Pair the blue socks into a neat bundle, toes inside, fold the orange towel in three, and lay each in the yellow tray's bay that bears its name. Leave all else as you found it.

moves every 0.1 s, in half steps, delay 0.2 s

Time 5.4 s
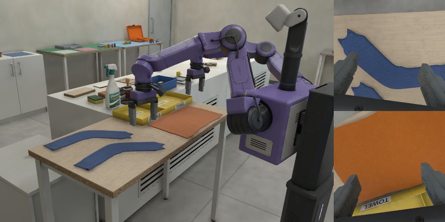C520 R540608632500600500427500432094e623549619 L479608520500600500427500432094e558525519

hold
R500494500 L500494500
R500482500e500482500 L500482500e500482500
R500462500e500464500 L500462500e500464500
R500444500e500448500 L500444500e502448499
R502436499e500442497 L502436499e503442498
R502436499e500442497 L502436499e503444498
R500442500e499444498 L500442500e502446499
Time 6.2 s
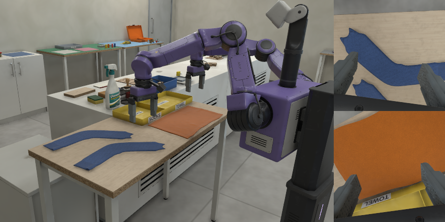C520 R540603632500600500427500432094e623545618 L479603520500600500427500432094e558521518

R500446500e500446500 L500446500e500446500
R500450500e500448503 L500450500e498446501
R500462500e501452504 L500460500e495448504
hold
hold
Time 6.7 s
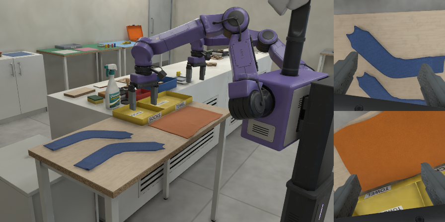C520 R540591632500600500427500432094e623533618 L479590520500600500427500432094e558509518

R500498500
hold
hold
hold
hold
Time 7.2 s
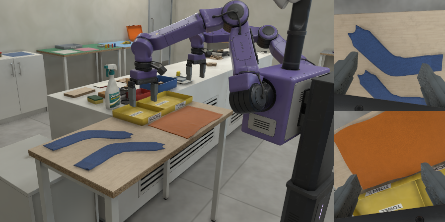C520 R540588632500600500427500432094e623529619 L479588520500600500427500432094e558505519

B499500503
B497500512
B494500523
L501500494 B490500535
B487499545
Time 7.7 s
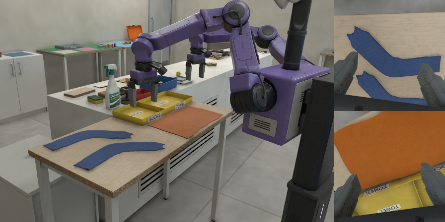C520 R538588630500600500428500430094e622529618 L479588517500600500428500430094e558505517

R499496496 B484499555
R499498496 B482499562
L500498497 B480499569
R500500497 B479499575
B478498580
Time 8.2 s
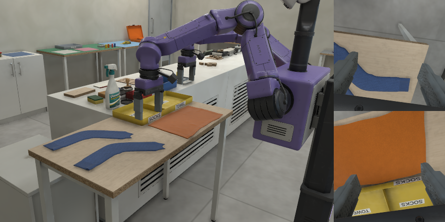C520 R524588606500600500442500418094e610529611 L487588484500600500442500418094e564505501

R500498497 B477498582
L503500498 B476498583
B476498581
B477498580
L501498502 B479498576
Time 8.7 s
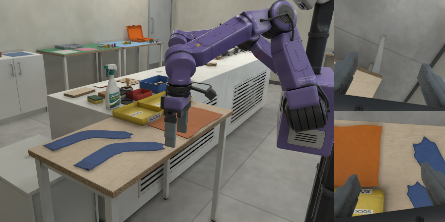C520 R511588565500600500468500405094e592529595 L511588437500600500468500405094e580505477

B480498571
B482499565
B484499557
L500498503 B486499548
L498500504 B488499539
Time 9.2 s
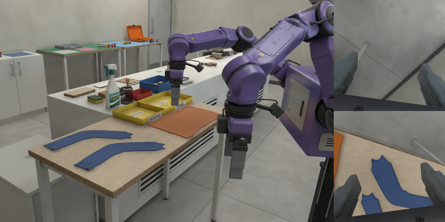C520 R511588527500600500494500400094e580529576 L544588404500600500494500400094e600505459

R499500506 B492499528
B496499517
L494500505
R496502505 B506500502
B515500502
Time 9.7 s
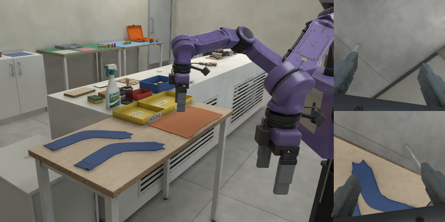C520 R514588512500600500505500400094e577529566 L560588392499600500505500400094e612505452

B526500505
B535500507
B544500510
B551500511
B558501512
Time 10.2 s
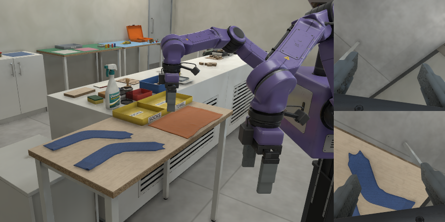C520 R499588510500600500506500400094e562529565 L546587391499600500506500400094e598505451

B563501513
B568501512
B571501511
B572501512
B572501511
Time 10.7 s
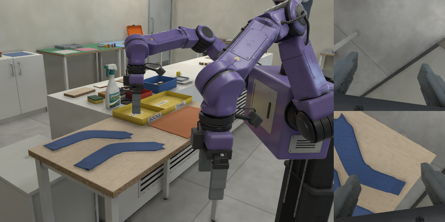C520 R466588501500600500510500400094e527529559 L518588385499600500510500400094e567505447

B571501511
B569501511
B565501510
B560500508
B553500507
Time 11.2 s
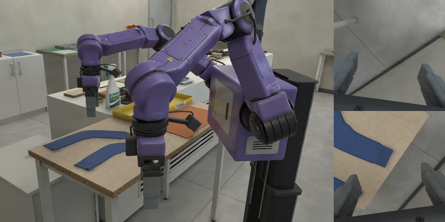C520 R433588492500600500513500401094e495529553 L489588378500600500514500401094e540505442

B545500507
B536500507
B527500505
B518500504
L506498501 B508500501
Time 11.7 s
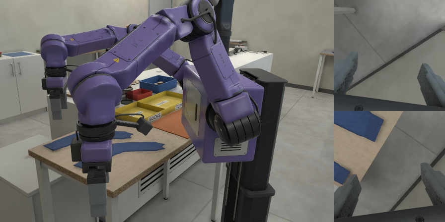C520 R409588485500600500516500401094e468529547 L468588372500600500516500401094e515505437

B502500494
B499500484
B500500471
B500500460
R496502505 L494500505 B500500450
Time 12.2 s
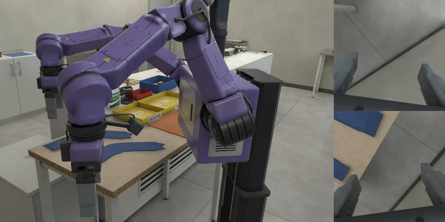C520 R407588489500600500513500401094e465529549 L462588374499600500513500401094e509505438

B500500441
B500500433
R502498503 B500500427
B499500423
B500500419
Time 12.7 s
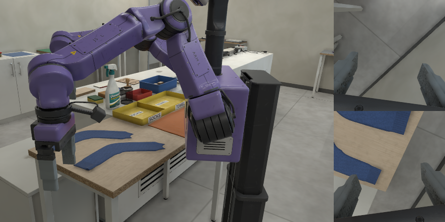C520 R408588517500600500494500400094e476529562 L441588393500600500494500400094e501505445

R501500502 L498500501 B500500417
B500500417
B500500420
L503498500 B500500423
B500500429
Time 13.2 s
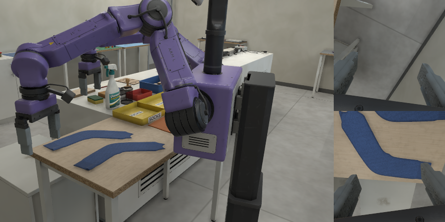C520 R421588557500600500465500406094e499529581 L417588430500600500465500406094e490505462

B499500435
L500500497 B500500444
R500500497 B500500453
R498500497 B500500464
L500502497 B500500476
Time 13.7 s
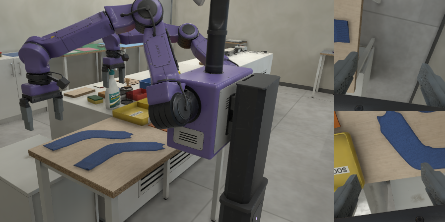C520 R442588587500600500443500418094e526529592 L406587465500600500443500418094e484505480

B500500488
R498498497 L501500494
hold
hold
hold
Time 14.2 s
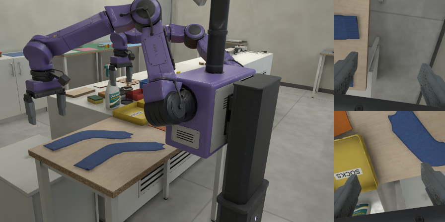C520 R446588592500600500439500421094e530529593 L405588471500600500439500421094e483505483

hold
hold
L495502504501500502500
L487506512501498504500
L475512526503498508500
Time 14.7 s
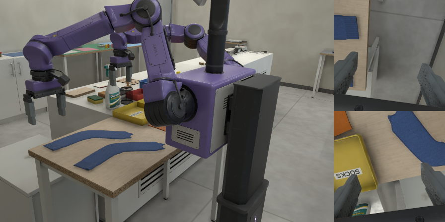C520 R446588592500600500439500421094e530529592 L405588471500600500439500420094e483505483

L461520545505496514500
L448528564509494518500e480508507
L434534582512492526500e476512508
L423538601516490531500e472514509
L416542618521486534500e467518512
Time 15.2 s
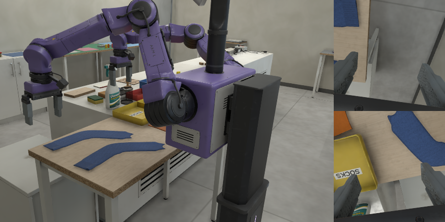C520 R446588592500600500439500421094e530529592 L398591478492600503442498419094e481506484

L412542636528484537500e462522516
L412544652533480538500e458526517
L416542664539476538500e456530518
L420538670545470539500e455534517
L427530673550466540500e455536517
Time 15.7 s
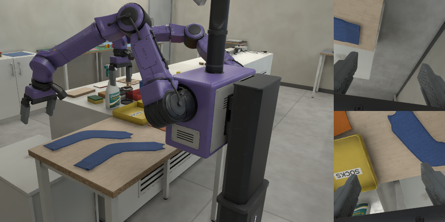C520 R446588592500600500439500421094e530529593 L379601507465592518453500412094e472512488

L438524670556460538500e452540516
L446516661561454534500e451542515
L456510648564448529500e448544511
L464502632568440524500e449548509
L474496615572434519500e449550506
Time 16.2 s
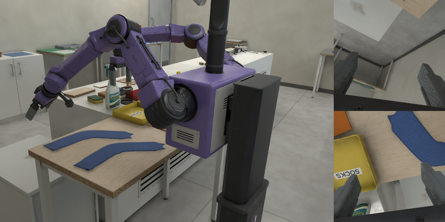C520 R446588592500600500439500421094e530529592 L365606540437570534476525406094e463520492

L483492590571426511500e450550503
L490494563571418501500e451552502
L496502531570410490500e452552499
L501520494570398477500e451554492
L505540456571386459500e444556479
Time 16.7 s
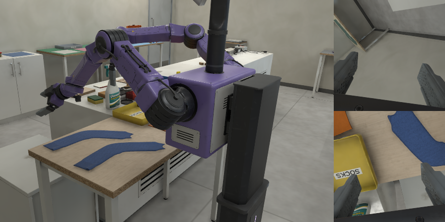C520 R446588592500600500439500421094e530529592 L361606558417550524519566428094e453531494

L512560423574374439500e435558461
L521572402577368422500e431558445
L535574401574368412500e433556435
L547562412567378409500e439554429
L552544433558392411500
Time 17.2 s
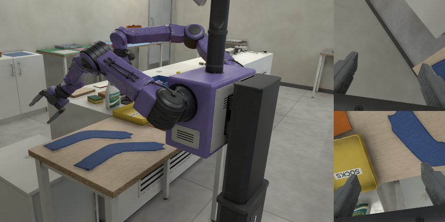C520 R446588592500600500439500421094e530529593 L364615547433574491574567501094e443540488

L551524451550410420500
L545508466541426431500
L536496478533444445500
L525492486524462459500
L514492492515478474500
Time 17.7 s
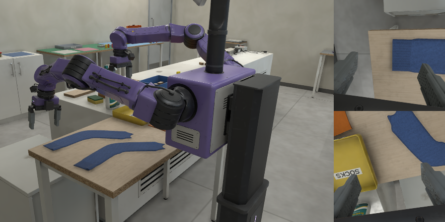C520 R446588592500600500439500421094e530529592 L373623535490600498570508571094e433549475

hold
hold
hold
hold
hold
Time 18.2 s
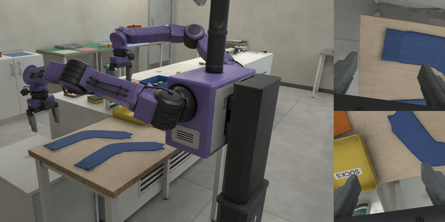C520 R446588592500600500439500421094e530529592 L376622534505600507559491580094e431552471

R504510495500528500460 L500504500500500500460
R506522491500558500460 L500506500500500500460
R509536486498590501460 L500510500500500500460
R511546482500610503481 L500512500500500500480
R513550478500622503500 L500514500
R513550478500628503500e509496506 L500516500
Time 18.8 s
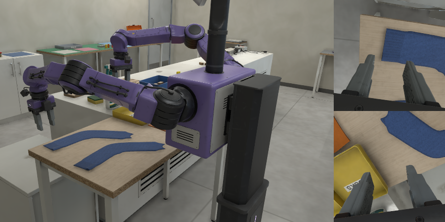C520 R447592590500600500417500444042e531529593 L376623534505600507559491580036e431552472

R513550478497630502500e507496502 L500516500
R513550478497630502500 L500516500
R513552478497630502500 L500514500
R513552478497628502500 L500514500
R513550478497628502500 L502514499
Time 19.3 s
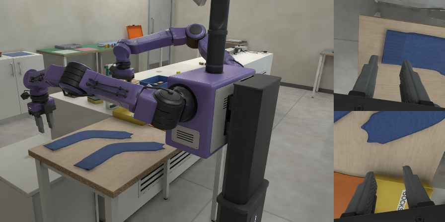C520 R450603585498600500408498539042e532529595 L376626534505600507559491580036e431554472

R513550478497630502500e499496496 L502514499
R513550478495630504500e497494492 L502514499
R512550476495630504500 L500514500
R513552478495630504500 L500516500
R513550478494628502500 L500516500
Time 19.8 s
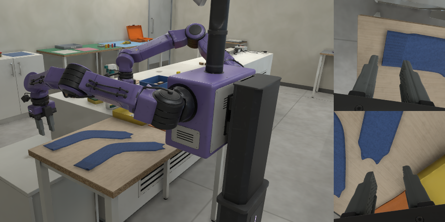C520 R452613581497600500465499594042e532529594 L376629534505600507559491580036e431555472

R513550478494628502500e490494483 L501516502
R513550478494628502500e486492478 L500514500
R513550478494630502500 L500514500
R513550478494630502500 L500514500
R513552478492630503500 L500514500
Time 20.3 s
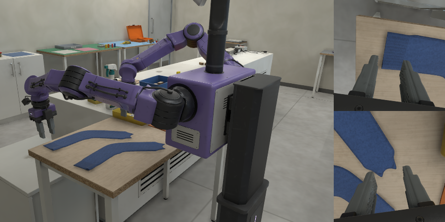C520 R455623577495600500552503585042e530528591 L376632534505600507559491580036e431557472

R513550480492626503500e480494467 L501514502
R513546480492614503500 L500512500
R510536483494594502500 L500510500
R507522490496562501500
hold
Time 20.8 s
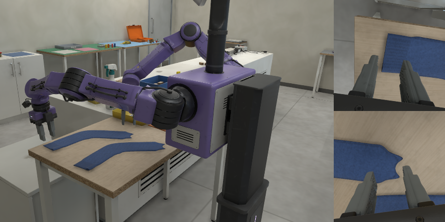C520 R457633573493600500599507515042e526527586 L376635534505600507559491580036e430558473

hold
hold
hold
R499500498
R500508497 L502508499
R500522497500502500500 L503520500500498500500
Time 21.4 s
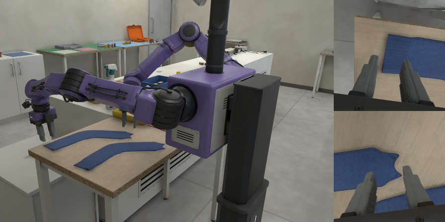C520 R458635572493600500600507495042e525527583 L376635534505600507559491580036e430559473

R502538496 L504538499
R504554495 L504554499
R504558495500502500500 L503560498
R503554498 L502554499
R502538499 L502538499
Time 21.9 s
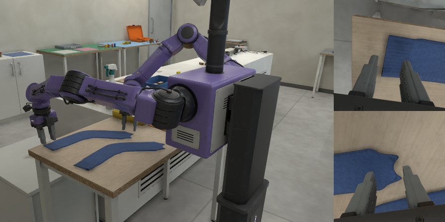C520 R458640571493600500600507494042e523529583 L376640534505600507559491581036e430561473

hold
R500508500 L502512499
hold
L502512499499498498500
hold
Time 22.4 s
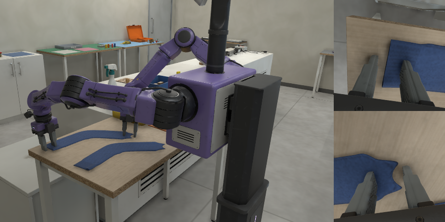C520 R458647571493600500600507493042e520533583 L376647533504600507559492581036e430565474

hold
hold
R500508500500500500460 L502510499500500497464
R500508500500500500460
R497508500501500502461 L503510500
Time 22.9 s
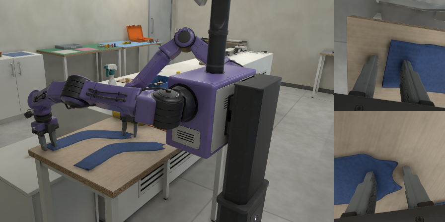C520 R458647571493600500600507493042e520533583 L376647533504600507558492581036e430565474

hold
R498504501 L498506501
R494482499 L501486502
R492458499 L505460504
R488438497 L508440504
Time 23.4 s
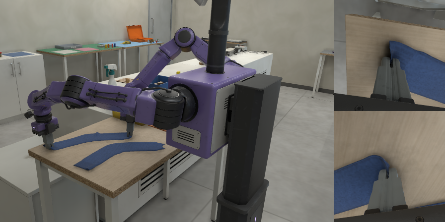C520 R459647570493600501600507493003e520533583 L377647533505600507558491581003e430565474

R492434496 L512432503
R496450495 L511450502
hold
hold
hold
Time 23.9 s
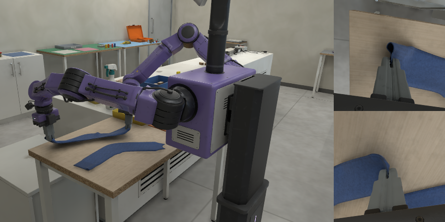C520 R457636570493600501600507493002e523528582 L379636534505600507558491581003e430558471

hold
hold
hold
hold
L500500500
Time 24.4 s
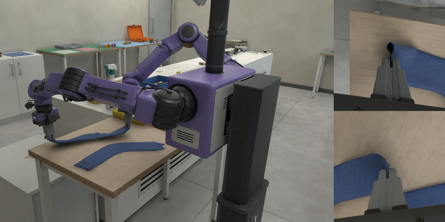C520 R457636570493600501600507493002e524528582 L378636534505600507558491581003e430558471

R501500502
R501500502
hold
hold
L501500502
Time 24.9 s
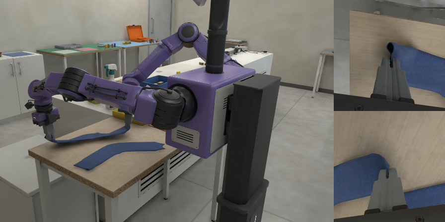C520 R457636570493600501600507493002e524528582 L378636534505600507558491581003e430558471

hold
R506492495 L506490495
R517476490498498501500e518476494 L519476486503498500500
R534456479498496501500 L537456470504496499500
R550436470500494503500 L558436454506494498500
R568434461500490503500 L580432440506492495500
R581444459501488504500 L598442434508490494500
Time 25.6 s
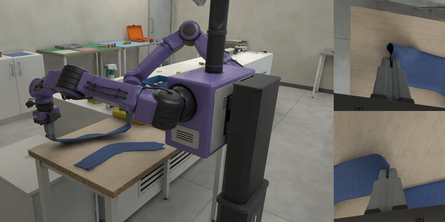C520 R459633569493600500600507494002e526524582 L381633533505600508558491581003e430554467

R594466462499486506500 L613464430508488491500
R599486465499484506500 L621486428510488490500
R601504464499484506500 L623506427510488490500
R594522459501486504500e539468478 L616522428510488490500
R582538453500490503500e511476462 L597538429
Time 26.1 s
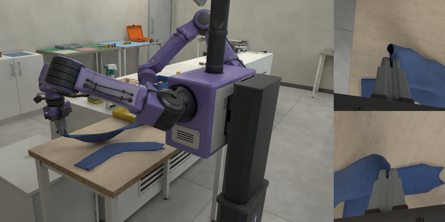C520 R477623561488599499599512503002e543511581 L402623518507599515550483585003e434545435

R563554447 L575554433504494495500
R549564448500496500500 L554566442
R535568454 L538570451
R524560459 L529568458
R516548465500498500500 L522562466
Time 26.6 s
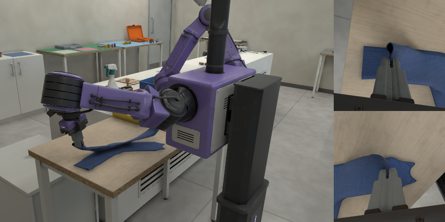C520 R491631552486599499599514509002e542508573 L419631506510598520546478586003e438550420

R499520468500496497500 L518554474
R478484474502490493500 L512542483
R451452475504486489500 L507528492
R426434475505480486500 L503516498
R407436473507476482500 L502508499
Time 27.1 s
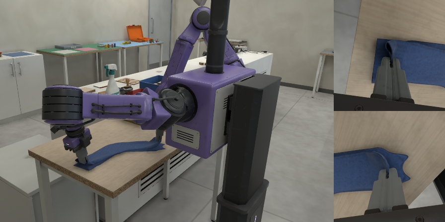C520 R493639545488599500599512511002e535510564 L423643499510598520545478586003e439556415

R392448469507472480500
R384474465508470477500e422560483
R381500465505470476500
R389526466503472478500e404596469
R404546472504476482500e410610480
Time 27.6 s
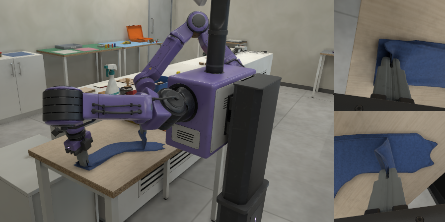C520 R472627538502600504595497530002e524520568 L424645499510598519545478586003e439557415

R422560479502480486500e423612488
R441564485503484490500e440604493
R454562489502488493500e452594493
R466558491502492496500e465582496
R475546494500494497500e478562497
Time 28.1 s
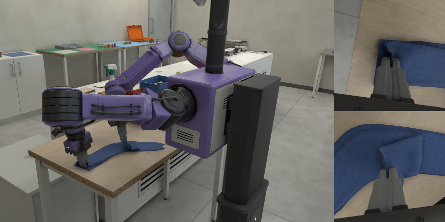C520 R456636533513599507589485543002e511538565 L424645499510598519545478586003e439557415

Re486538498
R494512499
hold
hold
R500500500500500500540 L500500500500500500535
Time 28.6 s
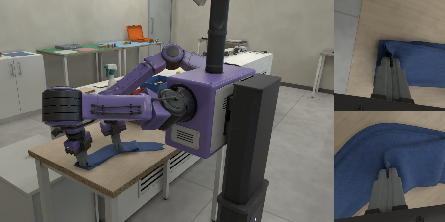C520 R451644532516598508587483547002e506549565 L424645499510598519545478586003e439557415

hold
hold
hold
R497500500 L499502498
R488492494498500504500e501502504 L493492488497500502500
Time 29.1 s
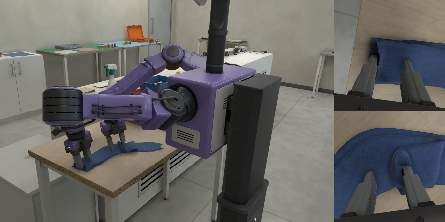C520 R451644532515599508587483547042e506549565 L424645499510598519545478586038e439557415

R479478488496500511500e502502516 L486480475491500504500
R484450489492504516500 L483458468486500508500
R505430494492508519500 L484440469486500508500
R551426511493516518500 L490446480488500507500
R598440527496524515500 L496464491
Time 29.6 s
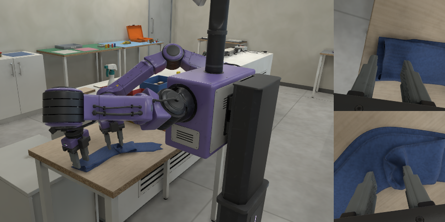C520 R448640530510599505588489546042e506549567 L421641495508599515546483587038e440556413

R632462538497530512500 L500484497
R648482544497532510500 L501494502
R652502546497532510500 L501496502
R651516544496532508500 L501496502
R640522540496530508500
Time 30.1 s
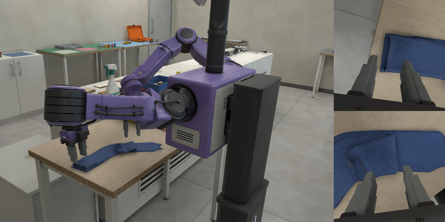C520 R469630536499600501595500530042e520533583 L421635493506599511546488588038e442554412

R625524536496526505500e573468540
R599520528498520504500
R573516520497516502500
R543510510 L500498500
hold
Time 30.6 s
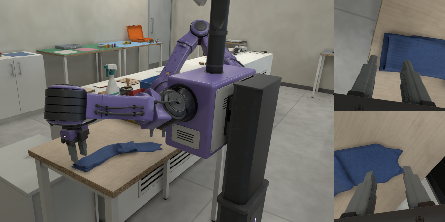C520 R494634544493600500599507512042e536525594 L421635494505599510546488588038e442554412

R507502502
hold
hold
R497514500500498500500 L500500500
R492530499500496500500
R488550497500494500500
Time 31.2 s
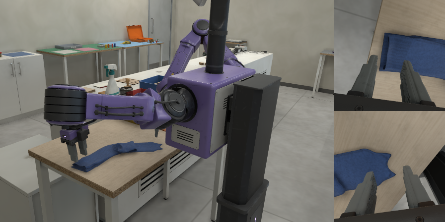C520 R498635545493600499599507509042e540524596 L421635494505599511546488588038e442554412

R485560496500494500500
R490558497
R493546498
R497528500
hold
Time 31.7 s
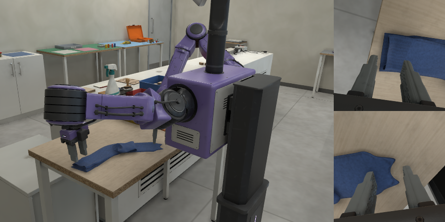C520 R496644545494600499599507512042e532529594 L421635494505599510546488588038e442554412

hold
hold
hold
R500504500500500500460
R500504500500500500460
R496502501500498503464
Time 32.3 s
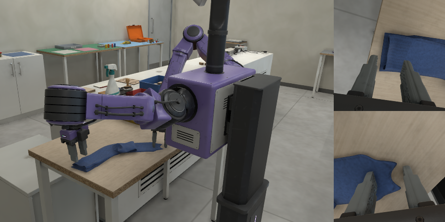C520 R495647545494600499599507513042e530531593 L421635494505599511546488588038e442554412

hold
hold
hold
R497492500
R488474497500496497500
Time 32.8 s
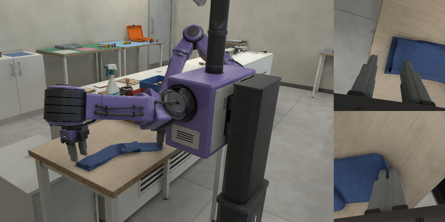C520 R495647545493600499599507513003e530531593 L421635494505599511546488588038e442554412

R478456494502494496500
R473444490502492496500e512478493
R478450491502494496500
hold
R495486496
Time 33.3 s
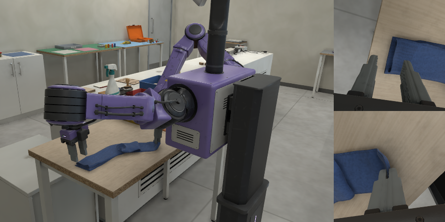C520 R492640544495600500599505516002e532529593 L421635494505599510546488588038e442554412

hold
hold
R500500500
hold
hold
hold
R498500501
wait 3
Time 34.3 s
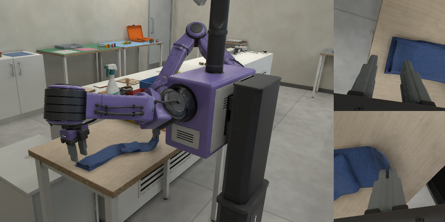C520 R491637543496600500598504517002e532527593 L421635494505599510546488588038e442554412

R486486495500498497500
R471470492502494496500
R447452483504488492500
R429442476504484489500
R409448469504480485500
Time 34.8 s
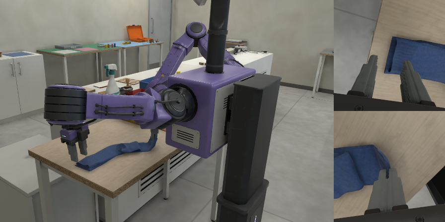C520 R488635542497600500598503519002e532527592 L421635494505599510546488588038e442554412

R396464465505478484500
R392494463504476482500
R396518465505476484500
R412540469502478486500
R426554475503482490500
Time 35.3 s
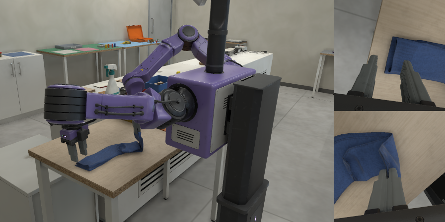C520 R469627536508600504594491533002e522530583 L421635494505599510546488588038e442554412

R444560482502486493500
R458560487502490496500
R467554490500492497500
R475548494500494497500e478554484
R485532496e485540494
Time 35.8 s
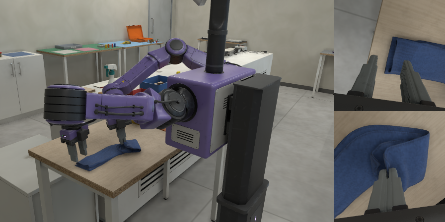C520 R456638531515599507589483543002e509544570 L421635494505599510546488588038e442554412

R492518499
hold
R500502500
hold
hold
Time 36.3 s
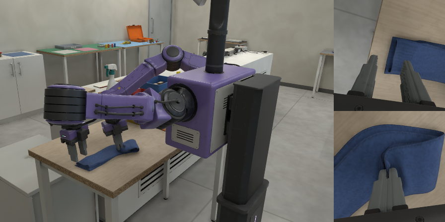C520 R453643530516598508588482545002e506551568 L421635494505599511546488588038e442554412

R500500500500500500527
hold
hold
hold
R493492498498500504500
R480478490496500508500
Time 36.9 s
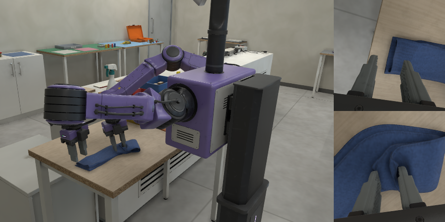C520 R453643530516598508588482544029e506551568 L421635494505599511546488588038e442554412

R479456498494496515500
R490432517492490516500
R521424554491478514500
R555430593492466509500
R586446623494458505500
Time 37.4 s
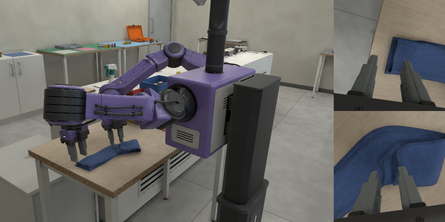C520 R450636531508600505587491548029e508548571 L421635493506599511546488588038e442554412

R600456640494452502500
R607460645496450501500
R608462644496450501500e637460602
R608462644497450502500 L506508505500502500500
R608462644497450502500 L517522512500506500500
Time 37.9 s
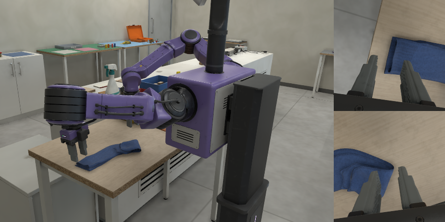C520 R467625556503600502569497572029e526536594 L421635494506599511546488588038e442554412

R606464641498450501500 L523538518500508500500
R598466634498454501500 L521550514
R584472612499460498500 L512554509
R566478588499470498500 L505552504
R543486557500480497500 L500542500
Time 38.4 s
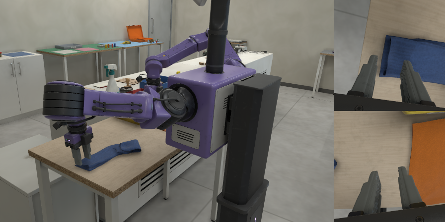C520 R489617587499600500539500592029e563532612 L424642496506599510549488586038e439553416

R524494532
hold
L500508500
hold
R497500500500500500500
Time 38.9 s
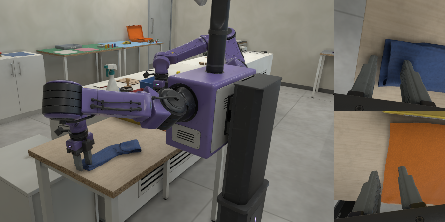C520 R494615594500600500531500595029e571533614 L424646496506599510549489586038e438554418

hold
L500508500502500499462
R498500501
hold
L500508497
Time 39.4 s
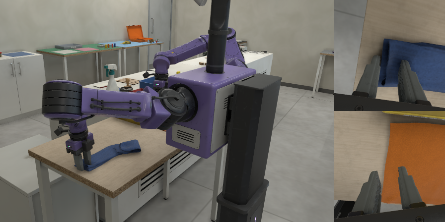C520 R494615594500600500531500595029e571533614 L424647497506599510550488586015e438554418

L502506499
L505494504498502501500
L510478507498504501500
L516456515497508502500
L523440520496508505500
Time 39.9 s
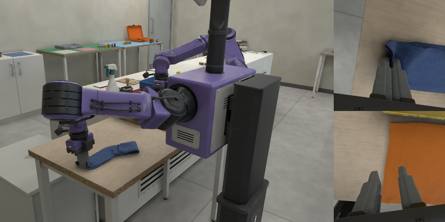C520 R494615595500600500531500595029e571533614 L424646497506599510550488586004e438554418

L521438522496508505500
L518448517498506504500
L510468510498504501500
hold
hold
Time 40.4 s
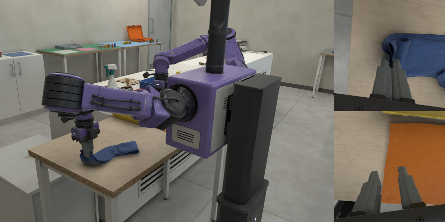C520 R494615595500600500531500595029e571533614 L428635501503600509554491583004e439550419

hold
hold
L513484510498504504500
L525468524496510505500
L545446543493518510500
L561432561491524512500
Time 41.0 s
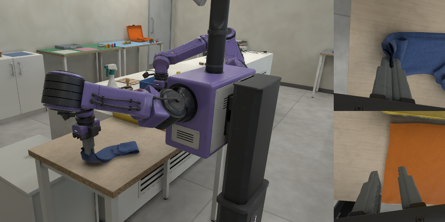C520 R494615594500600500531500595029e571533614 L429633501503600508556492583004e439548419

L579434578488530517500
L592448589486536518500
L599476595483538518500
L601502597482538516500
L596532591484536515500
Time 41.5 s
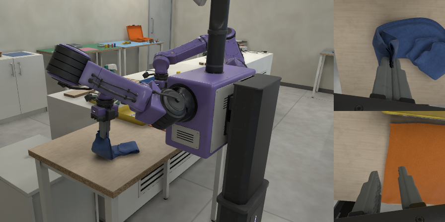C520 R494615595500600500531500595029e571533614 L443621515492600500570505571004e438536435

L585552579487532512500
L568564564489526508500
L553568550492520506500
L538566537494516505500
L529562528495512504500
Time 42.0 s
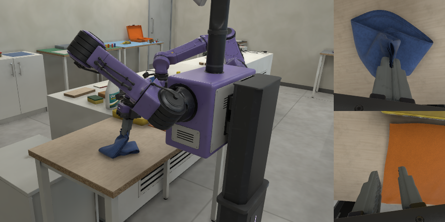C520 R494615595500600500531500595029e571533614 L460629532482598491583520552004e440530469

L522556523495510504500
L519550518497508502500
L512534513
hold
hold
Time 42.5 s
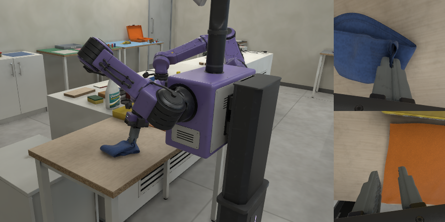C520 R494615595500600500531500595029e571533614 L465641538479597489586524544004e443537485

hold
hold
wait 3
L499500498
hold
hold
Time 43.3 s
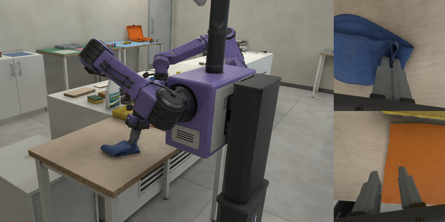C520 R494615595500600500531500595029e571533614 L466642538479597489587524544004e443538487

hold
L500502500500500500530
hold
hold
hold
R499500498 L503498500
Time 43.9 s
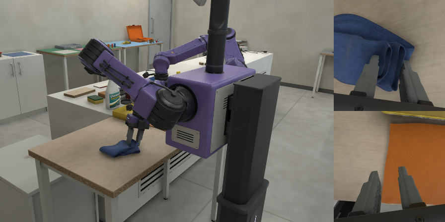C520 R494615595500600500531500595029e571533614 L466642538479597489587524544034e443538487

R495500486 L515492506502500496500
R490500473500502500500 L527482512504500492500
R479502448502506499500 L532456519508498487500
R469504426502510499500 L522432519510496483500
R457504397502512499500 L474418512512486483500
R449504376502514499500 L422418503512476486500
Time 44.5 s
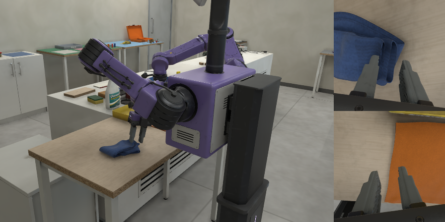C520 R492615590500600500532500595029e569532613 L470638540483598491587519545034e443538486

R444506362502516499500 L379426496512468486500
R439506356502518499500e383484441 L361432492510464487500
R439508353502518499500 L364444490510466487500
R440506350500518500500 L376454491509468488500
R440506347500518500500 L396470491506474491500
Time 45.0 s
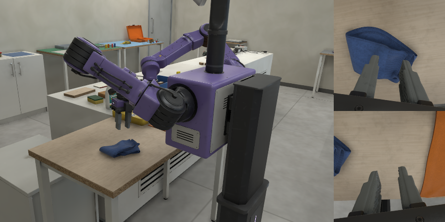C520 R482616564502600502542497591029e549529606 L452623541494600498579506561034e437535468

R439506346500518500500 L412482493505478494500
R436508345502520499500 L428496494504482495500
R437508347503518500500 L439504496504484495500
R443506358501518502500 L449508496502486496500
R449504373501516502500e439522396 L458506497502488496500
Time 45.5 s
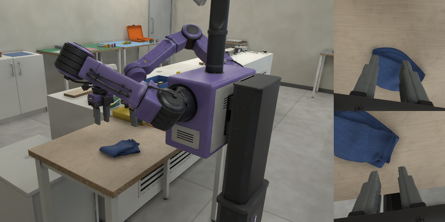C520 R469618533503600503554495584029e526529587 L432618539501600502567498574034e435537458

R461504402e455518414 L466504498503492498500
R470502427500508500500 L477502500502494499500
R483500458 L487502500
R490500480
R496500495500502503500
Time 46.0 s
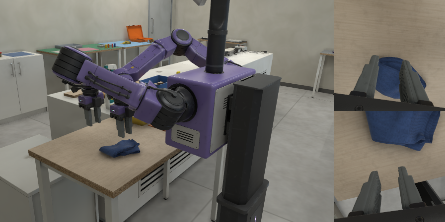C520 R461619511504600504561494579029e513534567 L424619538503600504562495578034e433540456

hold
hold
hold
B500500501
B500500507
B500500516
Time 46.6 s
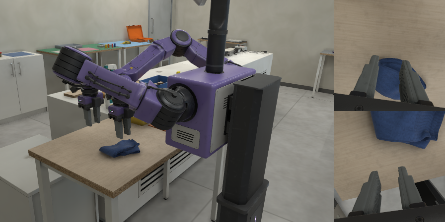C520 R460619510503600504562495578029e512534565 L424619538503600504562495579034e433540456

B500500525
L498500497 B501500533
B501500541
R499500498 B501500549
B501500556
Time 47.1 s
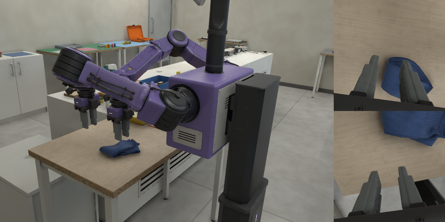C520 R459619504503600504557495582029e507534562 L421619530503600504557495582034e436540449

L500498497 B501500562
B501500567
B501500572
R502500499500498500500 L502500499 B501500577
B501500581
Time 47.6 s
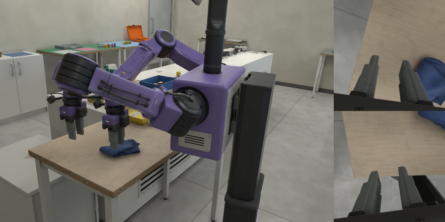C520 R458619483502600505536495593029e490534549 L415619499502600504536495593034e450540421

L502500499 B501500584
B501500586
B501500587
B501500587
B501500586
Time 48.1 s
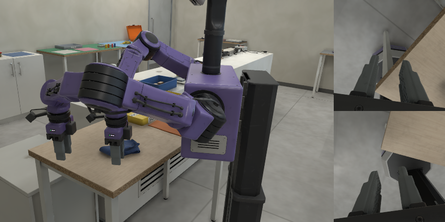C520 R464619459501600505510495599029e478534533 L418619463501600505510495599034e469540399

B501500585
B501500583
B501500580
B501500575
B501500570
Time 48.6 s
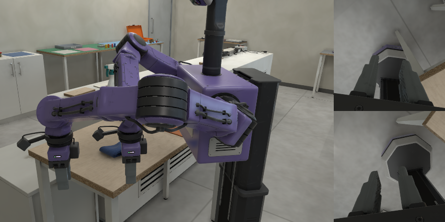C520 R477619434499600505479495598029e468534509 L432619424499600505479495598034e501540379

B501500565
B501500559
B501500552
L498500501 B501500544
B501500537
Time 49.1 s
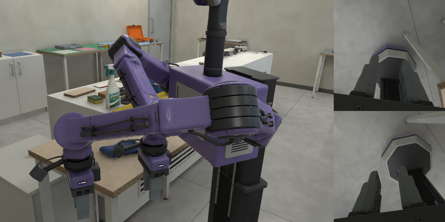C520 R494619418498600505455495589029e466534489 L452619397498600504456495590034e530540370

L497500502 B501500529
B500500521
R498500501500502500500 B500500512
R497498502 L498498504 B499500504
B495500499
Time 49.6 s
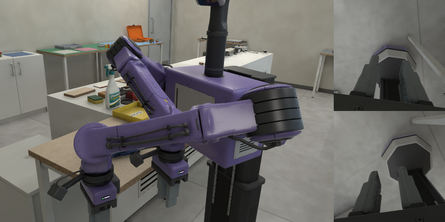C520 R503619411497600504444495583029e467534477 L465619385497600504445495583034e546540369

B487500496
B479500494
B471500492
B463500491
B456500489
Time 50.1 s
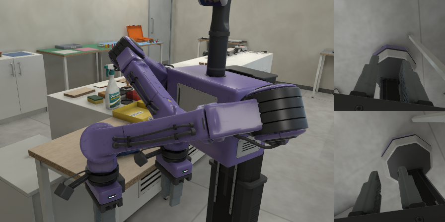C520 R506619414497600505445495583029e471534481 L467619388498600504445495583034e548540372

B450501487
B444501486
B439501487
R504500502 B435501487
B431501484
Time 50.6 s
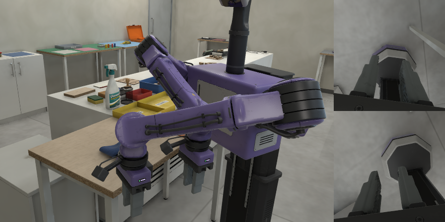C520 R523619429497600505449495586029e490534497 L483619405498600504448495586034e563540385

B428501484
B426501483
B425501483
B424501483
B425501483
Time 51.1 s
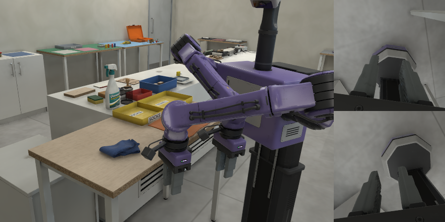C520 R550619450497600505453495588029e520534519 L509619428498600504453495588034e587540403

B427501483
B430501484
B433501485
L499502498 B437501486
B442501487
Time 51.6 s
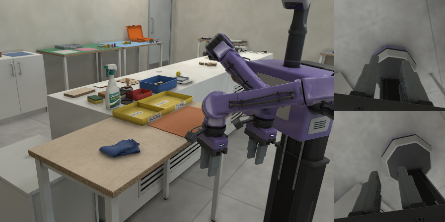C520 R580619471498600505459495591029e554534542 L538619452498600504459495591034e614540422

B448501488
B454501490
B460501492
B467500494
B475500496
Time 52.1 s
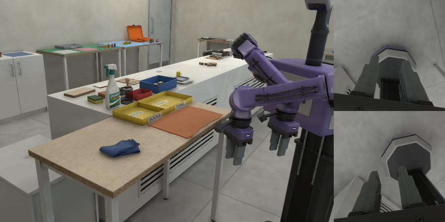C520 R603619485498600505463495593029e581534558 L560619468498600504463495593034e635540435

B484500497
B492500497
B499500496
B505500490
B510500479
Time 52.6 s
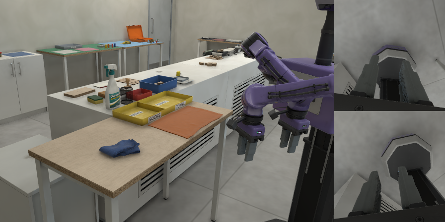C520 R613619491498600505465495593029e592534563 L570619474498600504464495593034e644540440

L497500502 B515500468
R497500502 B520499458
R495500504 B525499449
B529499441
B532498434
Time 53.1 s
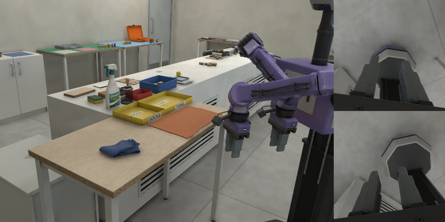C520 R599619495498600505475494597029e585534571 L555619483499600505474495596034e621540442

L500500503 B535498426
B537497422
B539497420
L498500504 B541497417
R500500503 B541497417
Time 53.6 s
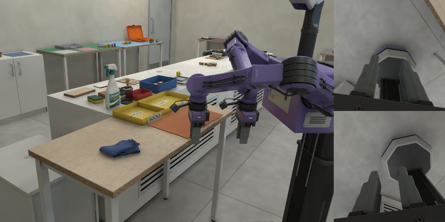C520 R572619509500600506497494600029e576534585 L526619508500600505496495600034e585540451

B541497416
B540497418
B539497421
B536497425
B533498432
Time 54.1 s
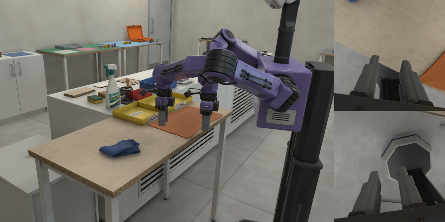C520 R541619538501600505526495596029e567534609 L496619550502600505526495596034e537540478

R502498499 B530498440
L503498498 B526498447
L502498496 B522499455
B517499466
B513499475
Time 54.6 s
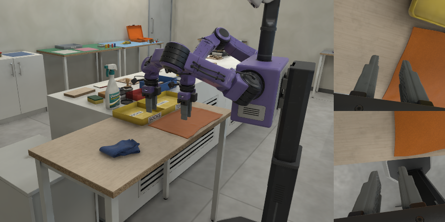C520 R522619568503600505550495586029e566534631 L483619592503600504550495586034e502540514

R502500496 B507499484
R502500496 L501498494
hold
R502498496
hold
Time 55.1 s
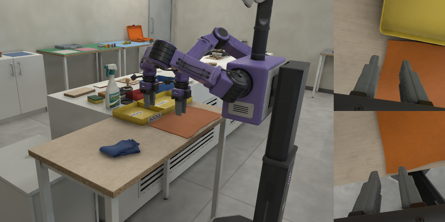C520 R519619577503600504556495583029e567534635 L481619602503600504555495583034e496540521

hold
R504518499 L504518502500502500496 B500500500
R511538494500502500500 L510538500
R519566488500504500500 L517566500500504500500
R522586486500506500500 L520586500500506500500
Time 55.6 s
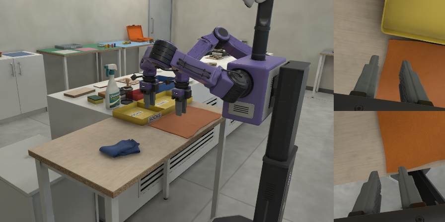C520 R519619576503600504556495583029e567535635 L481619601503600504555495583030e496540521

R522596486 L523596500
R520596490500506500500e474560499 L520596500502506499500
R516582491e476566508 L516580501
R509566496e479568516 L507566500
R503552498498500501500e485560516 L503552500
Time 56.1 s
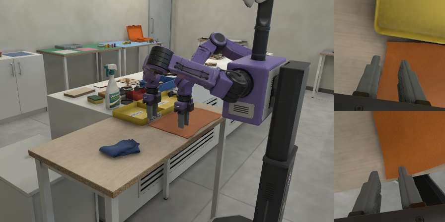C520 R523635574503600505558494581029e563542633 L485635601503600504558495581030e494547523

R502544499e489552516 L500544500
R500530500e493536510 L502530499
hold
hold
hold
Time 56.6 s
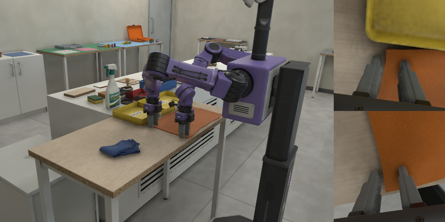C520 R524647573503600504559495581030e559554636 L485647601504600504559494581030e492552526

hold
R500504500500500500470 L500506500498500501470
hold
hold
hold
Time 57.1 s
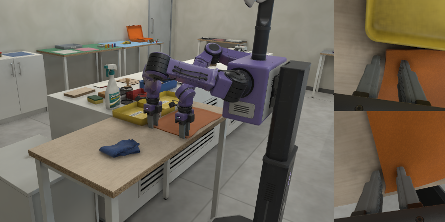C520 R524646573503600504559495581003e559555636 L486646602503600505559494581011e492552526

R501500504 L501500502
R504488509 L503488508
R510470517497500500500 L509470516497500500500
R516448525 L514448525
R519440528497500502500 L519440528497500502500
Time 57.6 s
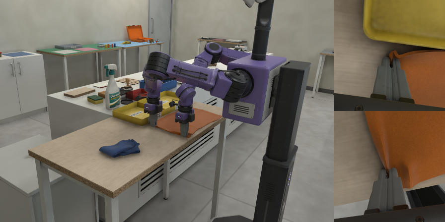C520 R525646574503600504559495581003e560554637 L486646602503600504559495581003e493552526

R516444525 L518444527
R513462518498500501500 L513462518
L504478509498500501500
R502492503
hold
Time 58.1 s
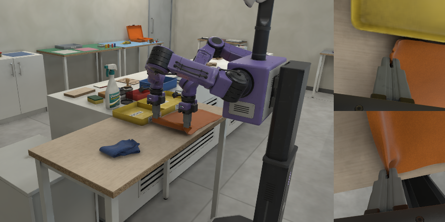C520 R528636578501600502559497581003e563547644 L489636607502600503559497581003e494547529

hold
hold
R508486514498500501500 L510486513498500501500
R519472528497502502500 L520472530497502502500
R534450555494502505500 L538450557495502504500
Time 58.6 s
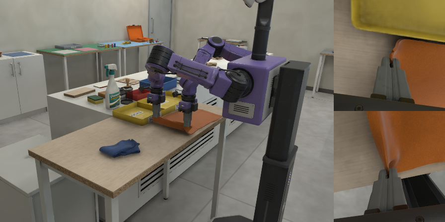C520 R528635579502600502559497581003e563547645 L489635607502600502559497581003e494546530

R551440577492502506500 L555438579492502506500
R563442597490502507500 L567442599490502507500
R571456611488502507500 L577456612489502508500
R576482618488502507500 L579484618489502508500
R575510616488502507500 L578510617489502508500
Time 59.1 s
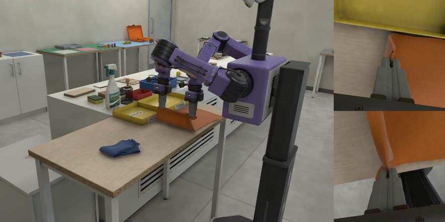C520 R537624594497600496560505580003e576539665 L499624623498600496560504580003e500541546

R571536607490502507500 L573536607490502510500
R563554593492502506500 L564554595492502509500
R552562576494500505500 L552564576493502508500
R542566559494500502500e561530544 L540566560
R531564544495500504500 L531564544498500504500
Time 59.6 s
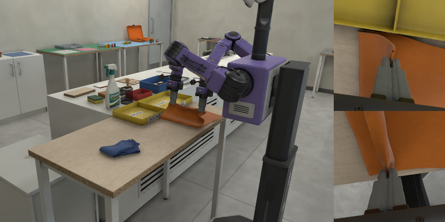C520 R549629614492599489560513579003e594542683 L512629643492599489560513579003e511546568

R524560535 L524562535498500504500
R518554527497502502500 L518556527
R515548524 L514550522497502502500
R511532514 L509534516
R506518508
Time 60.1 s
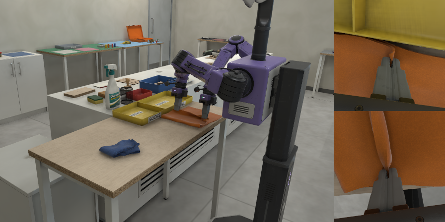C520 R555642623490599486560517578003e604548690 L518642652490599486560517578003e520557580

hold
hold
hold
R500500500
R500500500500500500527 L500500500500500500527
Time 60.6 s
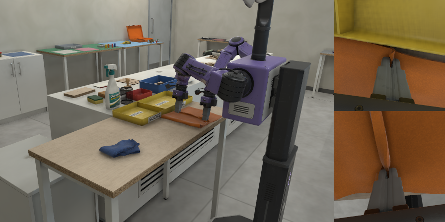C520 R556645624490599486561517578003e605550692 L519645653490598486561518578003e522561582

hold
hold
hold
R504496505502500499500 L504496505503500498500
R510486513506500495500 L510486513506500495500
R514468522510498493500 L514468519511498492500
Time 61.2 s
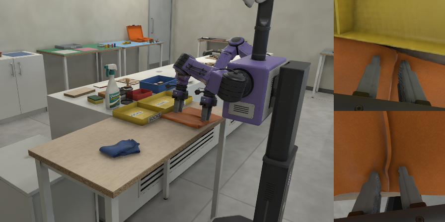C520 R556645624490599486561517578030e605550692 L519645653490598486561517578030e522561582

R517446530513494490500 L511446522513494490500
R511436542513482490500 L496436518513482490500
R502440559511466494500 L473438510511466494500
R495454566508456494500 L458454504508456497500
R490468563505456496500 L454468502503456498500
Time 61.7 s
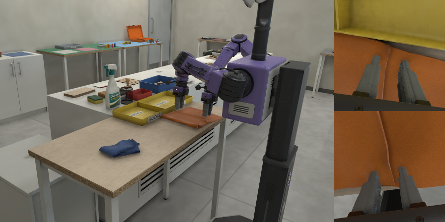C520 R558638629494600492558510581030e609545691 L521638656495600492559509580030e520558581

R491480544503468498500 L466482501502468499500
R494490525502482499500
L492496499
L497498500500498500500
hold
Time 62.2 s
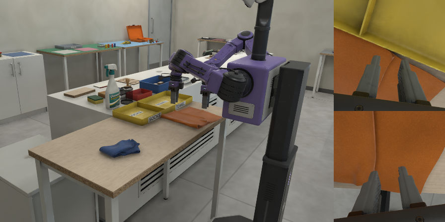C520 R557631640498600495537506593030e616541692 L513631657498600495537506593030e518556578

hold
B500500499
B500500490
L502500499 B500500474
R503500500 L503500500 B500500455
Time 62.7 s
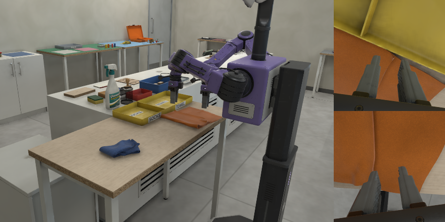C520 R557631640498600495536505593030e616541692 L513631657498600495536506593030e518556579

L505500504 B500500442
R505500504 B500500435
B500500436
B500500443
B500500457
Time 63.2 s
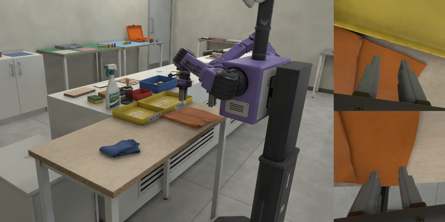C520 R570631648498600495550505586030e637541689 L529631672497600495550506586030e522556593

B500500476
R496500498 L496500498
hold
hold
hold
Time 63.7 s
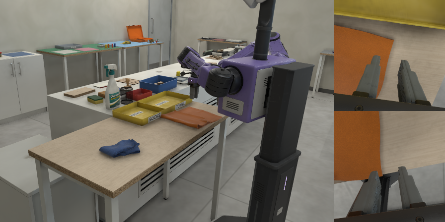C520 R581631653497600496561505579030e653541685 L544631682496600495561506579030e526556605

hold
hold
hold
L499500498
hold
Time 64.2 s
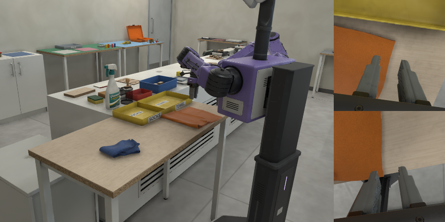C520 R581631653497600496561505579030e652541685 L543631681497600495561506579030e526556604

hold
hold
R494512489500506500500 L501512494500506500500
R488526477500510500500 L500526490500510500500
R482546466500516500500 L502544486500516500500
R478556464500518500500 L501556484502518499500
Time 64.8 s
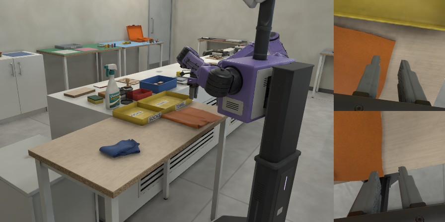C520 R580631652497600496561505579030e652541685 L543631681497600495561506579030e526556604

R484558472 L502558489
R491554484501508502500 L500554493500508500500
R498548494 L500548497
R500542497 L502542499
R502528499 L502528499
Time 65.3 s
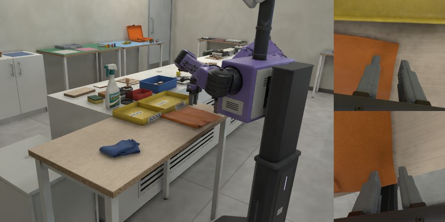C520 R577642646497600496569505572030e641545687 L543642678497600496569505573030e523560604

hold
hold
hold
hold
R500504500499500498470 L500504500500500500470
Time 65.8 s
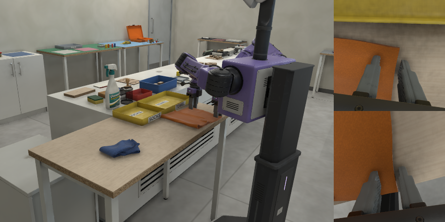C520 R577647646496600497569505572030e639547687 L544647678496600496569506572030e524563605

hold
hold
hold
R500498500 L499498498500500497500
R494486495502500499500 L492486493
R489468488 L488468487
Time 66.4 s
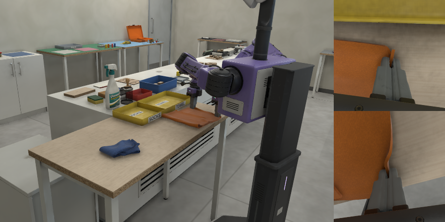C520 R577647646496600496569506572003e639547687 L544646678496600496569506572004e524563605

R481448482503498498500 L480448480503498498500
R480440477 L479440476
R484446479 L482444479503498498500
R489460486500500497500 L488460484
hold
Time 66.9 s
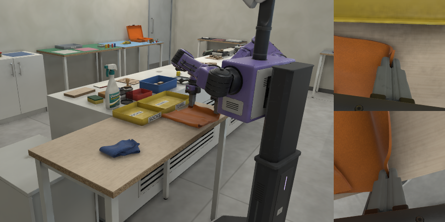C520 R575640644497600498569504573003e637544686 L541640676497600498569504573004e519558601

L498492497
R499498498
hold
hold
hold
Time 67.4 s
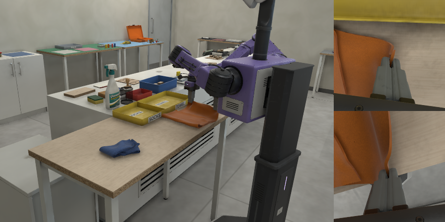C520 R573635642498600498569503573003e636541685 L540635674498600498568503573004e516554599

hold
R490486490502498499500 L489486488502500499500
R478470477503498498500 L476470475503498498500
R457450457506498495500 L455448454506498495500
R441438439508496494500 L438436434507496492500
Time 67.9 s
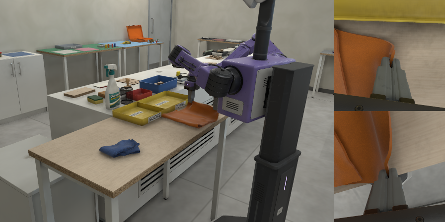C520 R572633641498600498568503573003e635540684 L538633672498600499568502573004e514553597

R425440424508496491500 L422440416508496491500
R415454411510494490500 L412454403509494488500
R412480406510494490500 L407480397509494488500
R412506403510494490500 L407504397509494488500
R418532411510496490500 L413532405507496490500e435510384
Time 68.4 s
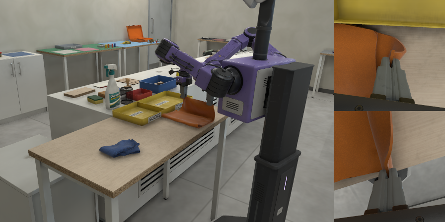C520 R560623628504600504566495575003e620535677 L525623658503600505566494575004e500545582

R428550421510496493500 L425550417508496491500
R441562439506496495500 L438562431507496492500
R454566452505496496500 L453564445
R466564465503498498500 L464562459502498496500
R474560475503498498500 L474560469502498496500
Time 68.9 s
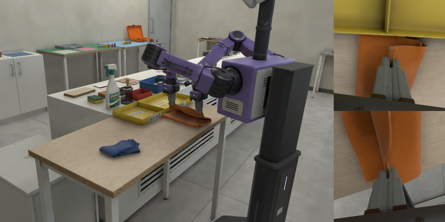C520 R544632610510599511563485576003e592541657 L509632639510599511563485576003e486549557

R480556480 L479554476
R482548483 L483548480503498498500
R489532488 L488532487
R494516495
R499506498
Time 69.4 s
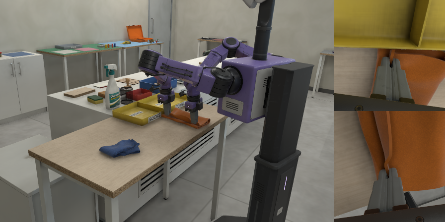C520 R539642606512599513562483576003e586548652 L504642635512599513562483577003e484553553

hold
R501502502502500499500
hold
R500500500
hold
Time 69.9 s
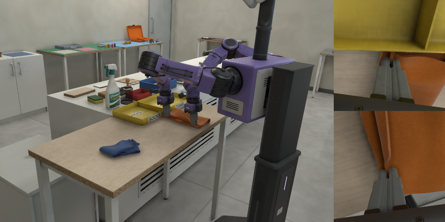C520 R539644605511599513562483576003e585549651 L504643634512598513562483577003e483554552

R500500500500500500535 L500500500500500500531
hold
R500500500
hold
R496492495497500502500 L496492495497500502500
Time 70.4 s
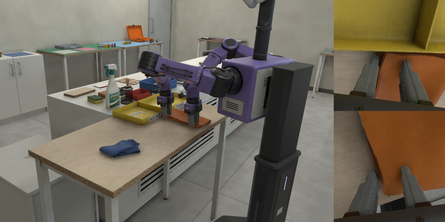C520 R539644605512598513562483576038e584549651 L504643634512598513562483577034e483554552

R489480486493500508500e505488504 L488480487493500508500
R483458480490504510500 L480456473488502511500
R484434479490510513500 L473432458487504512500
R490430487491524514500 L463424430490508513500
R506446498496542515500 L452434396491514512500
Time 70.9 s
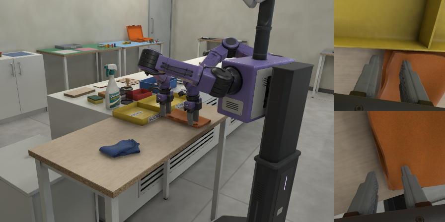C520 R537640603508599509563488576038e585548651 L502640631508599509563488577034e484552551

R516468508501560514500 L443450365493520510500
R522482513504570512500 L437460347493524510500
R524486515503574510500 L437466340493526510500
R526488515501576512500 L437470340492526509500
R526490518501574512500 L439478343492526509500
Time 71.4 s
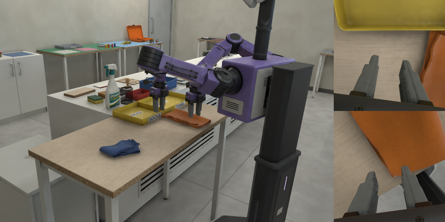C520 R539631604500600507586496550038e590542656 L491628608500600504572497570034e485546530

R526494518501572512500e523484518 L445486351492526509500
R525498516501570512500 L450498357492526506500e568704374
R525502516500572513500 L450510357492526506500e587696399
R525506516498574514500 L444520347490524507500
R526508518498576514500 L439524336489522508500
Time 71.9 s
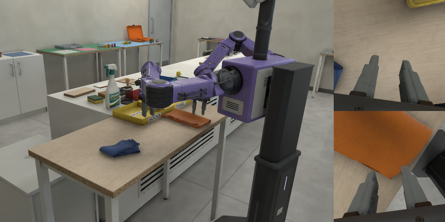C520 R544629607495600508600506496038e596539661 L478624575495600502585504553034e497579492

R528510517498574514500 L439524336487522510500
R525508516497568512500 L440524345487522510500
R521508514496560511500 L446522363489520508500
R516506511496548511500 L458516391489516506500
R512506509498534507500e509530526 L469512423492510503500
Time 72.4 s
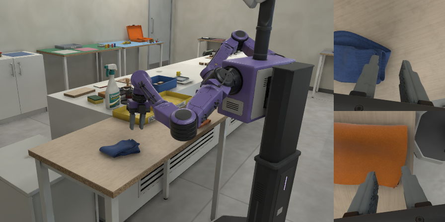C520 R549631610490599510587513452038e599539665 L468628547489599498591510540034e516592480

R508504504498520504500e505532524 L483506455494506502500
R504502502e502528516
hold
L499500498
hold
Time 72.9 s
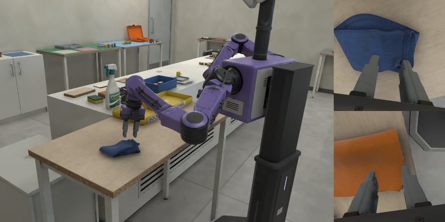C520 R551632612488599510575516436038e601544669 L463630534487599495593513534034e525593475

hold
hold
L506514511500490500540
L510530523500482500540
L510544523500480500524
L508550517
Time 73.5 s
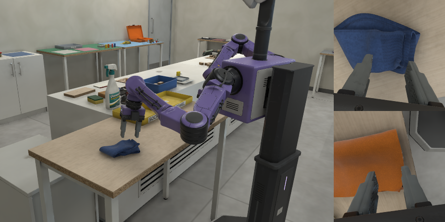C520 R551632612488599510575516436038e601544669 L463631535487599495592514536067e524593475

L503552508
L502552503
L502550499501498502500e515522504
L500544500e514524505
L500532500
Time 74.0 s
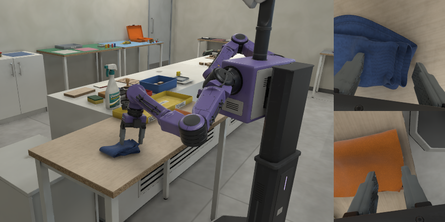C520 R551632612488599510575516436038e601544669 L464643537488599494589513543076e524597477

hold
hold
hold
hold
hold
hold
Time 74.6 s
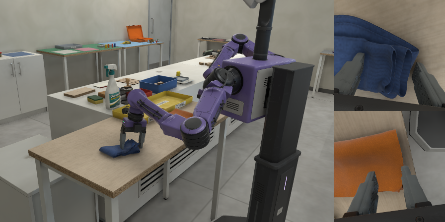C520 R551632612488599510575516436038e601544669 L464645537487599494589514544076e526599477

L500508500499500498460
L500508500499500498460
L502508499500500497490
L503510500500502497490
L503510500500502497490
L502510499500500497490
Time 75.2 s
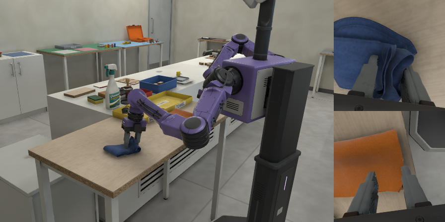C520 R551632612488599510575516436038e601544669 L464645537486599493589515544039e525599477

L502510499502500496490
L502510499502500496490
L502512499502500496490
L502512499500500497490
L502512499499500496492
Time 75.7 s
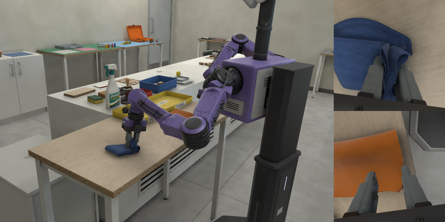C520 R551632612488599510575516436038e601544669 L464645538486599494589515543024e526599477

L503512500499500496491
L502512499499500496492
L502512499500500497493
L500504497500500497493
L498488497500500497494
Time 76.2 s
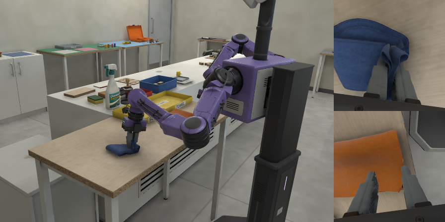C520 R551632612488599510575516436038e601544669 L464645538486599494589515543013e525599477

L495472496
L494462495500500497500
L494462495
L498474497
hold
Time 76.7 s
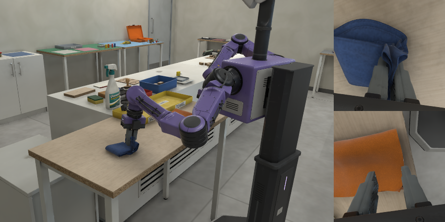C520 R551632612488599510575516436038e601544669 L463641537487599494589514543012e525597477

hold
hold
hold
L494478499
L489454498
L483422508500498500500
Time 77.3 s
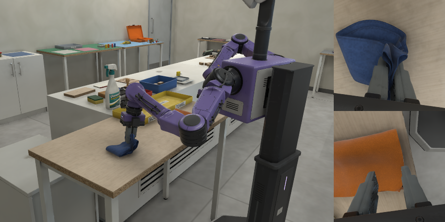C520 R551632612488599510575516436038e601544669 L463639537488599494589514543012e524596477

L482402523502496499500
L485388549502492499500
L487386575502486496500
L488398607504482495500
L488418630505478496500
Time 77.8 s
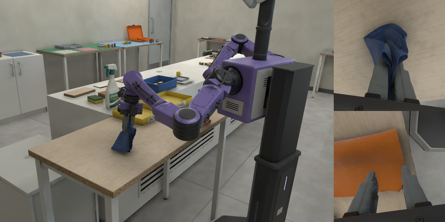C520 R551632612488599510575516436038e601544669 L460624539488599494588513545012e517590478

L486442648506476495500
L486460658506472495500
L484472662506470495500
L484480662508470497500
L485486659509472496500
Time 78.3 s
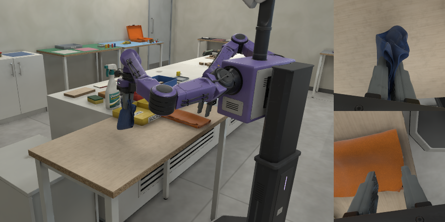C520 R551632612488599510575516436038e601544669 L457608565492600495581509558012e496572494

L487492655509472496500
L488498650508474494500
L487504642506476495500
L490510636506476495500
L494520628505478496500
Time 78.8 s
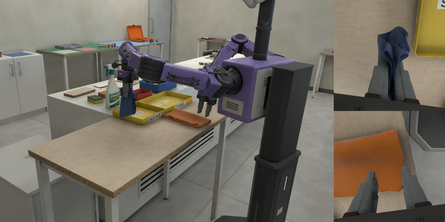C520 R551632612488599510575516436038e601544669 L453604596497600497568504573012e485551520

L502542609501482502500
L508564587498488504500
L517580565493494508500
L523586550492498509500
L529584548489498508500
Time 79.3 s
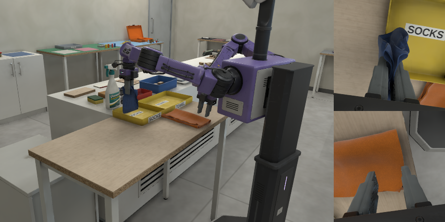C520 R551632612488599510575516436038e601544669 L452610621499600497558503582012e483549544

L535578549487500510500
L538570554486500511500
L539564555487500512500
L537560552488500511500
L535556546489500508500
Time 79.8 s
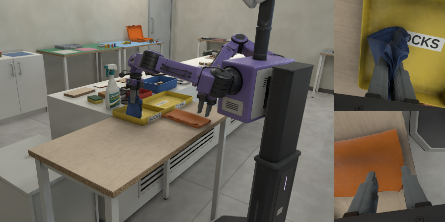C520 R551632612488599510575516436038e601544669 L459627633493599488556514581012e486556562

L529552538489500508500
L524548535490500507500
L521546532492500509500
L520540527492500506500
L514528519
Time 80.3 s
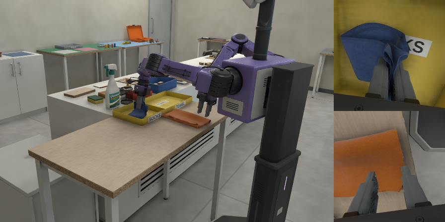C520 R551632612488599510575516436038e601544669 L465637641487597480555523580011e490560574

hold
hold
hold
hold
hold
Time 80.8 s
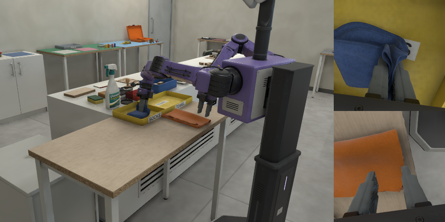C520 R551632612488599510575516436038e601544669 L467643645485596477555528579012e494564580

hold
L500500500500498500519
hold
hold
hold
hold
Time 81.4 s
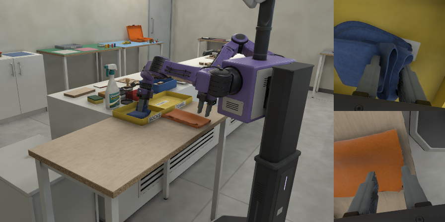C520 R551632612488599510575516436038e601544669 L467643645485596477554527579031e494564580

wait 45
L504492505
L511476514
L522452523500506500500
L533428528499516496500
L551420524499538486500
L571432511497568472500
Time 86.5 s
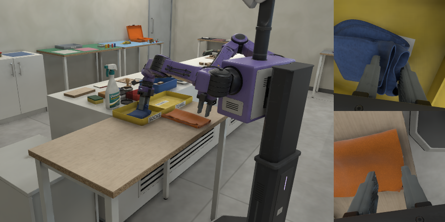C520 R551632612488599510575516436038e601544669 L469638647485596477555527579031e495563581

L586456501497596462500
L595476493499612458500
L597492492500618457500
L598502491504620459500
L600508490507620460500
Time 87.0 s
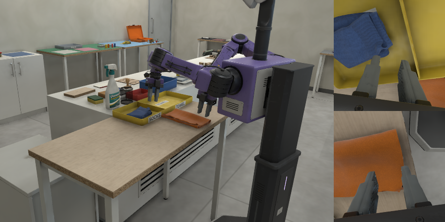C520 R551632612488599510575516436038e601544669 L484627649494598482592513537031e494555578

L600512490511622462500
L593514490514612465500
L578514491513596470500
L555510493512568479500
L533506498506540488500
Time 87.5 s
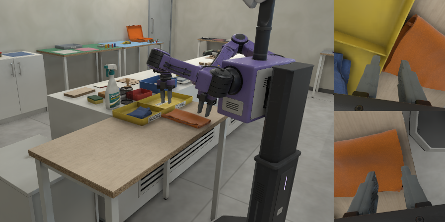C520 R551632612488599510575516436038e601544669 L504629648507599488589488456031e491555573

hold
hold
hold
hold
R500516497e494522505
R500534493500498500500e487546510
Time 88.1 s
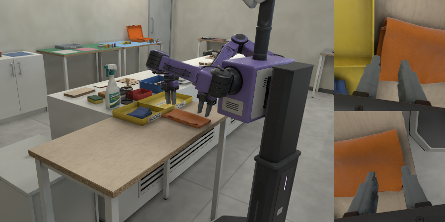C520 R551632612488599510575516436038e601544669 L509630647512599490575484436031e490556572

R499558488e480578513
R499572488500496500500e478590511
R498570491e483584508
R498556494e488562504
R500534497e494538502 Le498508497
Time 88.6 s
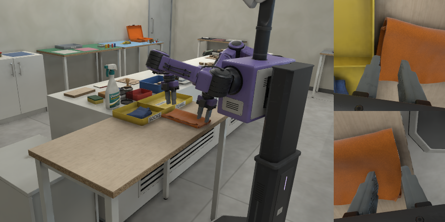C520 R551641610488599510576515437038e599554671 L509630647512599490575484436031e490556572

hold
R502508499
hold
hold
R502504499499500498462
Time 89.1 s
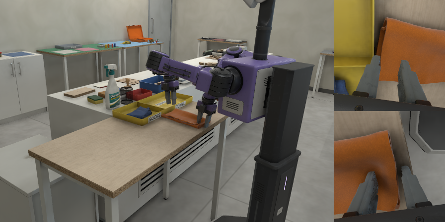C520 R550646610487599510576516437038e597562672 L510630647512599490575484436031e490557572

hold
hold
hold
hold
R510502493e500512500
R518494487e502518503
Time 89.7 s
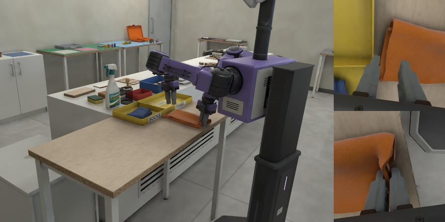C520 R550645610487599510576516437010e597562672 L510630647512599490575484436031e490557572

R524490479e502522503
R527486480e502522503
R519490486
R511492492
R503498498500500500500
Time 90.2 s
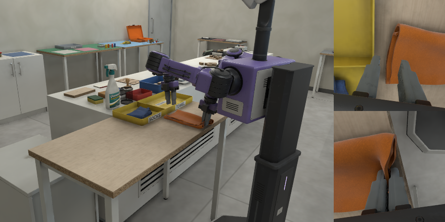C520 R554644607488599510576516437007e598564672 L509630647512599489575484436031e490557572

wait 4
R502500499
hold
hold
R500502500e500510500 L503510480500496500508
R497504502e501514502 L507522462500492500500
R494504505e505520506 L509540448500488500500
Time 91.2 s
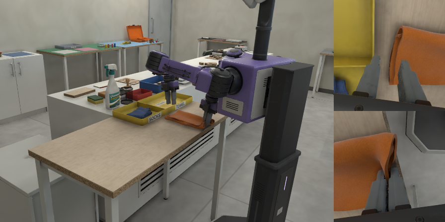C520 R555643606488599510576516437007e598565672 L509630647512599490575484436031e490557572

R490506507e504526505 L507552450502490499500
R490506507e504524505 L505558464500492500500
R490506507e505524504 L504556482e493520488
R494504505e504522502 L501552494e498524501
R495506506e503522500 L502546499
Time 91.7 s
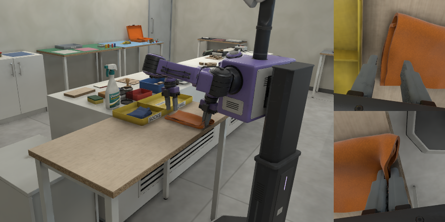C520 R553644607488599510576516437007e599569673 L511638639512599491579484440039e486560566

Re503518500 L500534500
hold
hold
hold
hold
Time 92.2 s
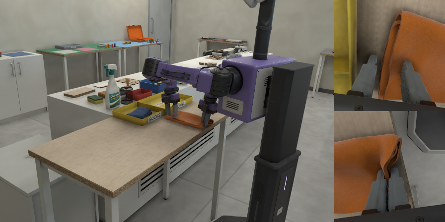C520 R553644608488599510576516437007e600572674 L511646638512599490579484441039e486563567

L500506500500500500462
hold
hold
hold
R498498501 L496504501
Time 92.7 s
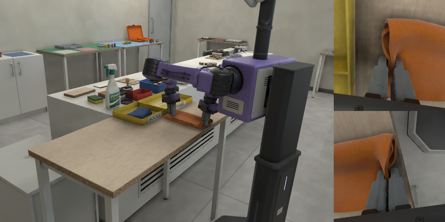C520 R553644608487599510576516437007e600573674 L512645638513599490579484441009e486563567

R498486501 L496490501
R497472502 L497474500
R497458502 L500456500
R497454502 L502446499
R498458501 L503446498
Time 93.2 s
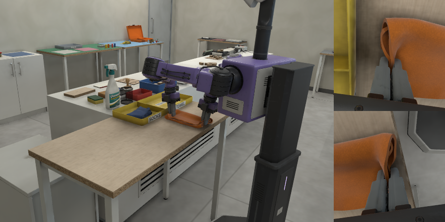C520 R552642608488599510576516437007e600572674 L511644638513599490579484441007e486562566

R500470500 L502460499
R500482500
hold
hold
hold
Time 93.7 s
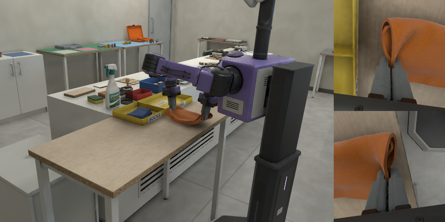C520 R552635608488599510576516437007e600568675 L512635638512599491579485441007e486558564

L502498499
R501496502500498500500 L500496500
R498482511502494499500 L495480504502494499500
R499462526502488499500 L487462510502488499500
R494442552503478498500 L476442518503476498500
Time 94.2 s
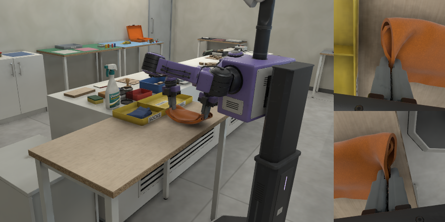C520 R552634609488599510577516438007e601567675 L511634638512599491579484441007e486557564

R492432579503466498500 L466432525506466498500
R489438608508454497500 L456438535509452498500
R486452631508444497500 L449452541509442498500
R481466644509440496500 L447466545509436498500
R476474651510436497500 L447476545509436498500
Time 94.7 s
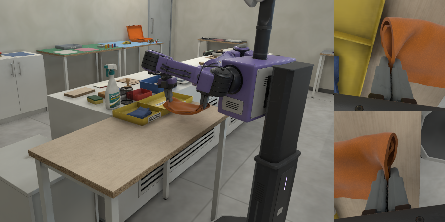C520 R550623622487599510588516455007e609560680 L506623642515599497590485458007e486554562

R470482650510436497500 L454484545510436500500
R466488651512436499500 L458490544511436502500
R460494650512436499500 L464496542511434502500
R459498651511436502500 L467498542511436502500
R452502649512438503500 L473502543511436502500
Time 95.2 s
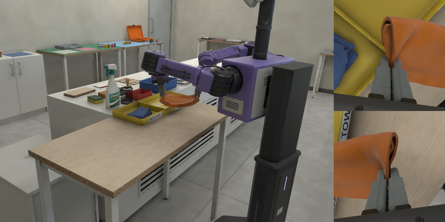C520 R543619655485598510599515502007e627554687 L495619652513598512599486505007e486555562

R448504647511438504500 L477504545511436504500
R446506644511438504500 L482508546509436506500
R442510642511438504500 L485510546509436506500
R441516635509440506500 L489516546509440506500
R438526627509442506500 L495522546509442506500
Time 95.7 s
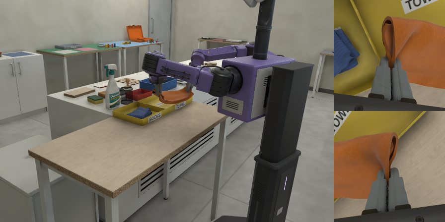C520 R534619682479597509590515541007e628555688 L490620660504598521589487543006e486557564

R439532619510446507500 L497530545508444507500
R441540607509450508500 L501540544508448507500
R449552586508460507500 L500552537506458505500
R463566563506470505500 L502564529505470504500
R476574535505482504500 L499570516502482503500
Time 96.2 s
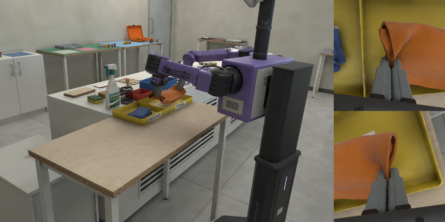C520 R522625707473596504568516572007e619562685 L489625670491596525567487573006e489559572

R488576517504490502500 L500572507501490502500
R495570504 L500568500
R499560498 L502560499
R499540498 L499540498
R499522498
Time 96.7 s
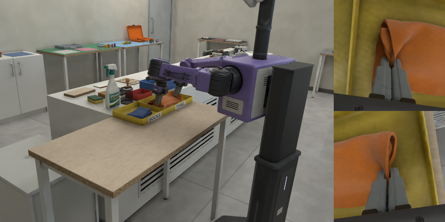C520 R518639714471596504559515579007e611571682 L489639673487596526558487580006e492566577

hold
hold
hold
R500506500499498498523 L500504500500500500525
hold
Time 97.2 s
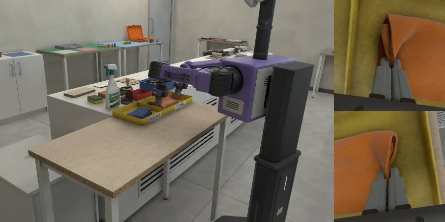C520 R518642713471596504559515579007e610574681 L489643672487596526558486580006e492568577

R499504498500500500500
hold
R500498500 L499498498
R506486508 L494486492
R510468517 L488468484
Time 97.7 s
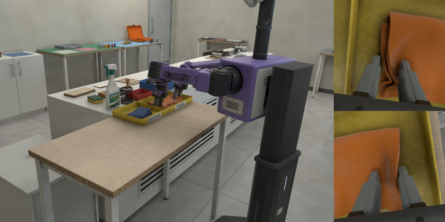C520 R518643713471596504559515579030e610574681 L489643672487596526558486580030e492568577

R516438521 L484438479
R516408518503500500500 L489410478500500503500
R518382511510500503500 L494384479498498511500
R516366505518502504500 L501368482497498520500e502428483
R518364501525504506500 L505362484496496525500
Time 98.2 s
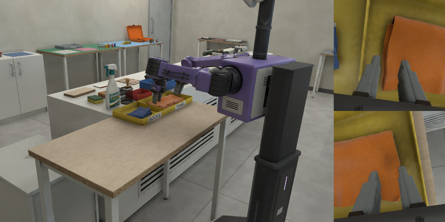C520 R520630717470595505559514580030e614567683 L487630669485595526559487580031e489561572

R517372500525504506500 L506370485495496526500
R514396499522504506500 L506392488495496524500
R510422497518502504500 L506420491497496520500
R506456498 L502454496
R502478499 L500478497
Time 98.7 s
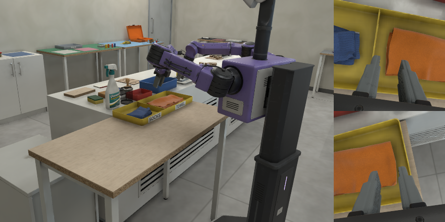C520 R523606717466592521560504580030e623554686 L488606666469592523558499582031e492547571

hold
hold
R500500500
hold
hold
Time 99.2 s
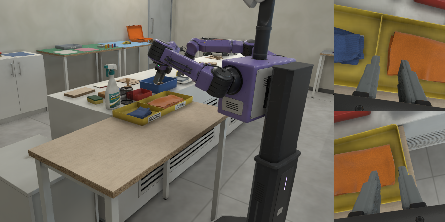C520 R523603717466591523560502580030e624552685 L488604665466591523557500582031e493545570

hold
hold
hold
hold
hold
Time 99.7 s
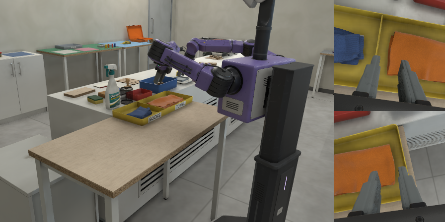C520 R523603717466591523560502580030e624552685 L488603665466591523557500582031e493545570

hold
hold
hold
hold
hold
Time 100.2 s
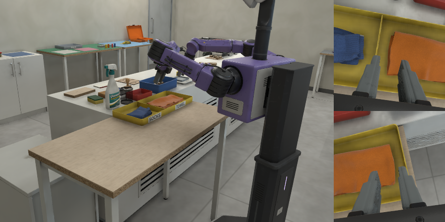C520 R523603717466591523560502580030e624552685 L488603665466591523557500582031e493545570

done
